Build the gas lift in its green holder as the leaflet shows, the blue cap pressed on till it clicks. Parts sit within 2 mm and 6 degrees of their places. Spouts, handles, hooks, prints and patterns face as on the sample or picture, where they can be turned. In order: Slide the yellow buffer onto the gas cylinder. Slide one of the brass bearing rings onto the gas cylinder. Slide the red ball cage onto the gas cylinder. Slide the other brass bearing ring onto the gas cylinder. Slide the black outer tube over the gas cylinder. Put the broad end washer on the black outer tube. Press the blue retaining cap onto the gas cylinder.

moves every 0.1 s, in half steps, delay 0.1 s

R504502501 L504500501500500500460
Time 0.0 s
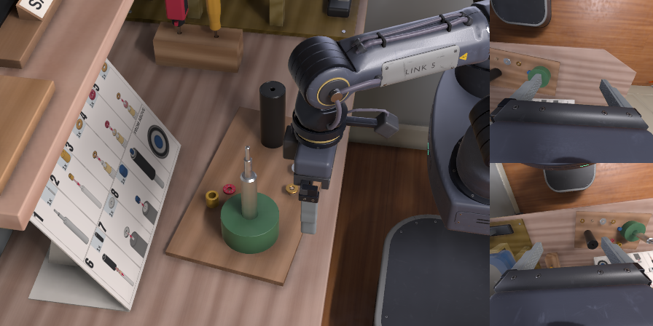C546 R538704564500600500480500402110e607652605 L518715444500600500480500402110e596655467

R509502510 L497500511500500500460
R519502526 L486500526500500500460
R533500550 L469502551
R546500571 L454506573500498500460
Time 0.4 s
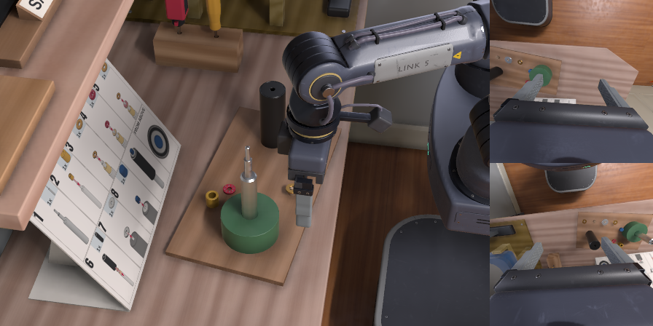C546 R541704569500600500480500402110e612652609 L514715449500600500480500402090e594655467

R555500583 L445512586500494500460
R558500585 L443516588500494502463
R549502573 L443524586500494502500
R536502553 L444530584500492500500
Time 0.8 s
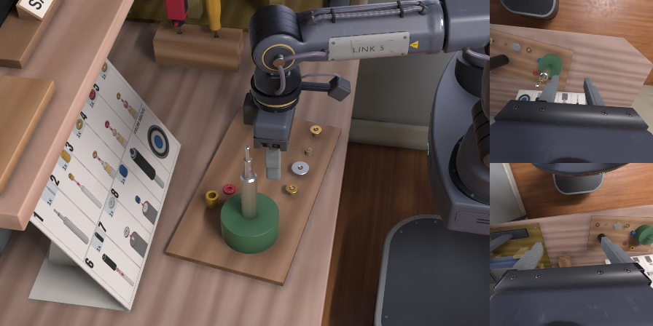C546 R551704585500600500480500402110e623653618 L502717465500600500483500401040e586656468

R522502530 L446538581500492500500
R511500510 L447544579500492502500
L450550580500492502500
L449550578500490500500
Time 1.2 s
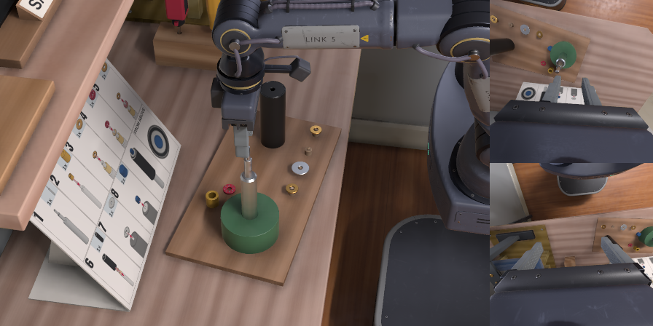C546 R554704590500600500480500402110e629654622 L490726483500600500490500401039e573659472

L452554573500490500500
L455564569500492502500
L461578561500492502500
L470586546500492502500
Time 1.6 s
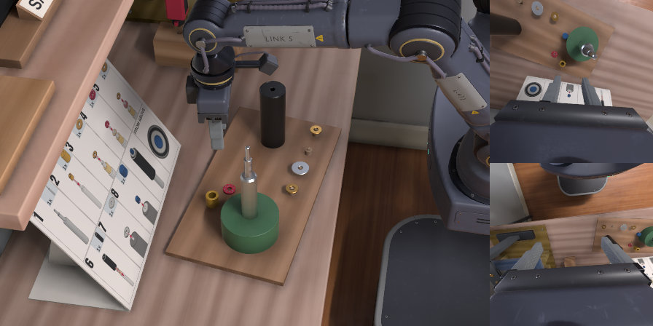C546 R554704590500600500480500402110e629654622 L479739499501600500496500400039e559665479

L479596534500492502500
L487602524500492502500
L495602512500492500500
L499606504500494500500
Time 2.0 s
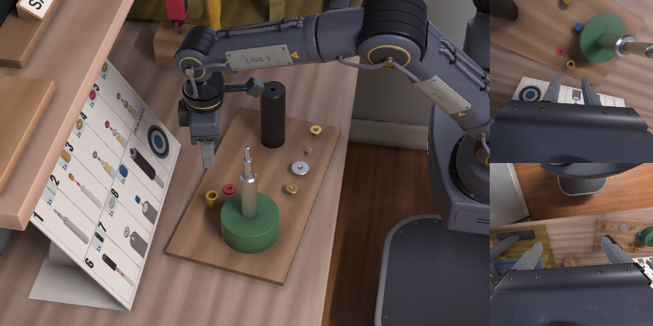C546 R554704590500600500480500402110e629654622 L474763506500600500503500400039e547673484

L504590499500496502500
L504566499500496502500
L504536499
hold
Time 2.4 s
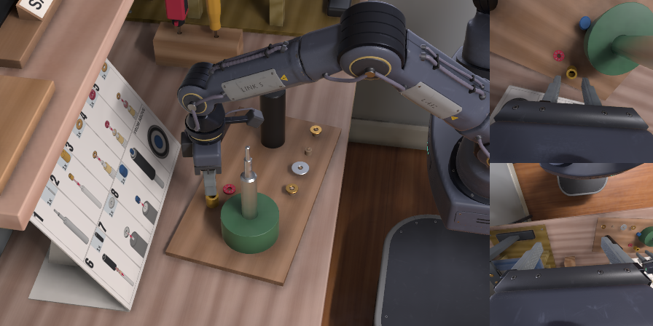C546 R554704590500600500480500402110e629654622 L474777506500600500506500400039e542678485

L504502499
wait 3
R504502499
R506502499 L504500501
hold
hold
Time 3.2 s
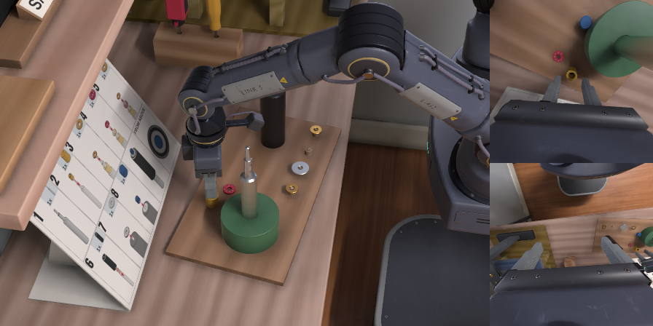C546 R554704590500600500480500402110e629654622 L474778506500600500506500400039e542678485

L504502499
hold
L504504499
L503514497
L503526497
L503536497
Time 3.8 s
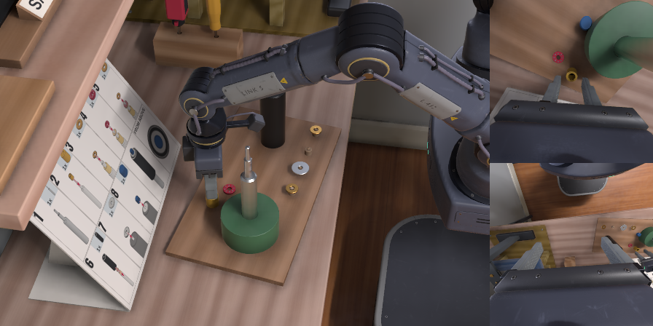C546 R554704590500600500480500402110e629654622 L475779506500600500506500400039e542678485

L504538499
L504528499500500500500
L504518499
L502508500
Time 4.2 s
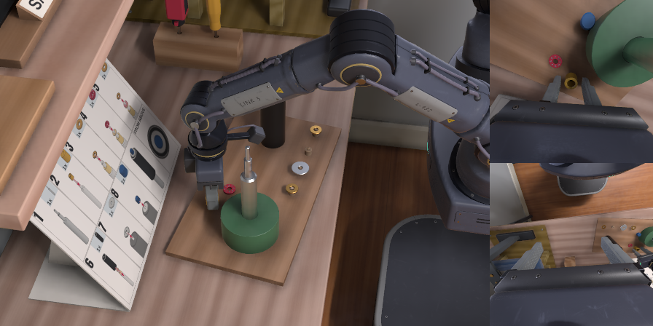C546 R554704590500600500480500402110e629654622 L475786506500600500506500400039e539681486

hold
hold
L504500499500500500482
hold
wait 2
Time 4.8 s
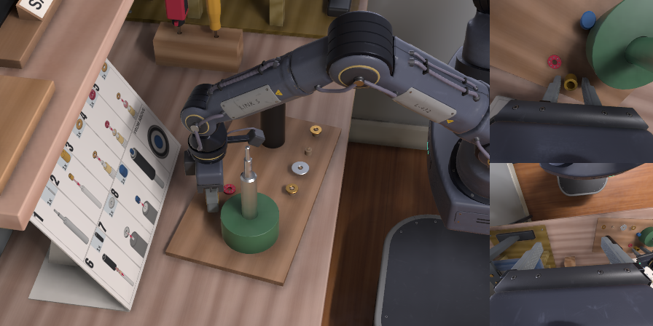C546 R554704590500600500480500402110e629654622 L475787506500600500506500400039e539682486

hold
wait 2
L502500500500500500496
hold
hold
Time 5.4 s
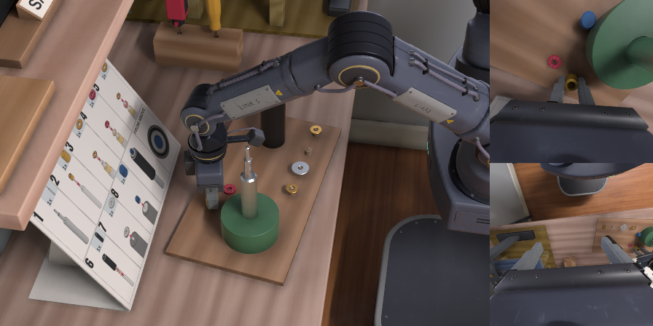C546 R554704590500600500480500402110e629654622 L475787506500600500506500400023e539682486

L504498501
L504484499
L505462497
L511430493
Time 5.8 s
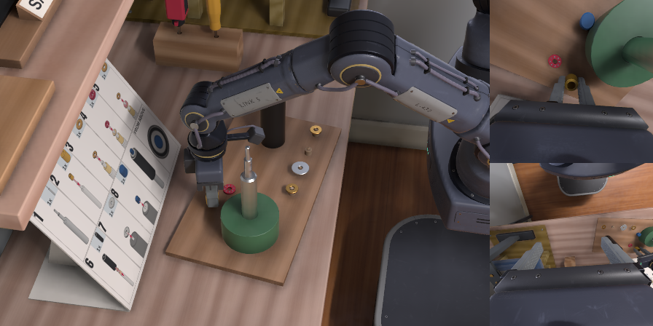C546 R554704590500600500480500402110e629654622 L475785505500600500506500400023e540681486

L518404487
L522394482
L524394480
L526392479
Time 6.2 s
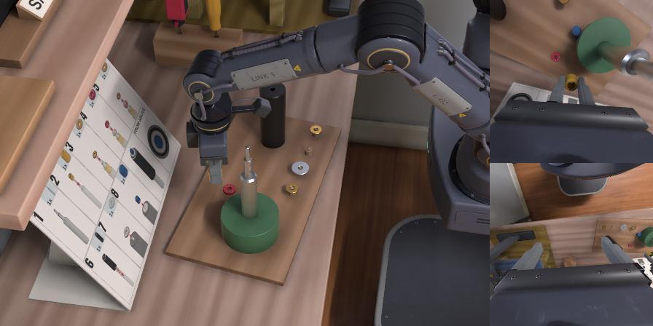C546 R554704590500600500480500402110e629654622 L478764502500600500506500400023e549672483

L526392479
L526394479
L529394476
L536396469
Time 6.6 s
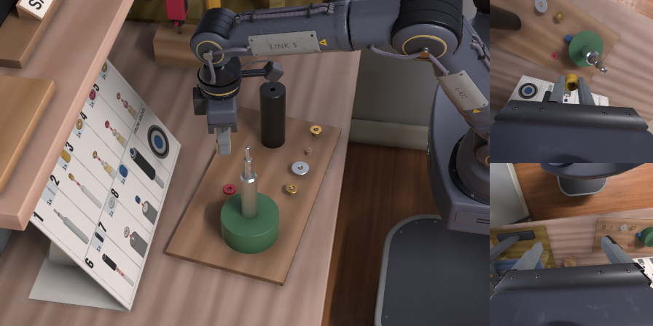C546 R554704590500600500480500402110e629654622 L483740498500600500506500400023e560664479

L542410463
L542440463
L538474468
L522494482
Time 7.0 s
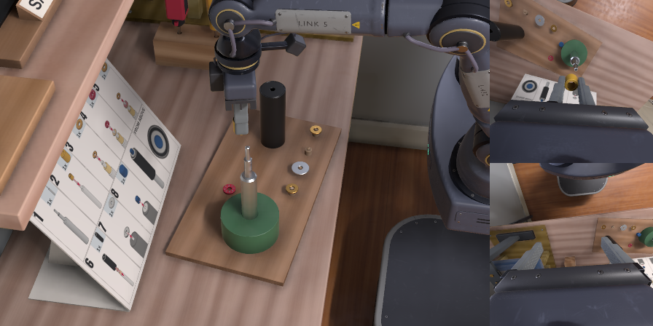C546 R555704590500600500480500402110e629654622 L491724490500600500506500400023e571659476

L511500493
L504502499
hold
L502504500
L504516499
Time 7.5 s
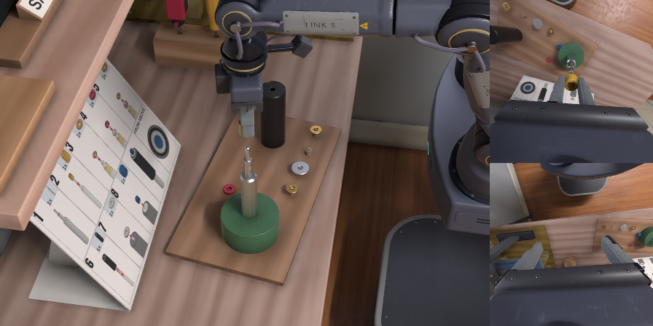C546 R554704590500600500480500402110e629654622 L493723489500600500506500400023e574658474

L504530499
L504538499
L504540499
L504534501
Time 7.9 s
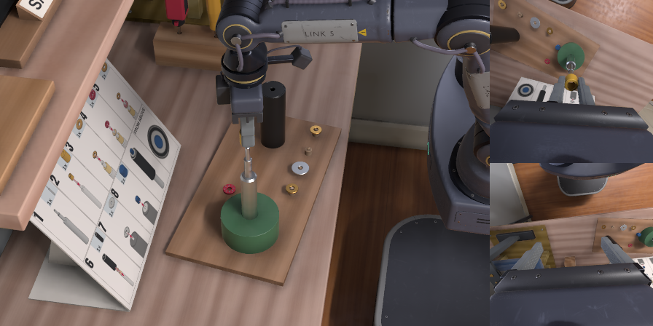C546 R554704590500600500480500402110e629654622 L493730488501600500506500400023e573658474

L504528501
L504532499
L504538499
L504534499
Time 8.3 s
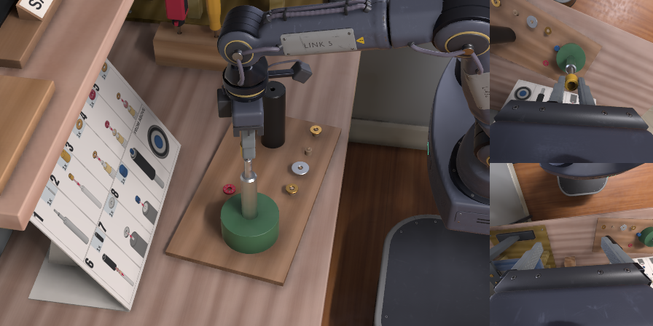C546 R554704590500600500480500402110e629654622 L493737488500600500506500400023e572659474

L502522501
R504502499
L504516499
hold
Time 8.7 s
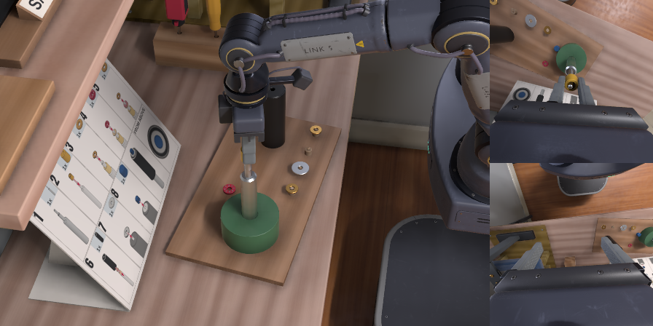C546 R555704590500600500480500402110e629654622 L493739489500600500506500400023e571659474

hold
L504510499
L504506499
L502502501
L502498501
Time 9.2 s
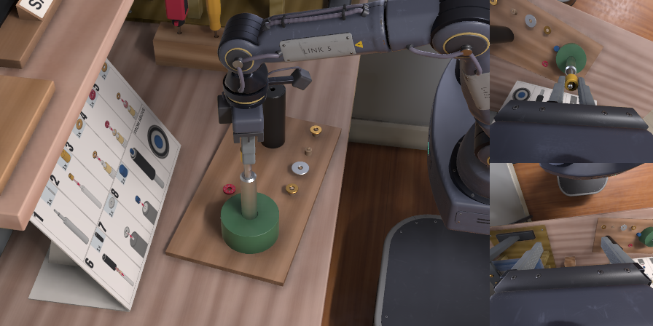C546 R554705590500600500480500402110e629654622 L493739489500600500506500400023e571659474

hold
L504496501
hold
hold
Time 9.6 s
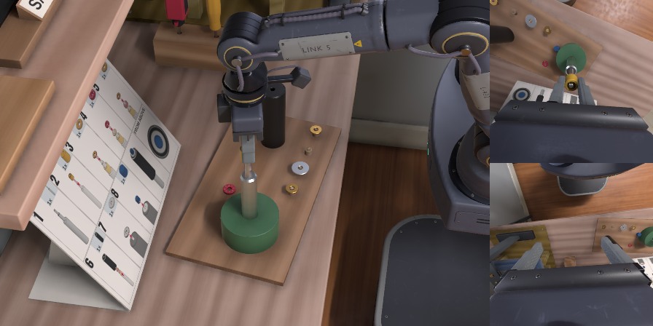C546 R554704590500600500480500402110e629654622 L493738489500600500506500400023e571659474

L504506499
L504510499
L502510500
L502510501
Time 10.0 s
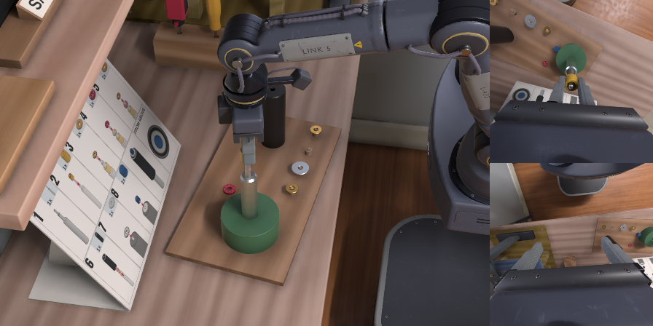C546 R554704590500600500480500402110e629654622 L493739489500600500506500400023e571659474

hold
hold
hold
L504512499
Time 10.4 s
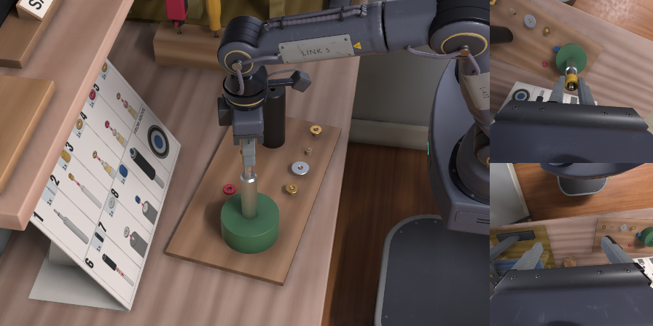C546 R554704590500600500480500402110e629654622 L493740489500600500506500400023e571659474

L504524499
L502534500e461520501
L502538500
L504534499
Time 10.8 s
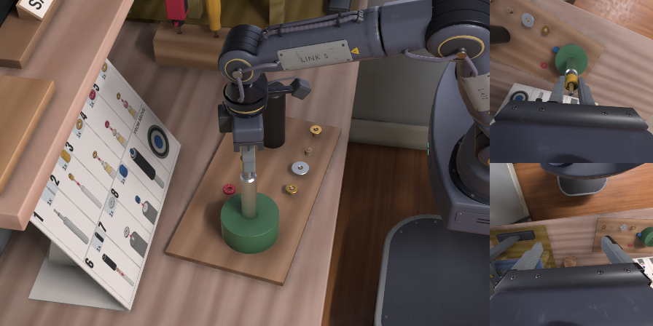C546 R554704590500600500480500402110e629654622 L493746489500600500506500400023e569661474

L504524501
hold
hold
L502504500500500500515
hold
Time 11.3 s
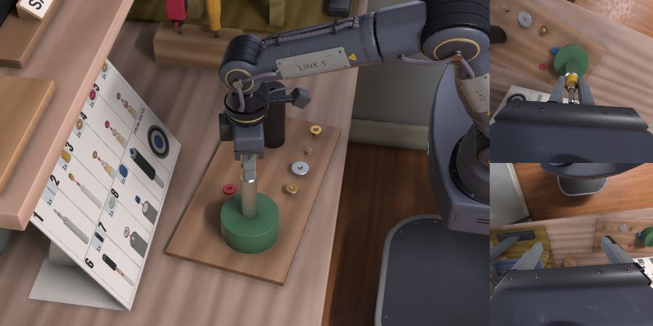C546 R554704590500600500480500402110e629654622 L493749489500600500506500400023e568661474

hold
hold
L504500499
hold
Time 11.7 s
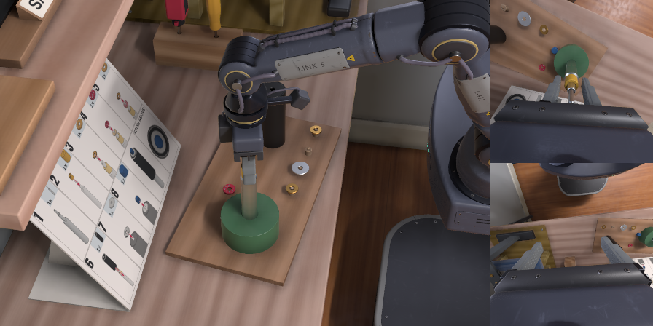C546 R554705590500600500480500402110e629654622 L493749489501600500506500400038e568661474

hold
hold
L502480500
L502456501
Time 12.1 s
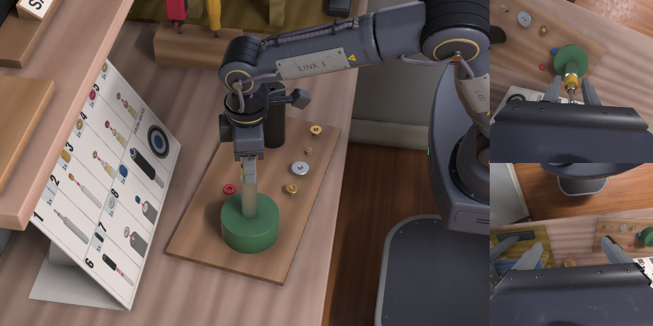C546 R554704590500600500480500402110e629654622 L493748489501600500506500400038e569661474

L505424505
L511408510
L528428528
L542468545
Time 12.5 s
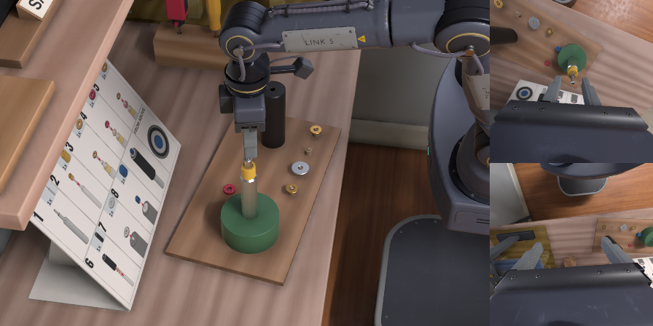C546 R555704590500600500480500402110e629654622 L494732490500600500506500400038e573659474

L545524551
L540572546
L534596537
L532602531
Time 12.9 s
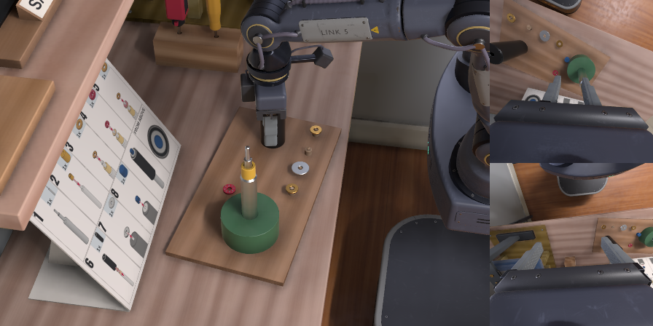C546 R554704590500600500480500402110e629654622 L502740501500600500506500400038e577657474

L530604532
L528604532
L528604530
L528598528
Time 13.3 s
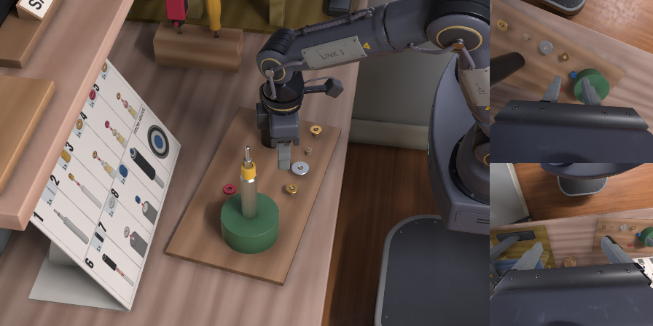C546 R554704590500600500480500402110e629654622 L508762507501600500506500400038e571659477

L524578521
L516552515
L510528508
hold
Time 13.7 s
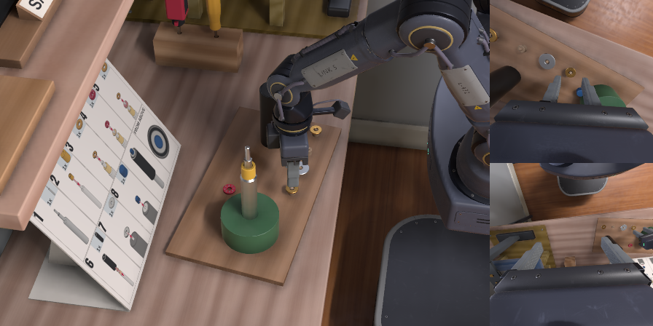C546 R554704590500600500480500402110e629654622 L512777512501600500506500400038e563662481

hold
hold
L502514500
L502526500
L502534500
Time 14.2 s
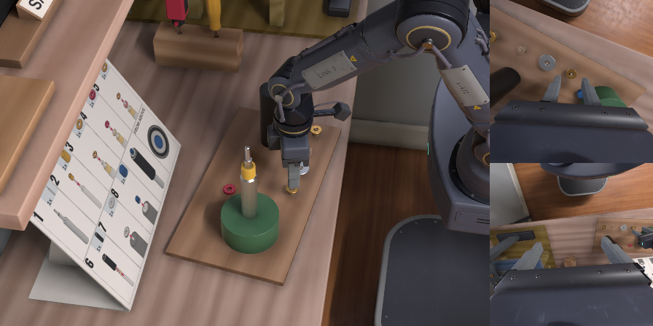C546 R555704590500600500480500402110e629654622 L512779512500600500506500400038e562663482

L502536500
L504530499
L504518499
L504510499500500502500
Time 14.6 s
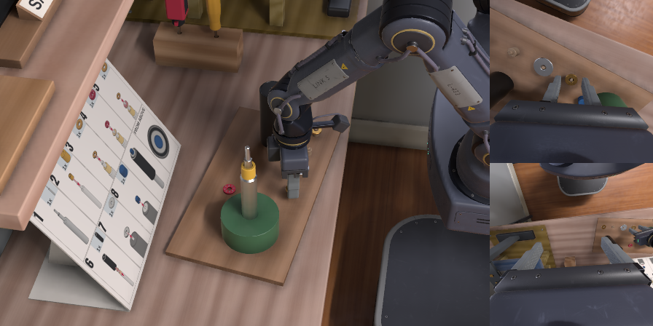C546 R554704590500600500480500402110e629654622 L512785512501600500506500400038e557665484

L502504500
hold
L502500500500500500478
hold
hold
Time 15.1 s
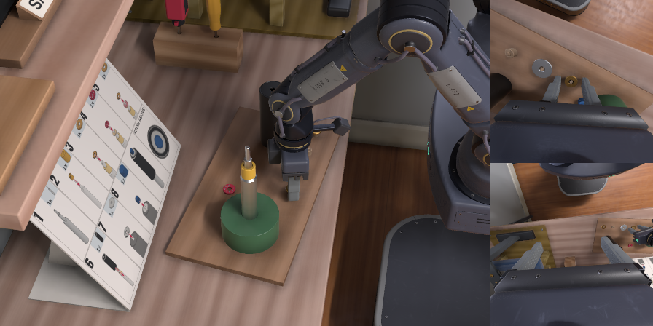C546 R554704590500600500480500402110e629654622 L512787512500600500506500400038e556666484

hold
hold
hold
hold
L502500500498500500492
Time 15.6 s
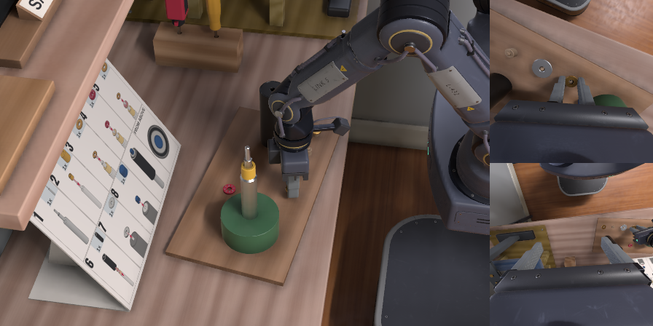C546 R554704590500600500480500402110e629654622 L512787512500600500506500400023e556666484

hold
hold
hold
L502488500
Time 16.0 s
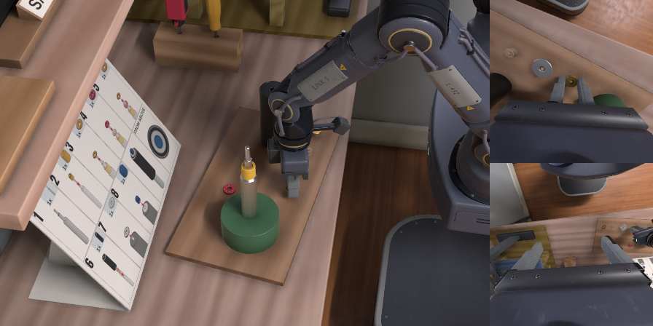C546 R554704590500600500480500402110e629654622 L512786512500600499506499400023e556666484

L501470498
L496444493
L490424486
L485410481
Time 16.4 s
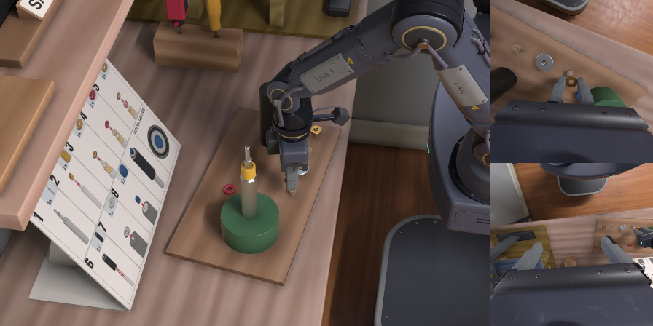C546 R554704590500600500480500402110e629654622 L511775510500600500506500400023e564662481

L484408477
L482408476
L479406474
L479408474
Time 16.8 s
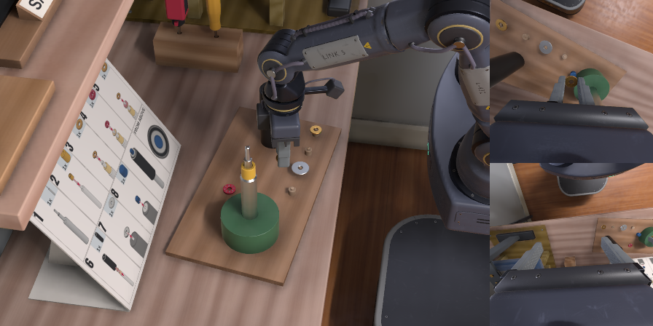C546 R554704590500600500480500402110e629654622 L506755505500600500506500400023e573658476

L479408472
L478412470500500500500
L473412465
L467422457
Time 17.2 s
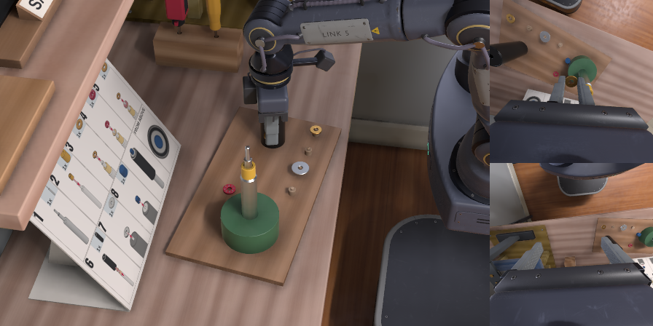C546 R554704590500600500480500402110e629654622 L502737500500600500506500400023e577657475

L461438452
L467466457
L475488465
L487500482
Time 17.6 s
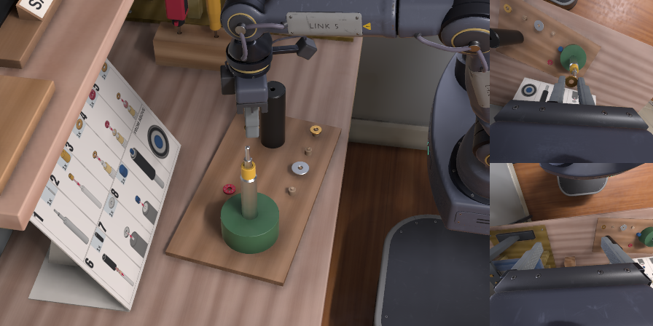C546 R554704590500600500480500402110e629654622 L494726490500600500506500400023e575658474

L497502495
hold
hold
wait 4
L504514501
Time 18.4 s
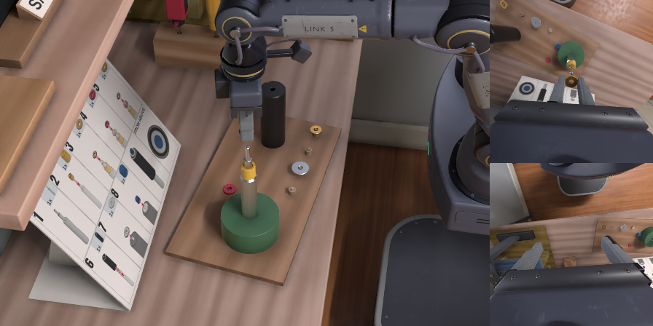C546 R554704590500600500480500402110e629654622 L492726489500600500506500400023e573658474

L506526501
L506536499
L504536499
L504530499
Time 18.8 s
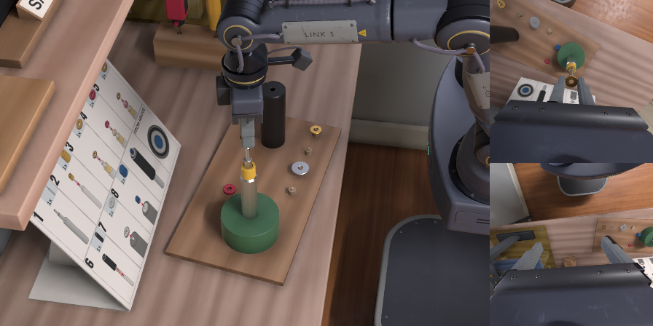C546 R554704590500600500480500402110e629654622 L493731489500600500506500400023e573659474

L504524501
L504528501
L504534499
L502530500
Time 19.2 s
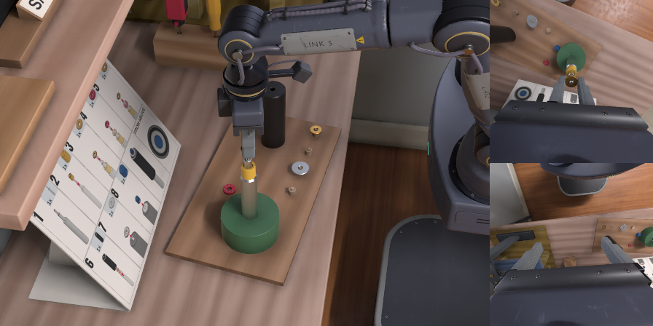C546 R554704590500600500480500402110e629654622 L493736489500600500506500400023e572659474

L504522499
L504512499
hold
hold
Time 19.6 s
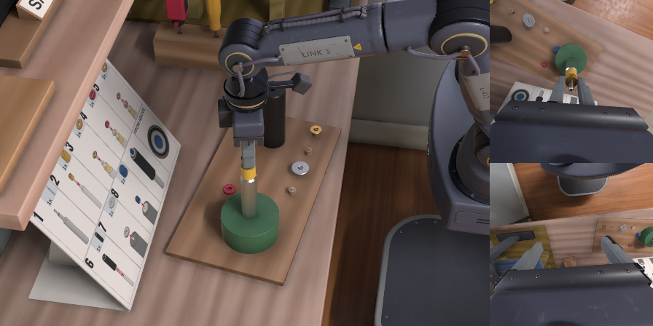C546 R554704590500600500480500402110e629654622 L493741489500600500506500400023e571660474

L502502501500500500516
hold
hold
hold
hold
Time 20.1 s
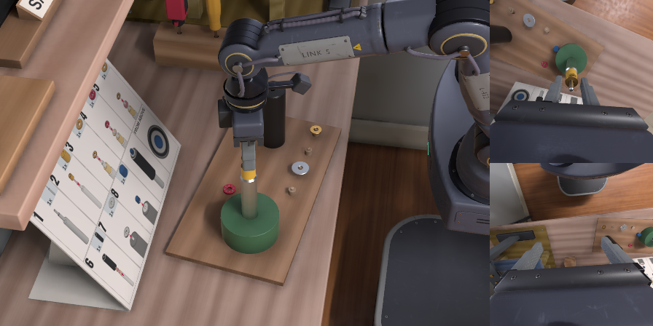C546 R554705590500600500480500402110e629654622 L493741489500600500506500400039e571660474

L504500499
hold
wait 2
L502482501
L503460503
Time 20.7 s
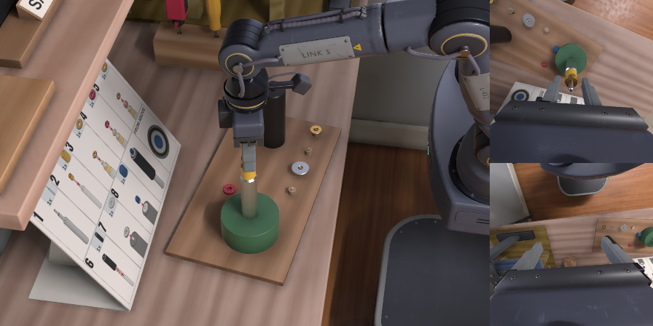C546 R554704590500600500480500402110e629654622 L493740489500600500506500400039e571660474

L498436515
L491430531
L482478552
L476536563e427530528
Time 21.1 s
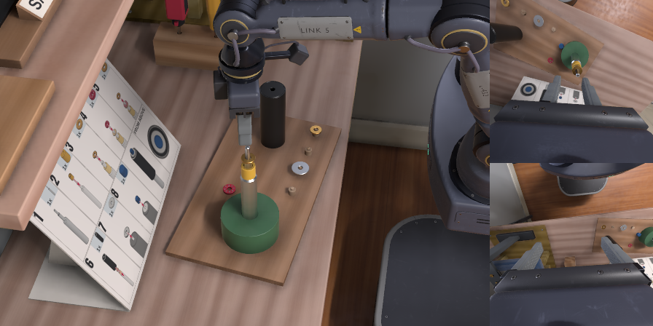C546 R555704590500600500480500402110e629654622 L491728493500600500506500400039e572659475

L474574564
L480590554
L484592545
L487596540
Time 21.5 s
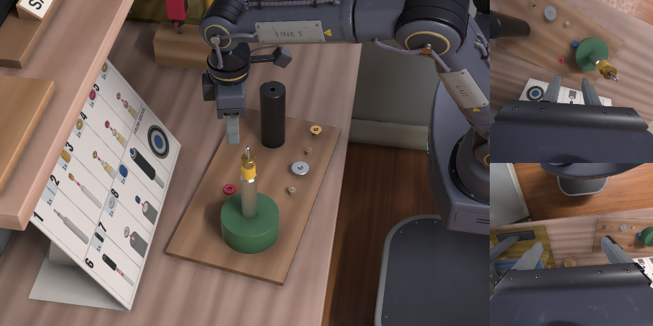C546 R554704590500600500480500402110e629654622 L485744506500600500506500400039e562663480

L490598533
L493602529
L495600520
L497598513
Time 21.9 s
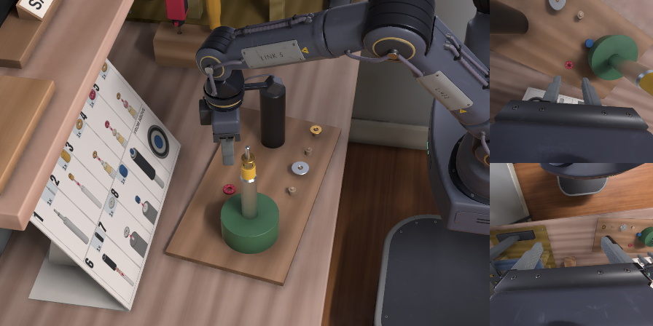C546 R554704590500600500480500402110e629654622 L482766513500600500506500400039e552669485

L499578504
L502552500
L504526499
hold
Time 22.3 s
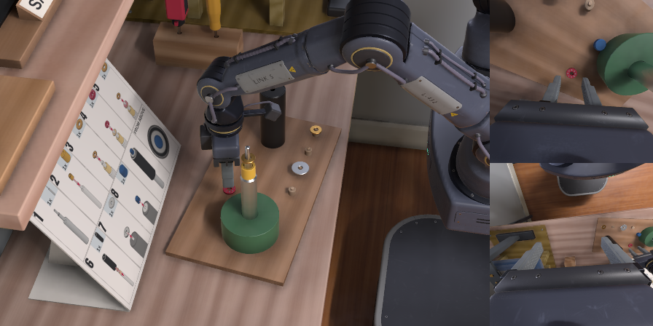C546 R554704590500600500480500402110e629654622 L482780514500600500506500400039e544675488

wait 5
L502500500
hold
hold
hold
L504512499
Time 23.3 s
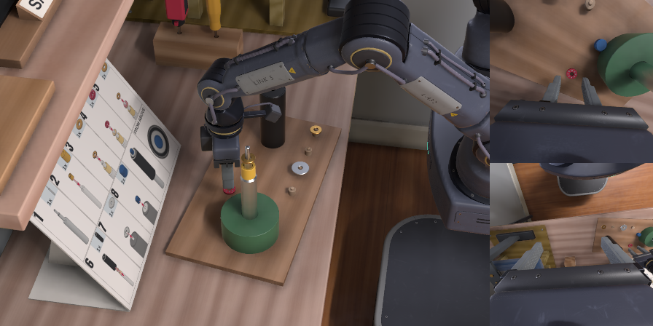C546 R554704590500600500480500402110e629654622 L482781514500600500506500400039e544676488

L503526497
L501536498
L502536500
L504528499
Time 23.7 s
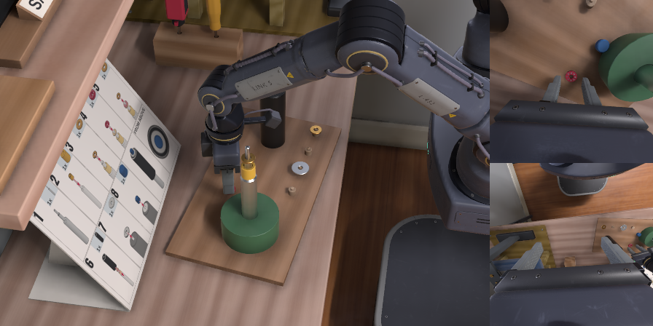C546 R554704590500600500480500402110e629654622 L482785514500600500506500400039e542678488

L504518499
L502510500
L502504500
hold
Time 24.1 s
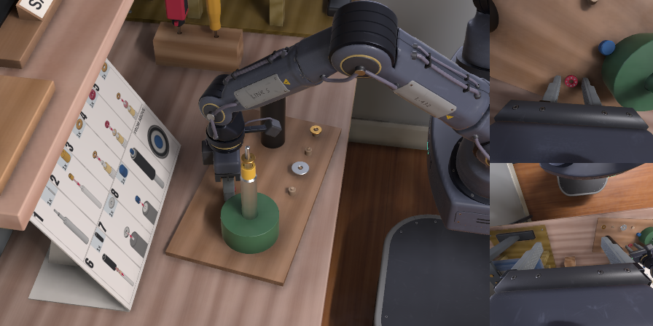C546 R554704590500600500480500402110e629654622 L482790514500600500506500400039e540680489

L502500500500500500482
hold
hold
hold
hold
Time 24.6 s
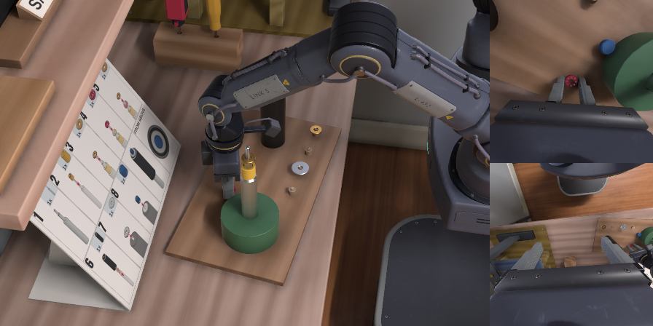C546 R554704590500600500480500402110e629654622 L482790514500600500506500400024e540680489

hold
L504500499500500500496
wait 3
L502486501
L502468501
L504440499
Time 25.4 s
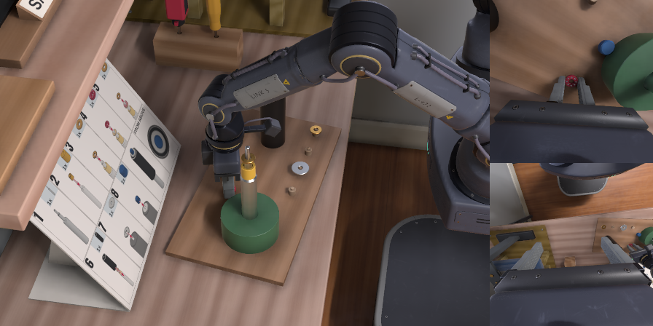C546 R554704590500600500480500402110e629654622 L482787514500600500506500400023e542678488

L505418495
L506402492
L507400488
L510400481500500500500
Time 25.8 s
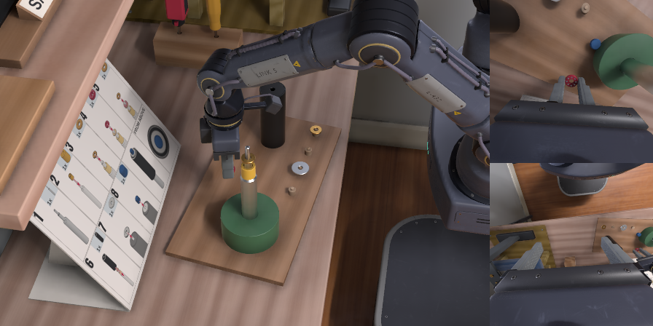C546 R555704590500600500480500402110e629654622 L482772513500600500506500400023e548672486

L512402474
L515404470
L518406465
L521408458
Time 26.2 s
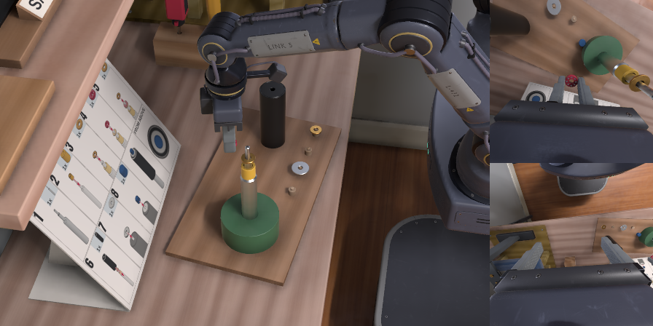C546 R554704590500600500480500402110e629654622 L484750508500600500506500400023e558665482

L524412453
L527420444
L528434438
L527460442
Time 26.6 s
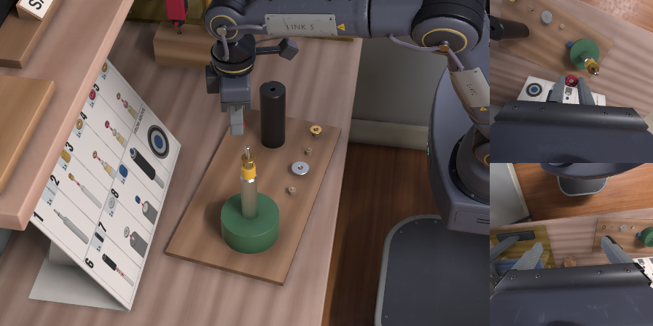C546 R554704590500600500480500402110e629654622 L488731498500600500506500400023e568660477

L520484456
L513498476
hold
hold
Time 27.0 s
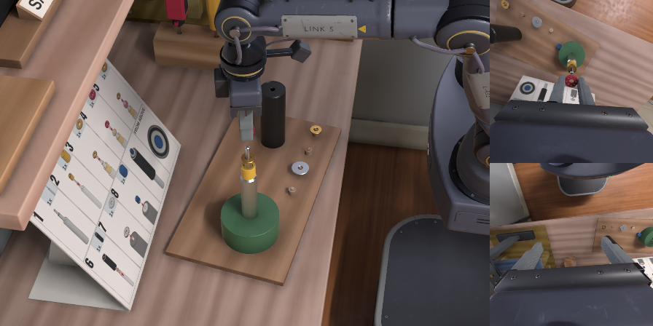C546 R554704590500600500480500402110e629654622 L492726489500600500506500400023e573658474

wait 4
L504502501
hold
hold
hold
L502512500
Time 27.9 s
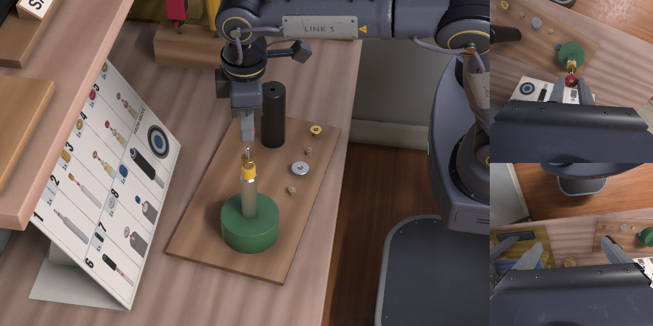C546 R554704590500600500480500402110e629654622 L492726489500600500506500400023e573658474

L502526500
L502536500
L504538499
L504532499
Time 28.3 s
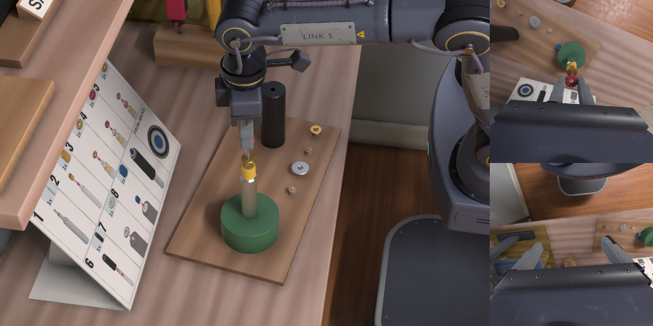C546 R554704590500600500480500402110e629654622 L492731489500600500506500400023e573659474

L504524499
L502524500
L504528499
L504528499
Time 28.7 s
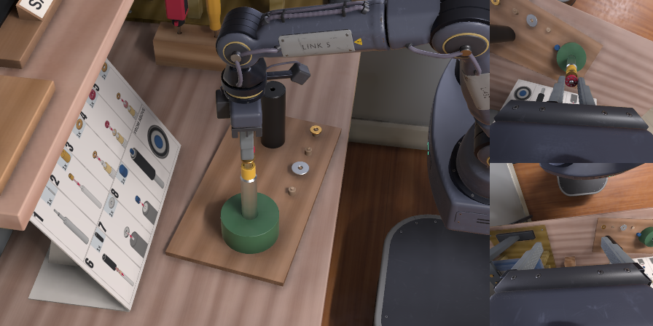C546 R554704590500600500480500402110e629654622 L492737489500600500506500400023e571659474

L504522499
hold
L502504501
hold
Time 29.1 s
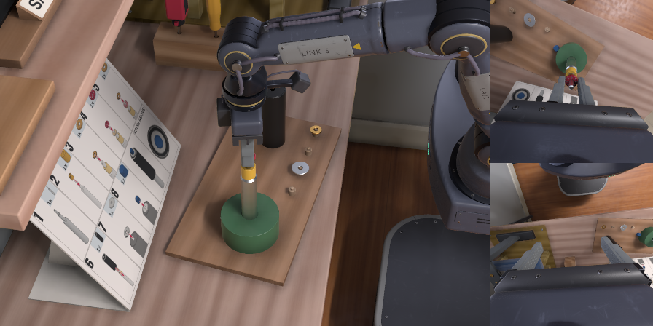C546 R555704590500600500480500402110e629654622 L492740489500600500506500400023e571660474

hold
L504504499500500500515
hold
hold
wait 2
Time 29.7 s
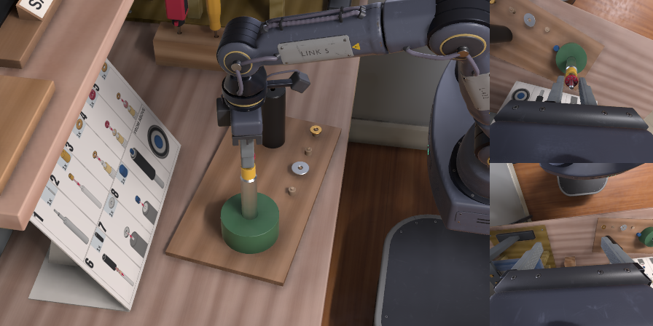C546 R554705590500600500480500402110e629654622 L492741489500600500506500400038e570660474

hold
hold
hold
L504480501
L506456507
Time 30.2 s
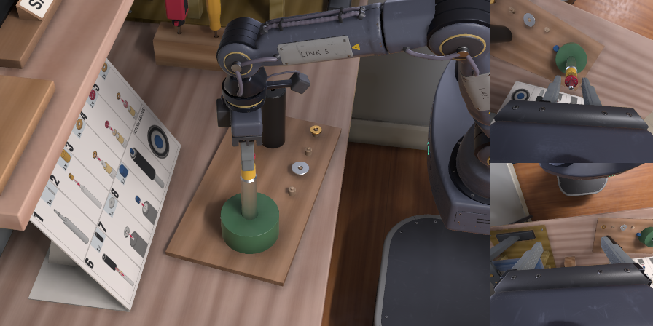C546 R554704590500600500480500402110e629654622 L492739489500600500506500400038e571660474

L519438528
L536436553
L548460577
L555492590
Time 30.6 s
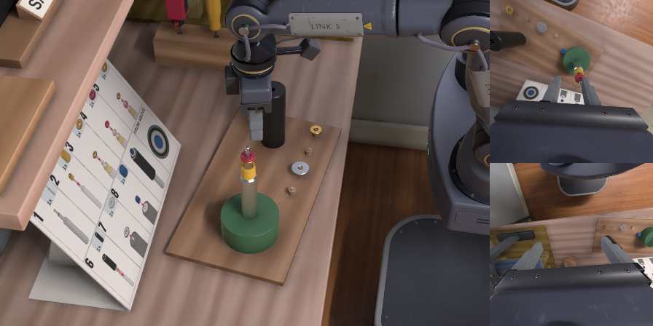C546 R555704590500600500480500402110e629654622 L497728497500600500506500400038e575658475

L558518593
L560532592
L556544587
L553550584
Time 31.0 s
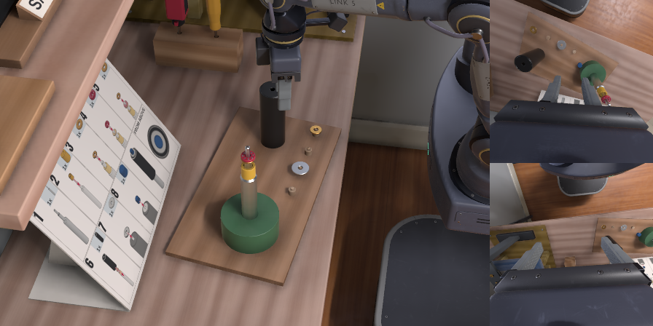C546 R554704590500600500480500402110e629654622 L509732517500600500506500400038e579656477

L551556582
L551562584
L551564582e447514544
L548566577
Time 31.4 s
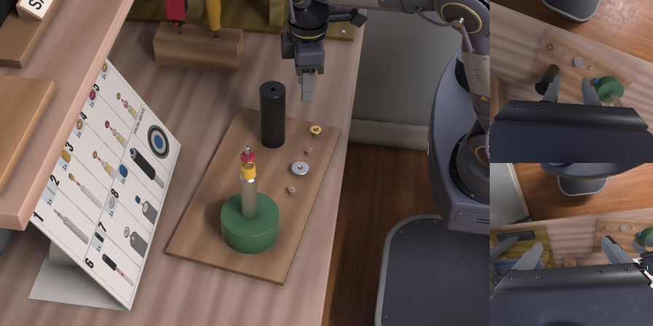C546 R554704590500600500480500402110e629654622 L520744535500600499506499400038e576656482

L542576570
L532586562
L518598547
L503598528
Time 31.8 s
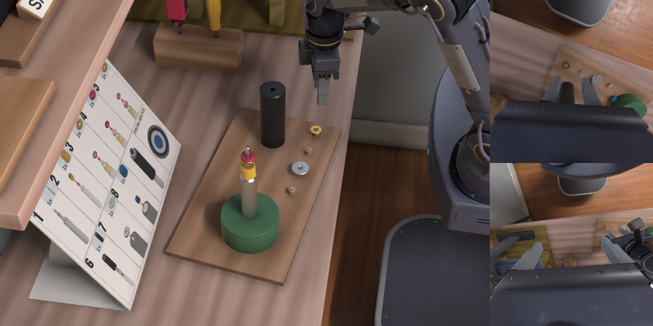C546 R555704590500600500480500402110e629654622 L527762550500600499506499400038e567658493

L495582512
L494558501
L495528497
L500510498
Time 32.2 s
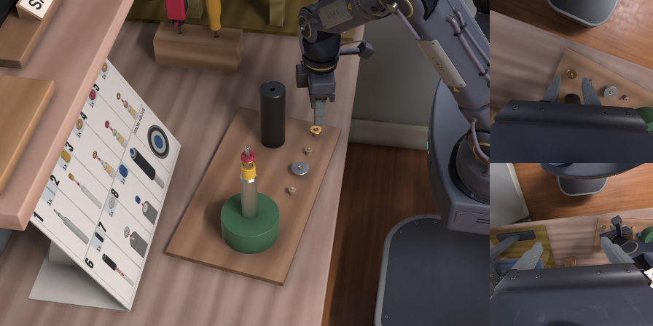C546 R554704590500600500480500402110e629654622 L526778552500600500506500400038e558664503

hold
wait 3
L501500498
hold
L501500498
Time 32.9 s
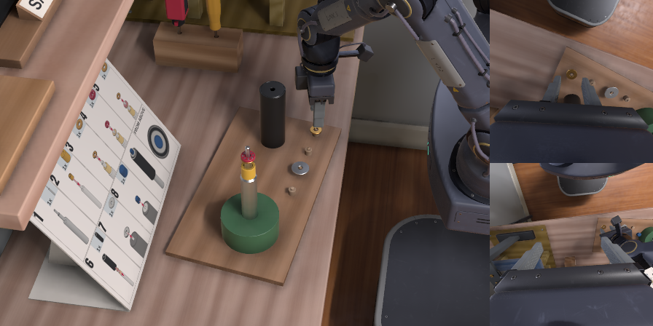C546 R555704590500600500480500402110e629654622 L526778552500600500506500400038e558664502

hold
hold
L502514500
L501528498
L503536497
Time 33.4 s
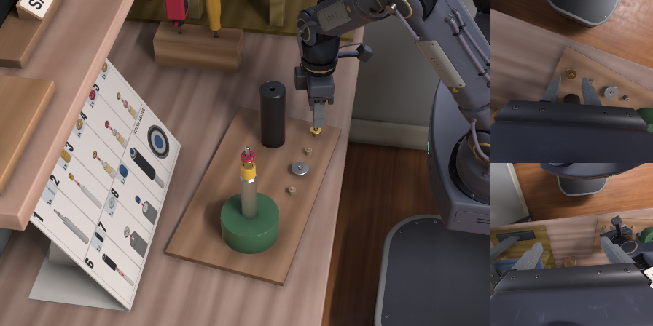C546 R555704590500600500480500402110e629654622 L525778552500600500506500400038e557664503

L504536499
L502528500
L502520500
hold
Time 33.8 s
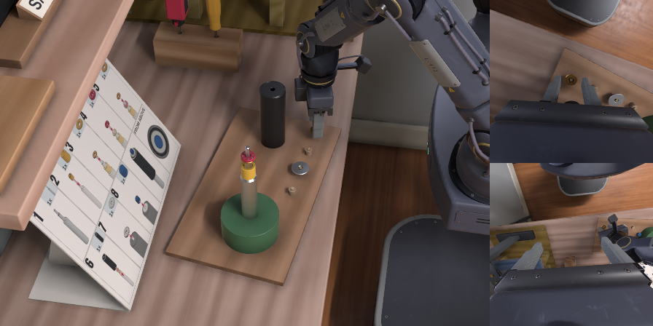C546 R554704590500600500480500402110e629654622 L526785552500600500506500400038e554667506

hold
hold
L502502500500500500478
hold
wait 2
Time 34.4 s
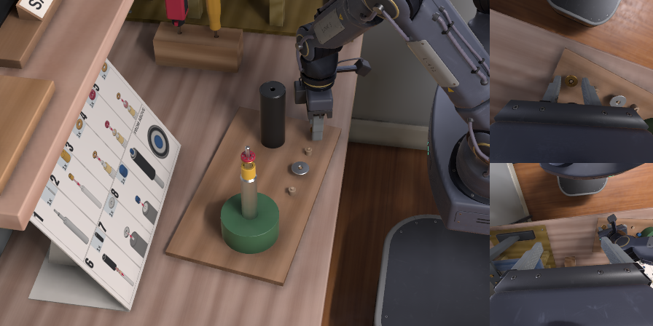C546 R554704590500600500480500402110e629654622 L525787552500600500506500400038e554667507

hold
hold
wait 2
L503500497500500500492
hold
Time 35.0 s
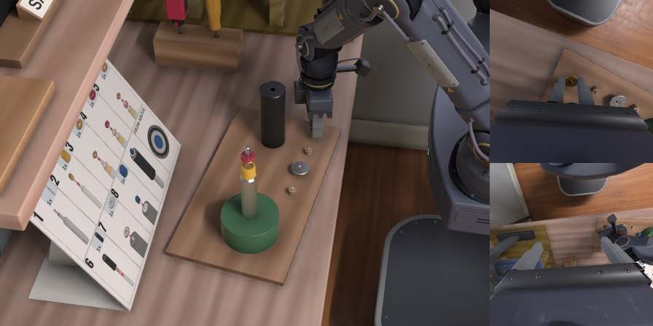C546 R554704590500600500480500402110e629654622 L525787552500600500506500400023e554667507

hold
hold
L504486501
L506466499
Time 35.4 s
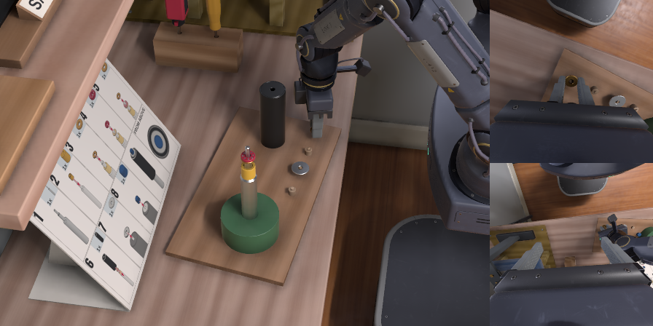C546 R554705590500600500480500402110e629654622 L526786551500600500506500400023e554667506

L502438489
L496416476
L487408462
L479408449
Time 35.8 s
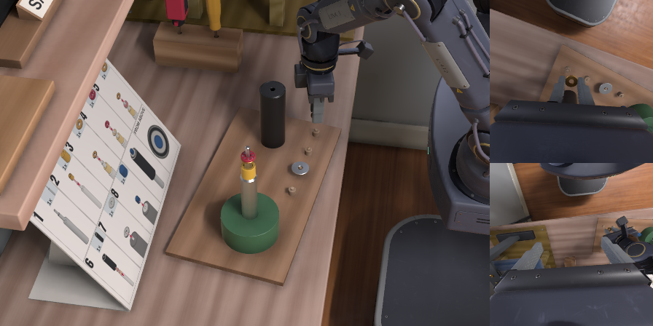C546 R555704590500600500480500402110e629654622 L524768547500600500506500400023e563660496

L473420441
L468422436
L467426434
L464424430
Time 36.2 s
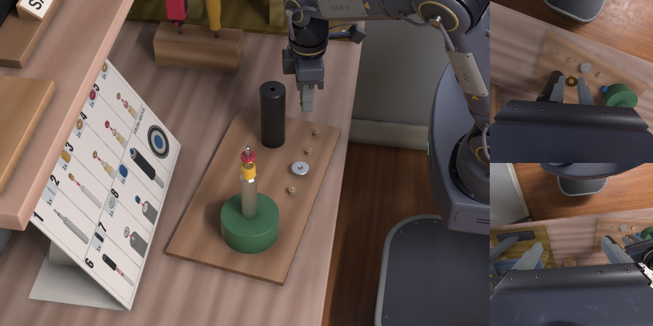C546 R554705590500600500480500402110e629654622 L518753536500600500506500400023e570658486

L467428432
L465430432
L463436427
L460442421
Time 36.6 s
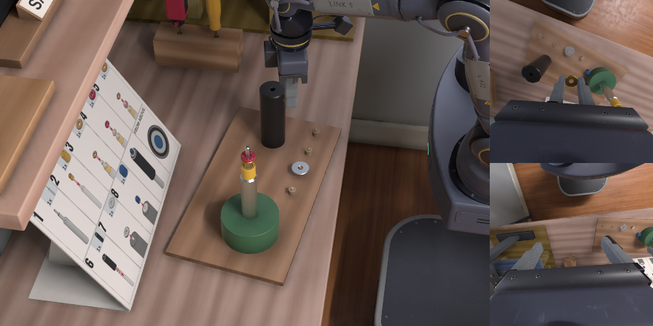C546 R554704590500600500480500402110e629654622 L510737521500600500506500400023e576656479

L457450418
L454462414
L453476411
L456486412
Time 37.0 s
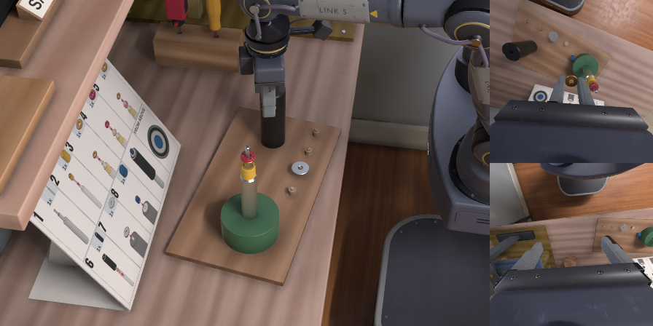C546 R554704590500600500480500402110e629654622 L500727502501600500506500400023e577657475

L466494430
L478500454
L490502478
L498500492
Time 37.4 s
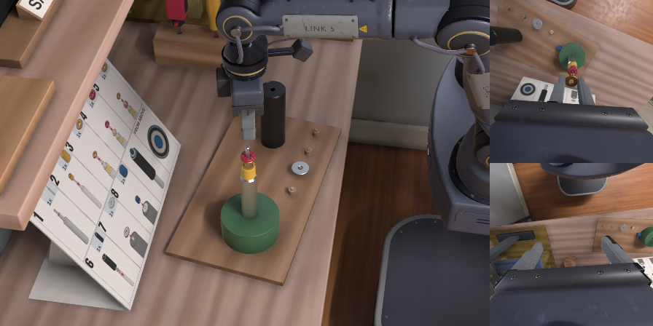C546 R554704590500600500480500402110e629654622 L492726489500600500506500400023e573659474

hold
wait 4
L505502503
hold
hold
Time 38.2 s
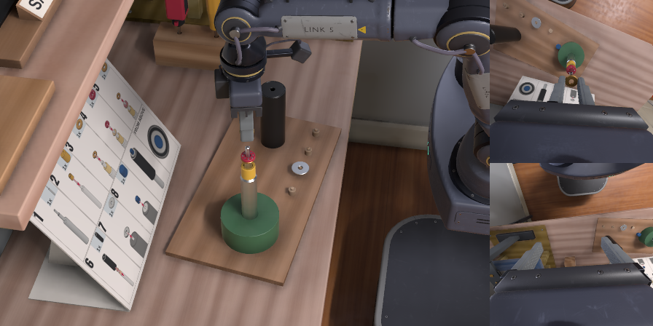C546 R554704590500600500480500402110e629654622 L492726489500600500506500400023e573659474

hold
L504516499
L504532499
L502538500500500502500
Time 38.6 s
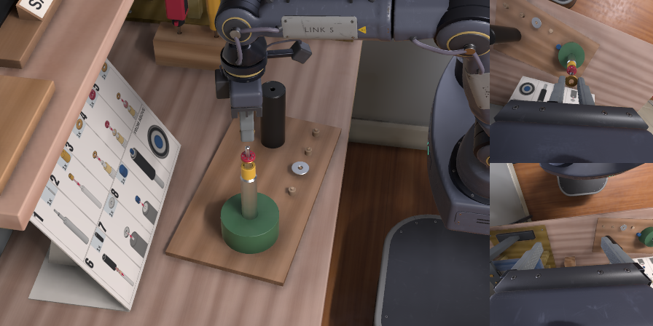C546 R554704590500600500480500402110e629654622 L493727489500600500506500400023e573659474

L504538499
L504534499
L504528501
L502526501
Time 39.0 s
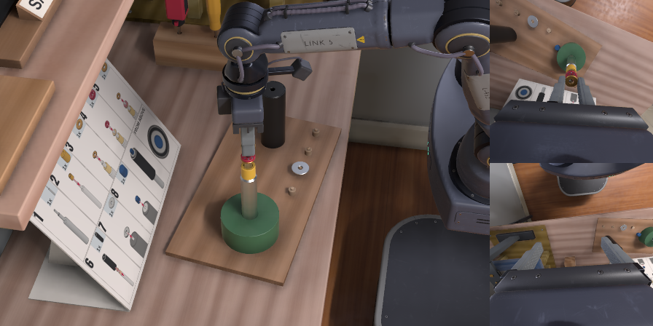C546 R554704590500600500480500402110e629654622 L493735489500600500506500400023e572659474

L502526501
L504516499
L504506499
hold
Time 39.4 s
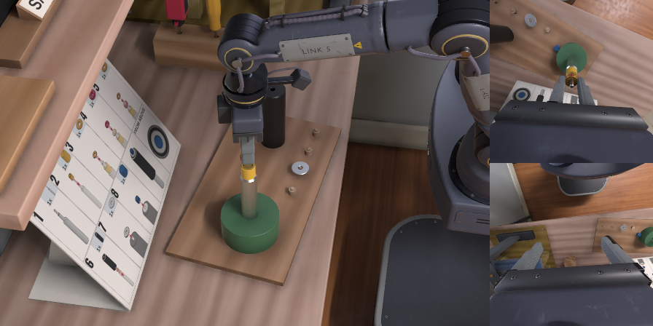C546 R554704590500600500480500402110e629654622 L492739489500600500506500400023e571660474

hold
L504504499500500500513
hold
hold
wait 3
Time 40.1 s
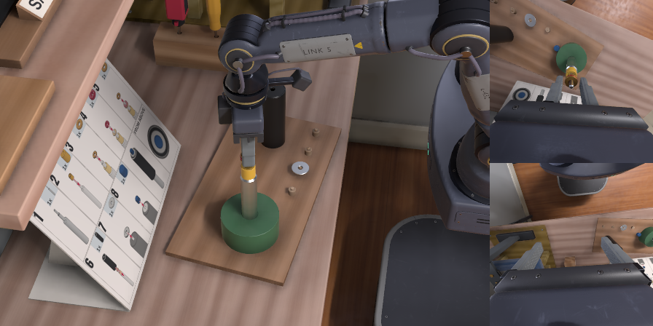C546 R554705590500600500480500402110e629654622 L493740489500600500506500400036e571660474

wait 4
L502500500
hold
L502500500
hold
hold
L504482501500500500537
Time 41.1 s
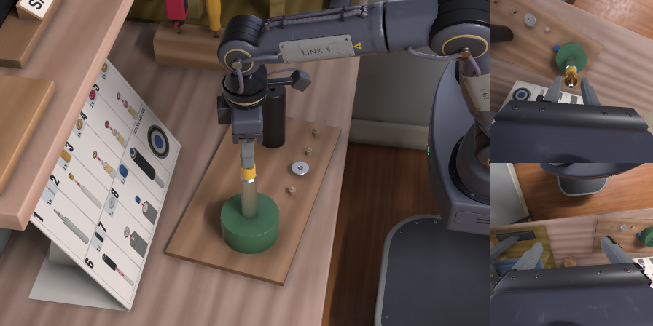C546 R554704590500600500480500402110e629654622 L492739489500600500506500400036e571660474

L504462507
L509444529
L513440552
L517462578
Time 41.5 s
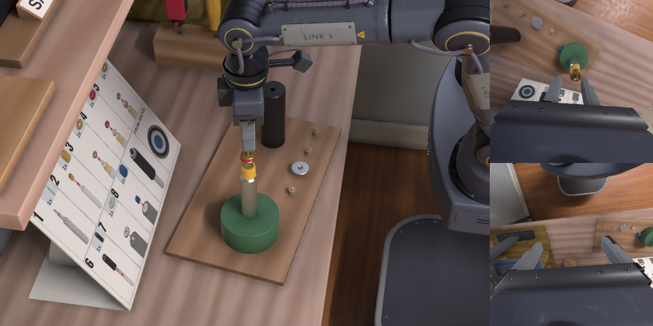C546 R554704590500600500480500402110e629654622 L493730493500600500506500400043e573659474

L521492594
L522514600
L523524601
L520530600e448516540
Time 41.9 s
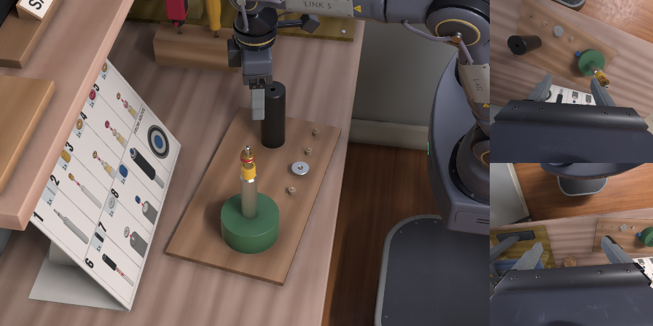C546 R554704590500600500480500402110e629654622 L497729515500600500506500400073e571658480

L520534598
L521538594
L521542594
L519548588
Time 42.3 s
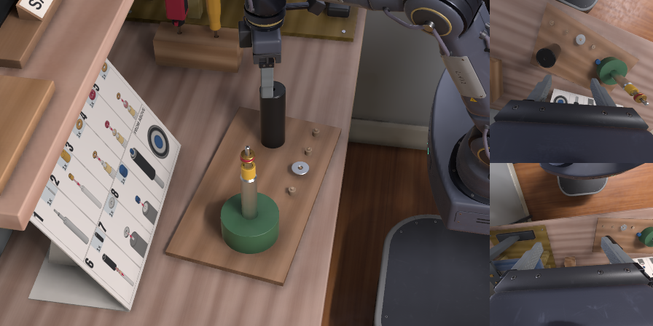C546 R554704590500600500480500402110e629654622 L501736534500600500506500400073e567659486

L518556580
L513552552
L507542521
L505524505
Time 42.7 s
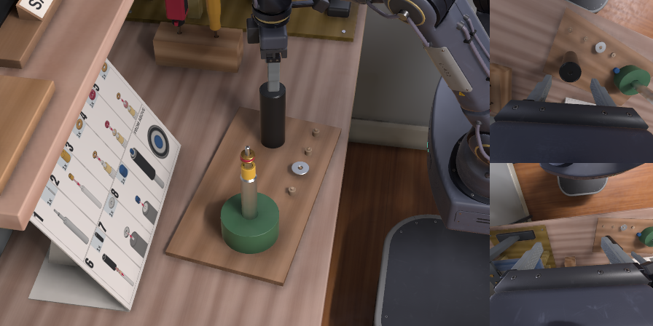C546 R554705591500600500480500402110e629654622 L503747548500600500506500400073e561662495

hold
L502502500
hold
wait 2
L503514497
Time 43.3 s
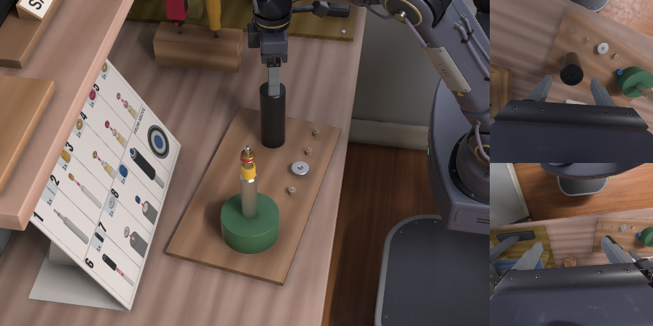C546 R554704590500600500480500402110e629654622 L503749549500600500506500400073e560662496

L503528497
L503544497
L502554500
L502552500
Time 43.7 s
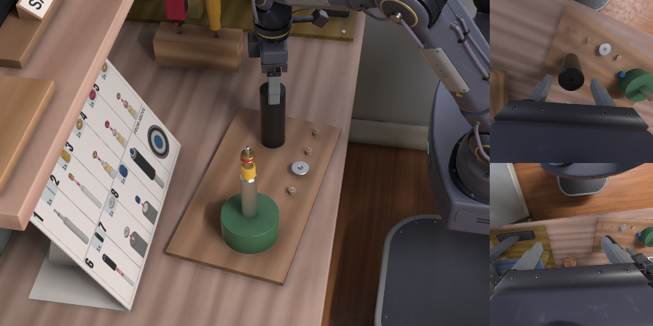C546 R554704590500600500480500402110e629654622 L503758548500600500506500400073e557664497

L503544497
L503532497
L504520499
L502510500
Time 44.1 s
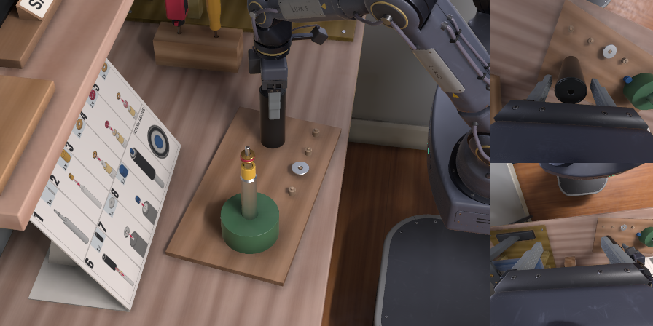C546 R554704590500600500480500402110e629654622 L503764548500600500506500400073e555666499

hold
hold
L502500500500500500470
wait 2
L504500499
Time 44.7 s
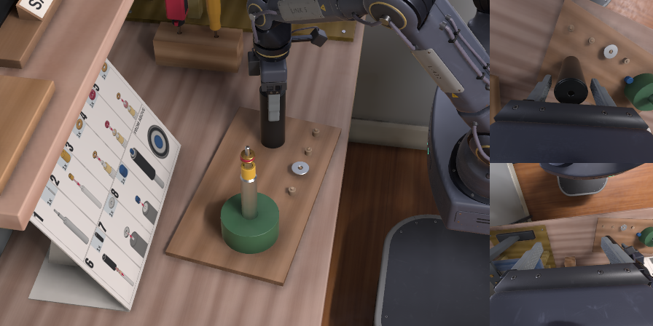C546 R554704590500600500480500402110e629654622 L503765548500600500506500400073e554666499

hold
hold
hold
hold
L501484498
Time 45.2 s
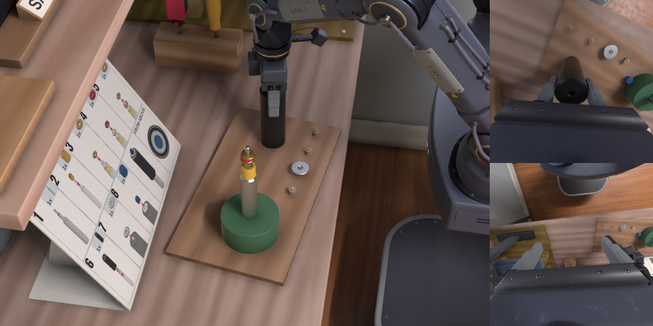C546 R554704590500600500480500402110e629654622 L503765548500600500506500400051e554666499

L502464491
L499434478
L496414460
L493406448
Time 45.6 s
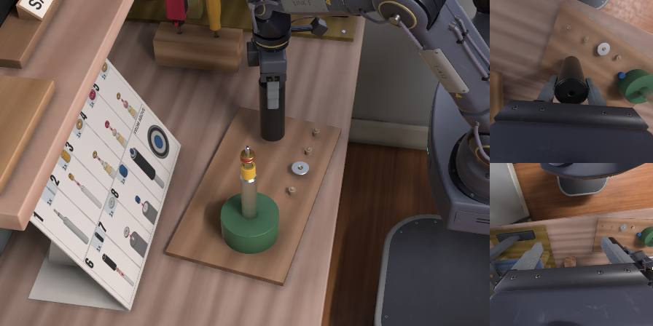C546 R554704590500600500480500402110e629654622 L503755545500600500506500400051e557664496

L492408442
L491412438
L490412434
L491414436
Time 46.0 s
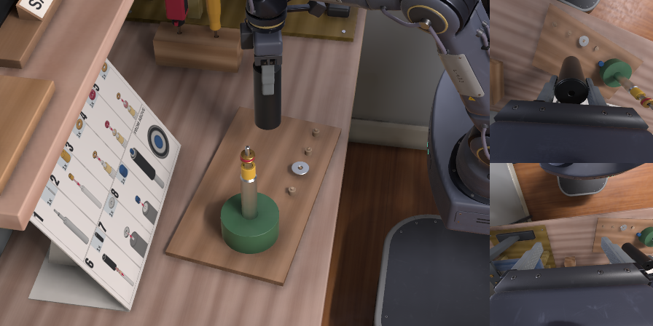C546 R554704590500600500480500402110e629654622 L501736532500600500506500400051e566659487

L490414434
L490418434
L489420429
L489432422
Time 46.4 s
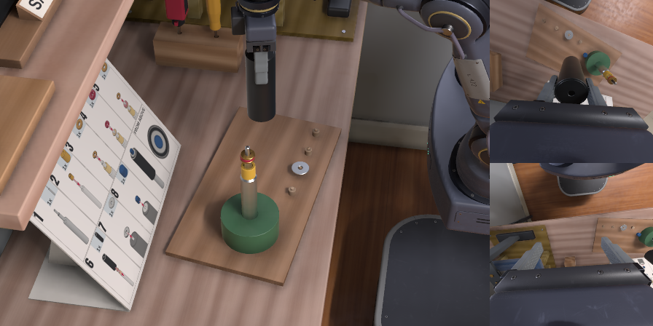C546 R554704590500600500480500402110e629654622 L498717518500600500506500400051e571657482

L489440412
L487458406
L484472403
L489488422
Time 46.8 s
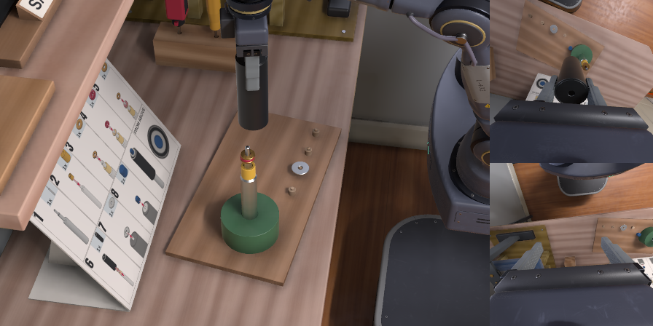C546 R554704590500600500480500402110e629654622 L494706499500600500506500400051e573657478

L493496446
L500498473
L502498491
hold
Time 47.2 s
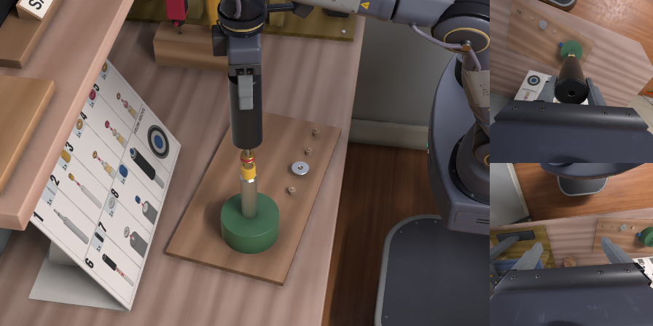C546 R554704590500600500480500402110e629654622 L492705489500600500506500400051e573658475

hold
L504500501
hold
L504500501
L506502501
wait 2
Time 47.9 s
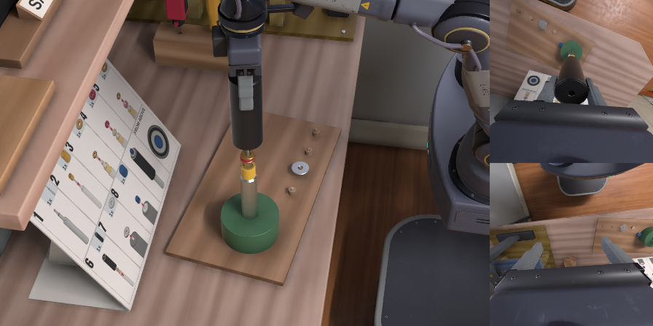C546 R554704590500600500480500402110e629654622 L493705489500600500506500400051e573658475

hold
L504516501
L504536501499500502500
L504544499
L504542499
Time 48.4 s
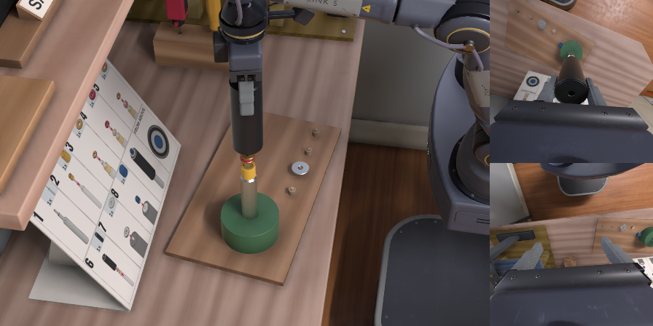C546 R554704590500600500480500402110e629654622 L493709489499600500506500400051e574658475

L504548501
L504554501
L506554499
L504550499
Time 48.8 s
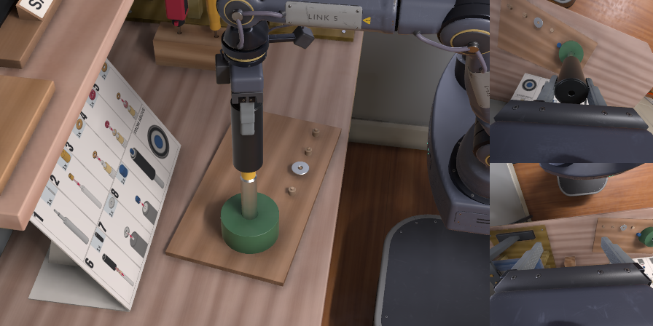C546 R554704590500600500480500402110e629654622 L493720489499600499506499400051e575658474

L504548501
L504548501
L504554499
L504560499
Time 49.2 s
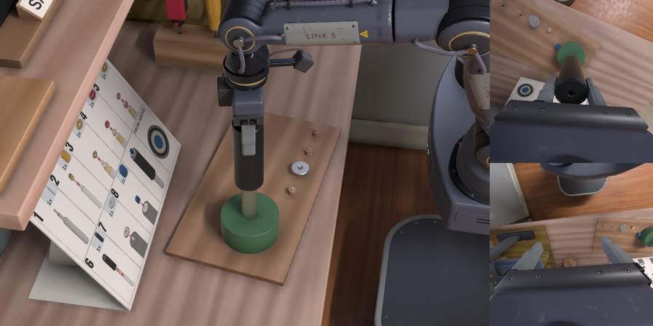C546 R554704590500600500480500402110e629654622 L493731489499600499506500400051e573659474

L504556501
L504544501
L504534499
L504530499
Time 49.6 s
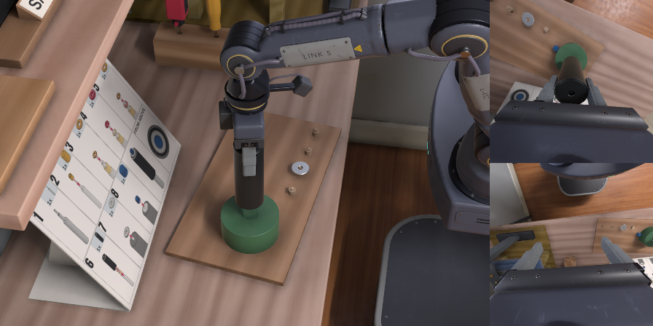C546 R554704590500600500480500402110e629654622 L493744489499600499506500400051e570660474

L504518501
L502504501
hold
hold
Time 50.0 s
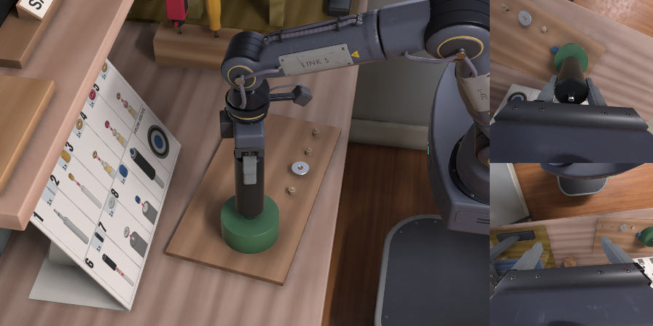C546 R554704590500600500480500402110e629654622 L493747489499600500506500400051e569660474

L504504499500500500511
hold
hold
hold
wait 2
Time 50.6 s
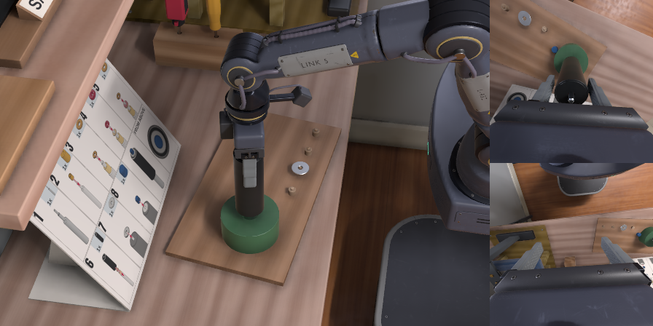C546 R554705590500600500480500402110e629654622 L493748489499600500506500400062e569660474

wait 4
L502498500
hold
hold
hold
L502482500
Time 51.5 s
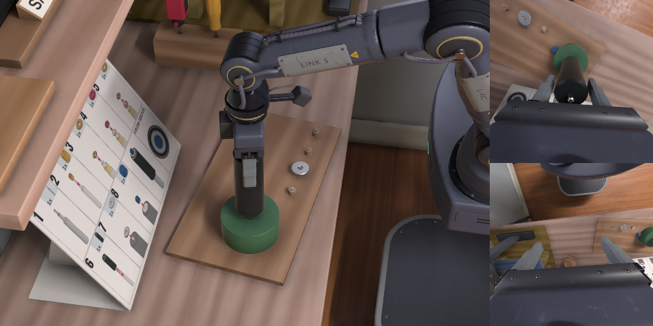C546 R554704590500600500480500402110e629654622 L493748489499600500506500400062e569660474

L502460501500500500487
L506432507
L512416514
L527422535
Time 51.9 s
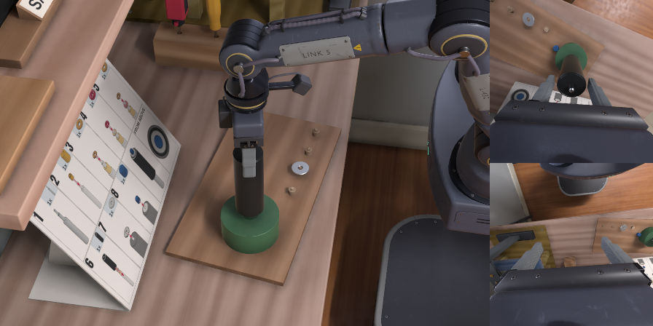C546 R554704590500600500480500402110e629654622 L493737489499600500506500400062e573659474

L540452556
L547502565
L544548563
L541574558
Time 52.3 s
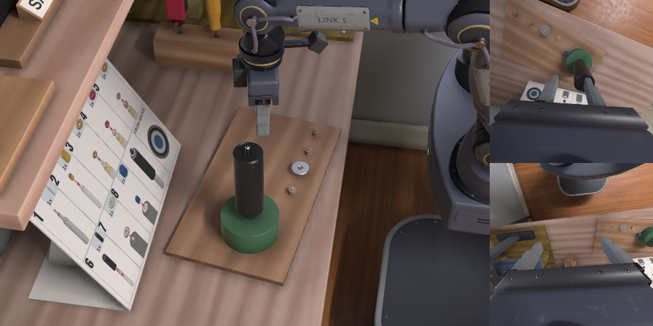C546 R555704590500600500480500402110e629654622 L500729499499600499506499400049e578657475

L537584551e456514515
L534590547
L531592544502500500500
L531590544
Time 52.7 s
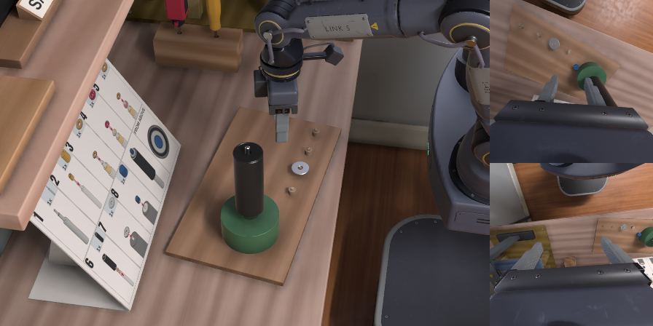C546 R554704590500600500480500402110e629654622 L507747511499600499506499400049e575657476

L530590540
L530590540
L530586540
L524566531
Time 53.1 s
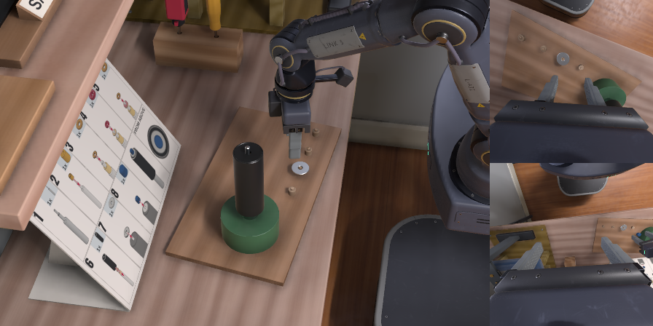C546 R554704590500600500480500402110e629654622 L513767520500600500506500400049e567660481

L515544521
L509524510
hold
hold
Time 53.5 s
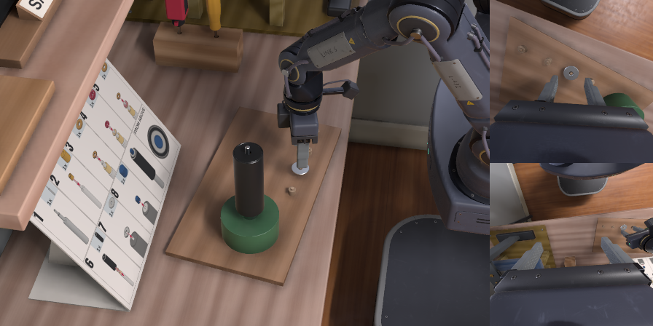C546 R554704590500600500480500402110e629654622 L517777525500600500506500400049e561662487

hold
hold
L502514500
L504528499500500498500
L504536499
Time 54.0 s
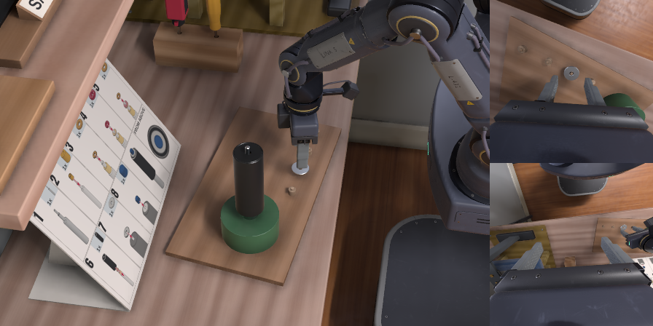C546 R555704590500600500480500402110e629654622 L517778525499600500506500400049e560663487

L502536500
L502530500
L502520500
hold
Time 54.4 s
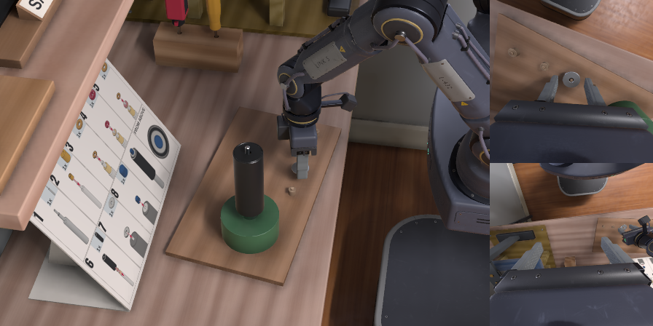C546 R554704590500600500480500402110e629654622 L517786525501600500506500400049e555666490

hold
L504502499500500502478
hold
hold
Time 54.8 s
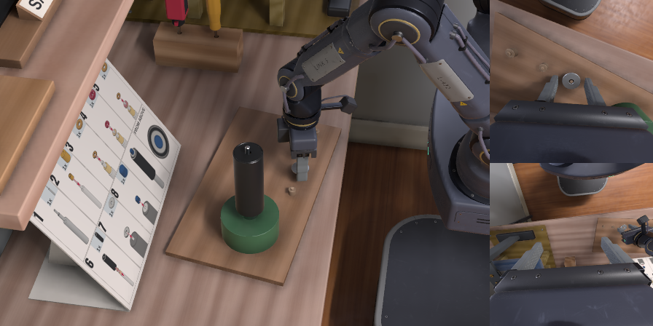C546 R554704590500600500480500402110e629654622 L517786525500600500506500400049e555666490

L502500500
hold
hold
hold
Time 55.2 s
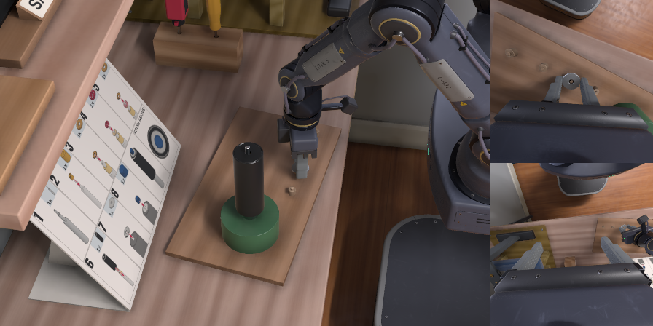C546 R554704590500600500480500402110e629654622 L517786525500600500506500400033e555666490

hold
L501484498500500500492
L499462494
L492434483500494500500
L485412473500488500500
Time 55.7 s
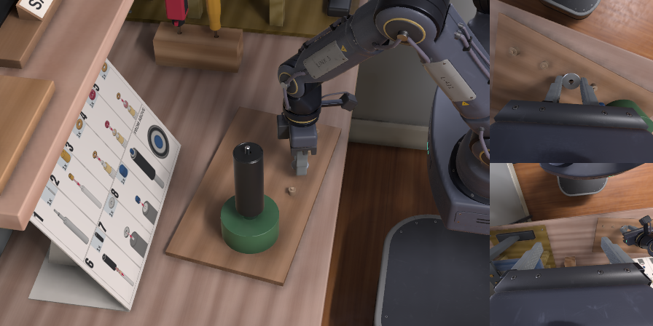C546 R554704590500600500480500402110e629654622 L516783525500600500506500400033e558664488

L479402466500484500500
L478404462500482500500
L475404459500480500500
L475404457500478500500
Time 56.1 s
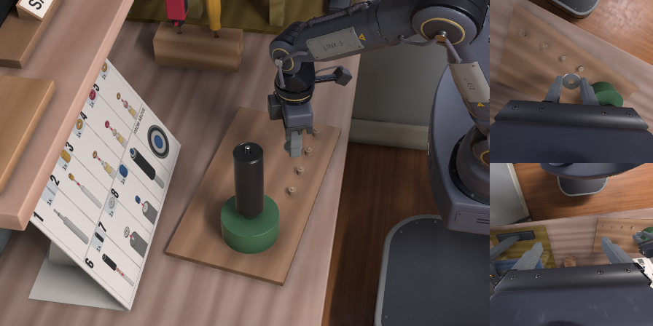C546 R555704590500600500480500402110e629654622 L512763518500600500517500401033e569659481

L473408457500478498500
L473408455500478498500
L469412450498480500500
L465416443498480500500
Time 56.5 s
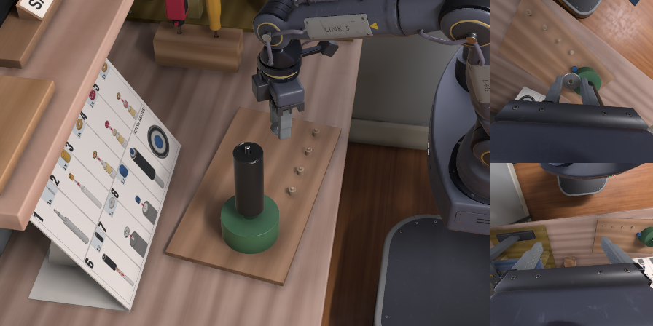C546 R554704590500600500480500402110e629654622 L506742509501600501532500405033e576657477

L459432434500480500500
L456450428500482500500
L462474437500488500500
L473492455499494502500
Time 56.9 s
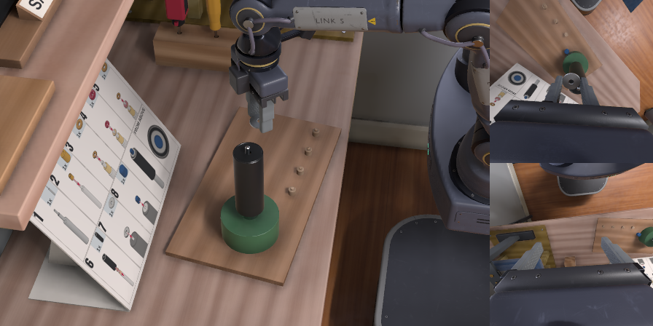C546 R554704590500600500480500402110e629654622 L497727495501600501546500411033e576657475

L488502478499498502500
L498502492
hold
hold
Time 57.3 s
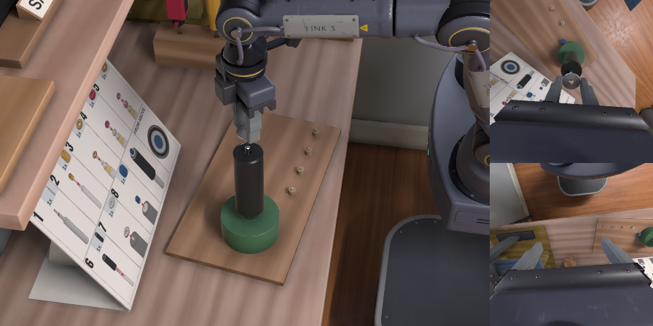C546 R554704590500600500480500402110e629654622 L492725489500600500548500412033e574658475

L504514501
L504528501
L504536501
L504538501
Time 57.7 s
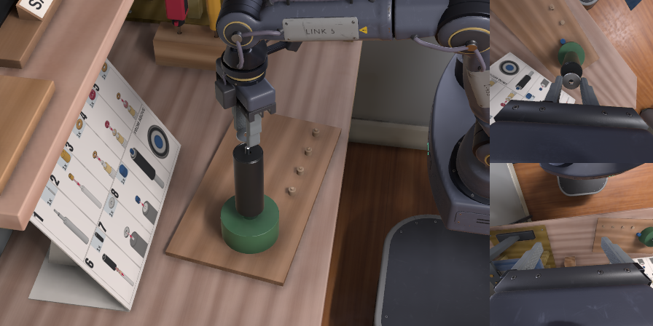C546 R554704590500600500480500402110e629654622 L492728489500600500548500412033e573658475

L504532499
L504524499
L502520500
L502520501
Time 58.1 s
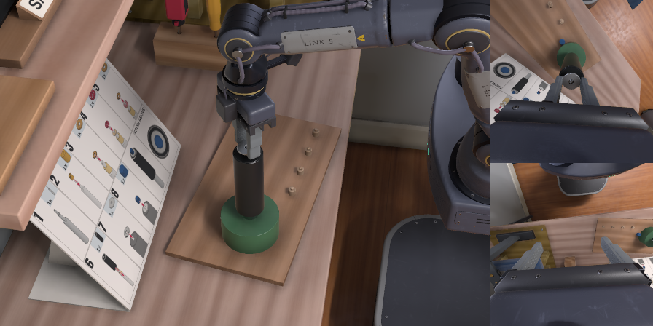C546 R554704590500600500480500402110e629654622 L492735489500600500548500412033e572659475

hold
L504504499
hold
hold
L504502499500500500512
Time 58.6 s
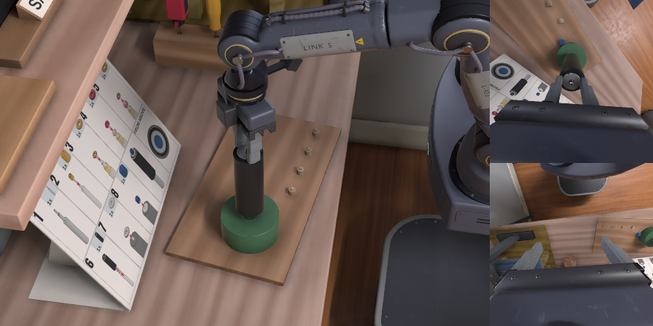C546 R554705590500600500480500402110e629654622 L492737489500600500548500412033e572659475

hold
hold
hold
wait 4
L505482505500498500489
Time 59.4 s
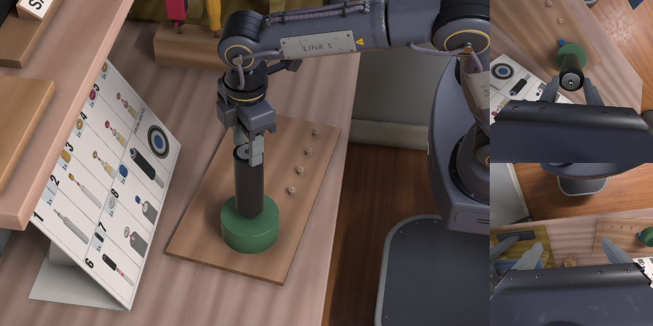C546 R554704590500600500480500402110e629654622 L492737489500600500548500412045e572659475

L509462512498496500500
L521462544497488503500
L535482574495480505500
L538520581494474508500
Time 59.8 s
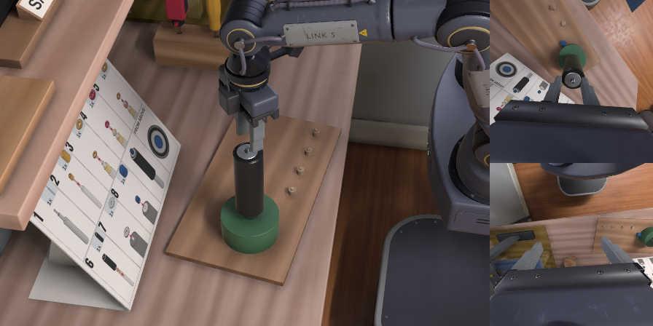C546 R554704590500600500480500402110e629654622 L494732493499600499552500414034e574658476

L530560565492470508500
L520592538492468508500
L510606516490466509500
L504610501490466509500e432522535
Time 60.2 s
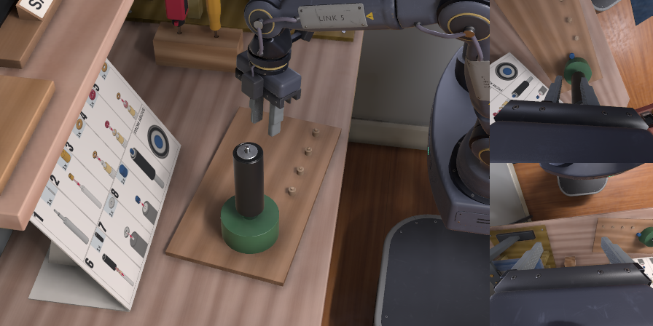C546 R554704590500600500480500402110e629654622 L500745507494599491571498430034e573657482

L501608494492468508500e427528538
L500606490494470508500
L500602490494474508500
L500582490496480507500
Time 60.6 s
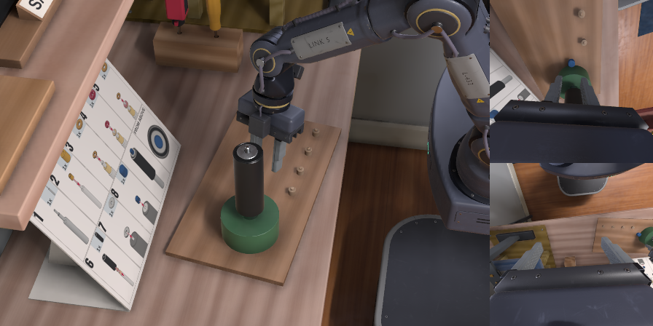C546 R554705590500600500480500402110e629654622 L500769505491598483586499448034e562661489

L500556492497488505500
L501528496
L502510500
hold
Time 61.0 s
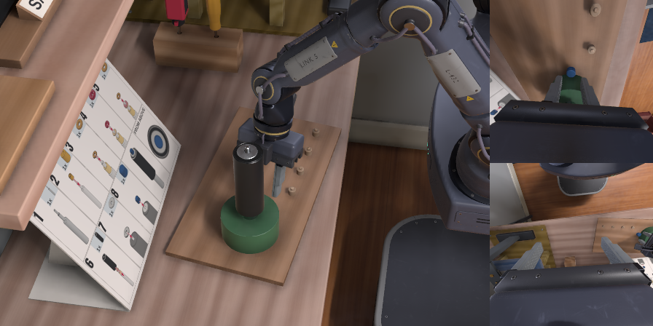C546 R554704590500600500480500402110e629654622 L499779504490598480589500455034e557664493

hold
L502512500
L502526500
L503536497
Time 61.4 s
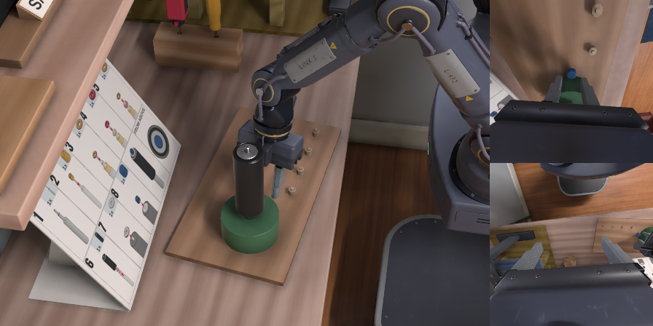C546 R555704590500600500480500402110e629654622 L499781504490598480589500455034e557664493

L503536497
L504528499
L502520501
L502510500499500502500
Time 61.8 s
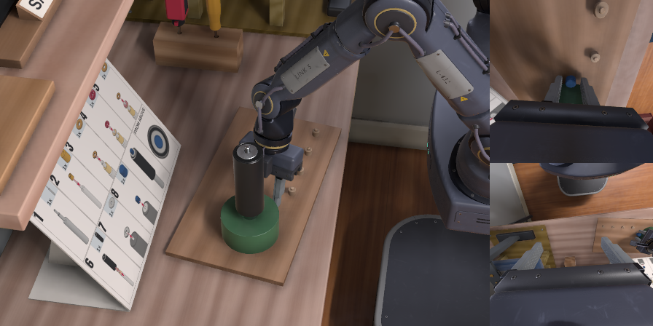C546 R554704590500600500480500402110e629654622 L499788504490598480589500455034e553667495

hold
hold
L502500500500500500478
hold
hold
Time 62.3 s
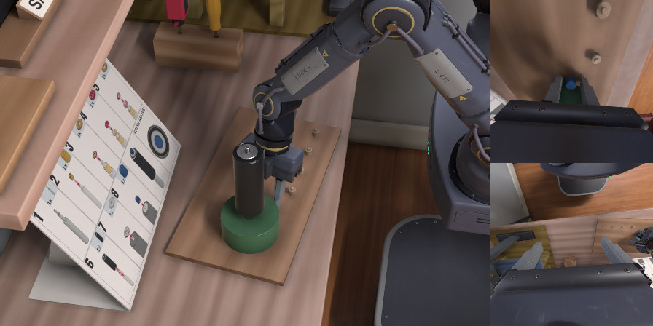C546 R554704590500600500480500402110e629654622 L499788504490597480589500455034e552668496

hold
hold
hold
hold
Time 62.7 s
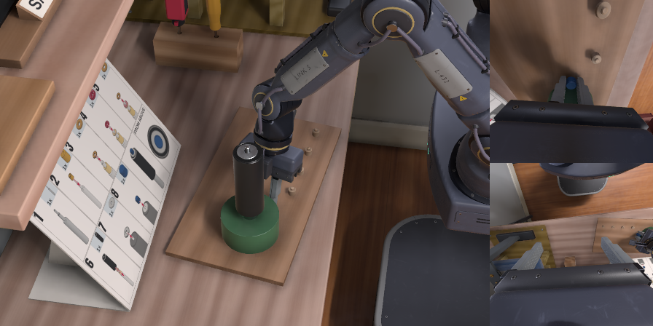C546 R554704590500600500480500402110e629654622 L499788504490597480589500455019e552668496

hold
L504488501500500500492
L505470503
L506442507
L506418509
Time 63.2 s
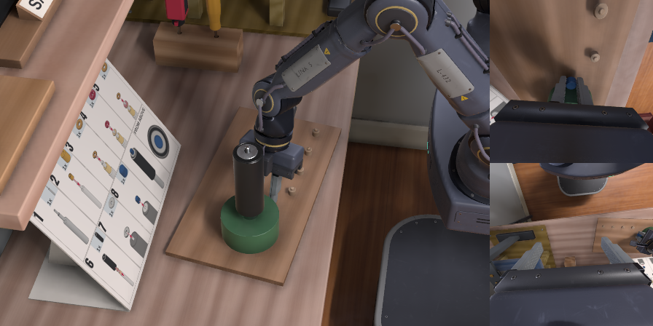C546 R554704590500600500480500402110e629654622 L499785505490597480589500455019e554666495

L507404511
L506404509
L505402505
L504402501
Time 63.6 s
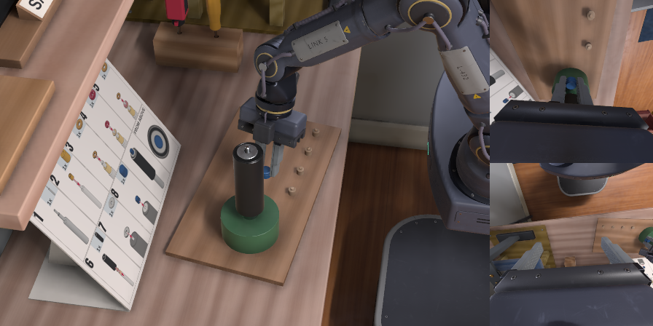C546 R555704590500600500480500402110e629654622 L500766507490597480589500455019e565659490

L501400496
L497400486
L491408473
L487414462
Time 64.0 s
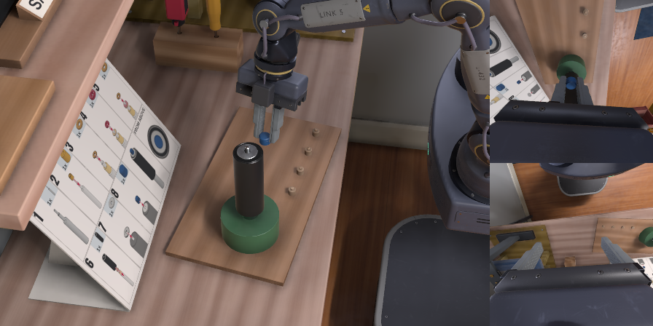C546 R555704590500600500480500402110e629654622 L500744506490597480589500455019e575656485

L481422447
L477434440
L478458444
L484484459
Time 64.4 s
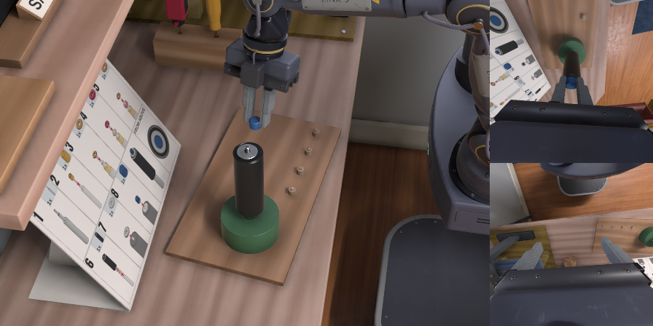C546 R554704590500600500480500402110e629654622 L495726495490598480589500455019e578655481

L492498477
hold
hold
hold
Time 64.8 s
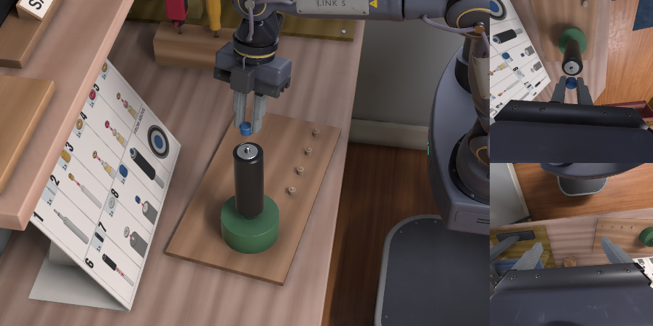C546 R554704590500600500480500402110e629654622 L493724490490597480589500455019e578655480

hold
L504512501
L504526499
L504536499
L504538499
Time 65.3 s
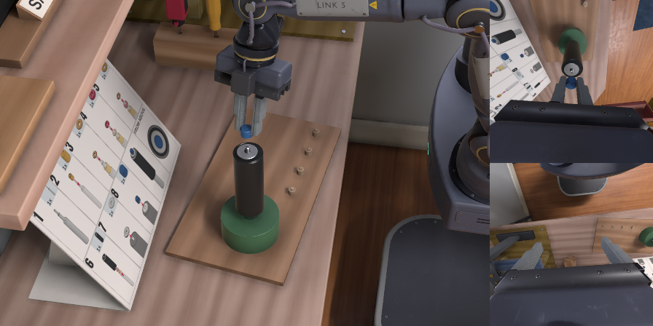C546 R554704590500600500480500402110e629654622 L493727490490597480589500455019e577655480

L504530501
L504522501
L504518499
L504514499
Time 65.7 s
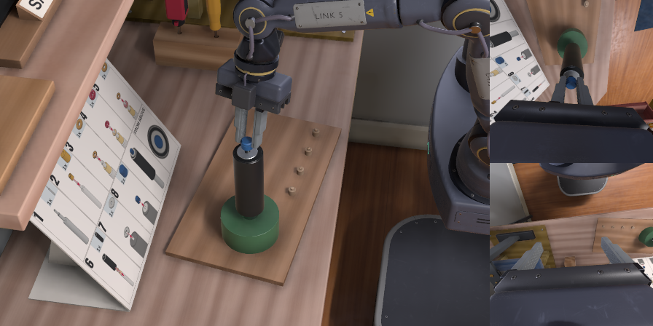C546 R554704590500600500480500402110e629654622 L493733490490597480589500455019e576656480

hold
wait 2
L504508499
L504514499
L504520499
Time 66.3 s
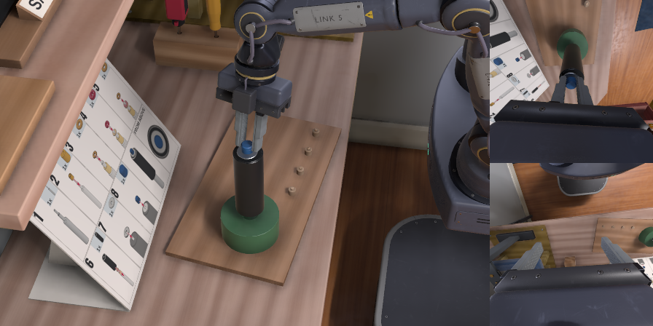C546 R555704590500600500480500402110e629654622 L493735490489597480589500455019e576656481

L504526499
L504532499e461516510
L504536499
hold
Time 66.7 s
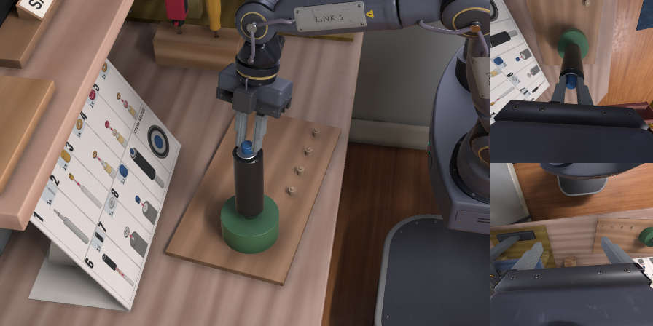C546 R555705591500600500480500402110e629654622 L493735490489597479589501455019e575656480

hold
hold
L505540497
L505542497
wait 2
L506528499
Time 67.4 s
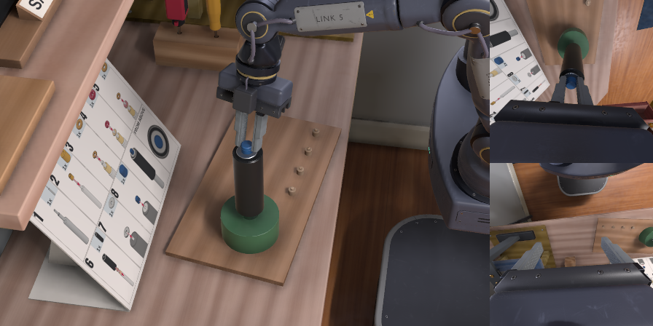C546 R555705591500600500480500402110e629654622 L493735490488597479589501455019e575656480

L506516499
L503508497
L506502499
L506498499
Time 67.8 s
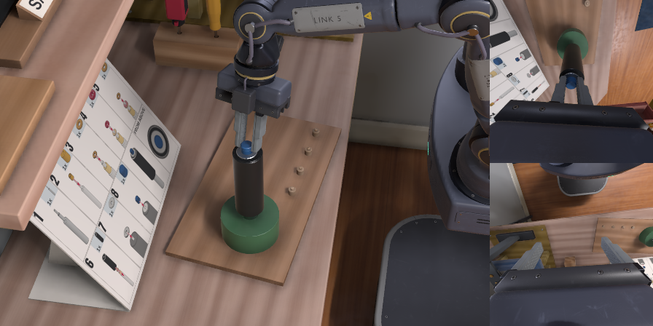C546 R554705590500600500480500402110e629654622 L493735490490597480589500455019e575657480

L504496499
hold
L504496501
hold
hold
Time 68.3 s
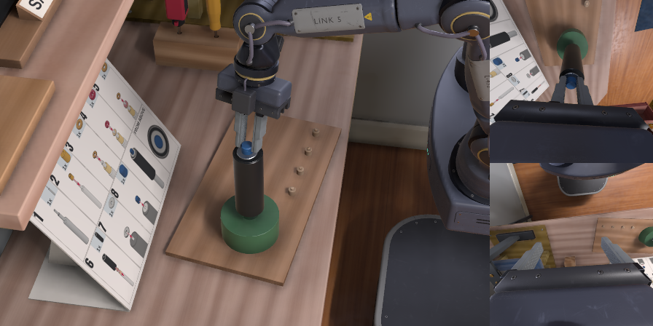C546 R554704590500600500480500402110e629654622 L493735490490597480589500455019e576656480

L504498501
L504500501500500500521
hold
hold
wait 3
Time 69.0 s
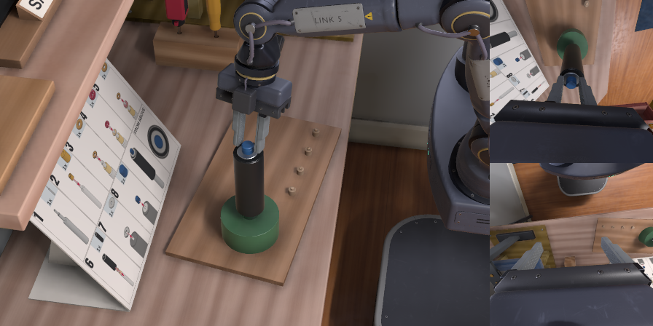C546 R554704590500600500480500402110e629654622 L493735490490597480589500455035e576656480

L502500500
L502488500
L506472501
L516448500
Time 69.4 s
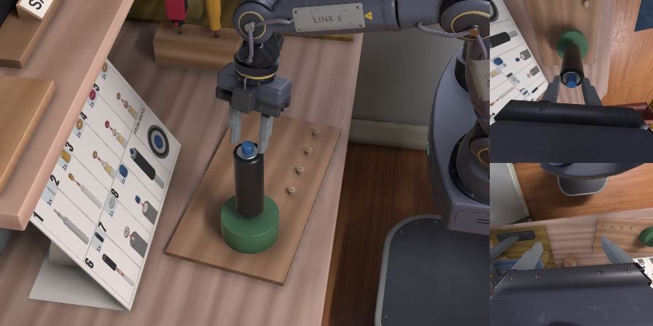C546 R554704590500600500480500402110e629654622 L493734490490597480589500455040e576656480

L527430502
L544428502
L554440503
L550458502
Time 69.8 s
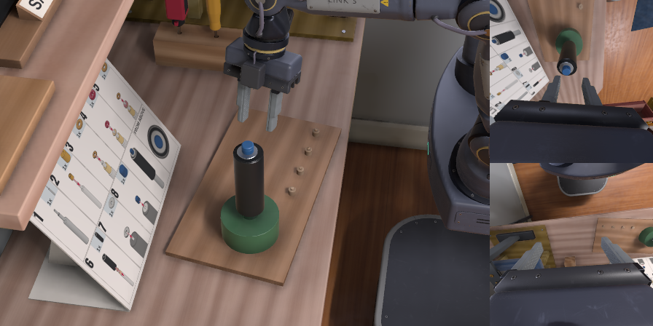C546 R554704590500600500480500402110e629654622 L498720490490597480589500455040e583655477

L536476504
L519490502
hold
hold
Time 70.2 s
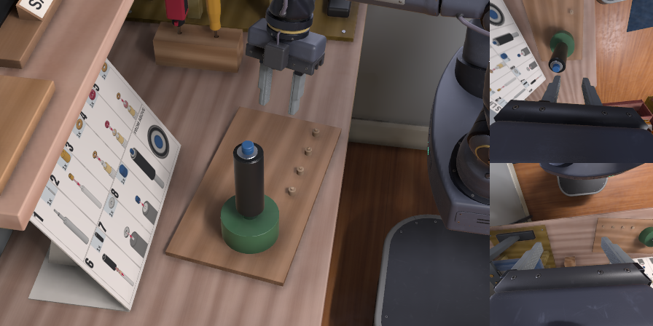C546 R554704590500600500480500402110e629654622 L505713490490597480589500455040e589654474

hold
hold
hold
hold
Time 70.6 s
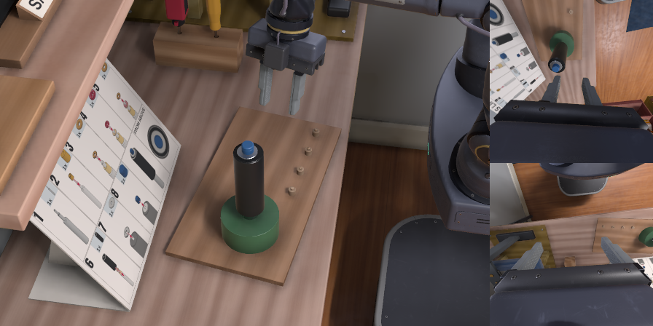C546 R554704590500600500480500402110e629654622 L505714490490597480589500455040e589654474

hold
hold
hold
hold
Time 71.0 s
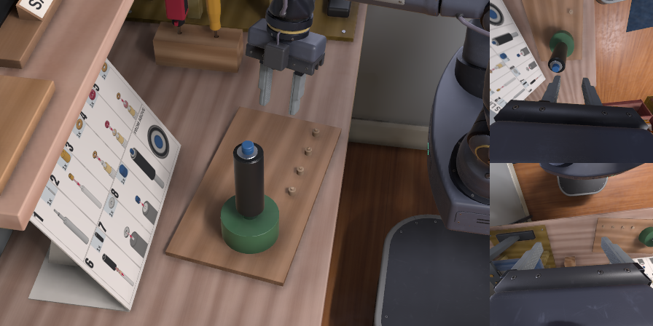C546 R554704590500600500480500402110e629654622 L505714490490597480589500455040e589654474

done
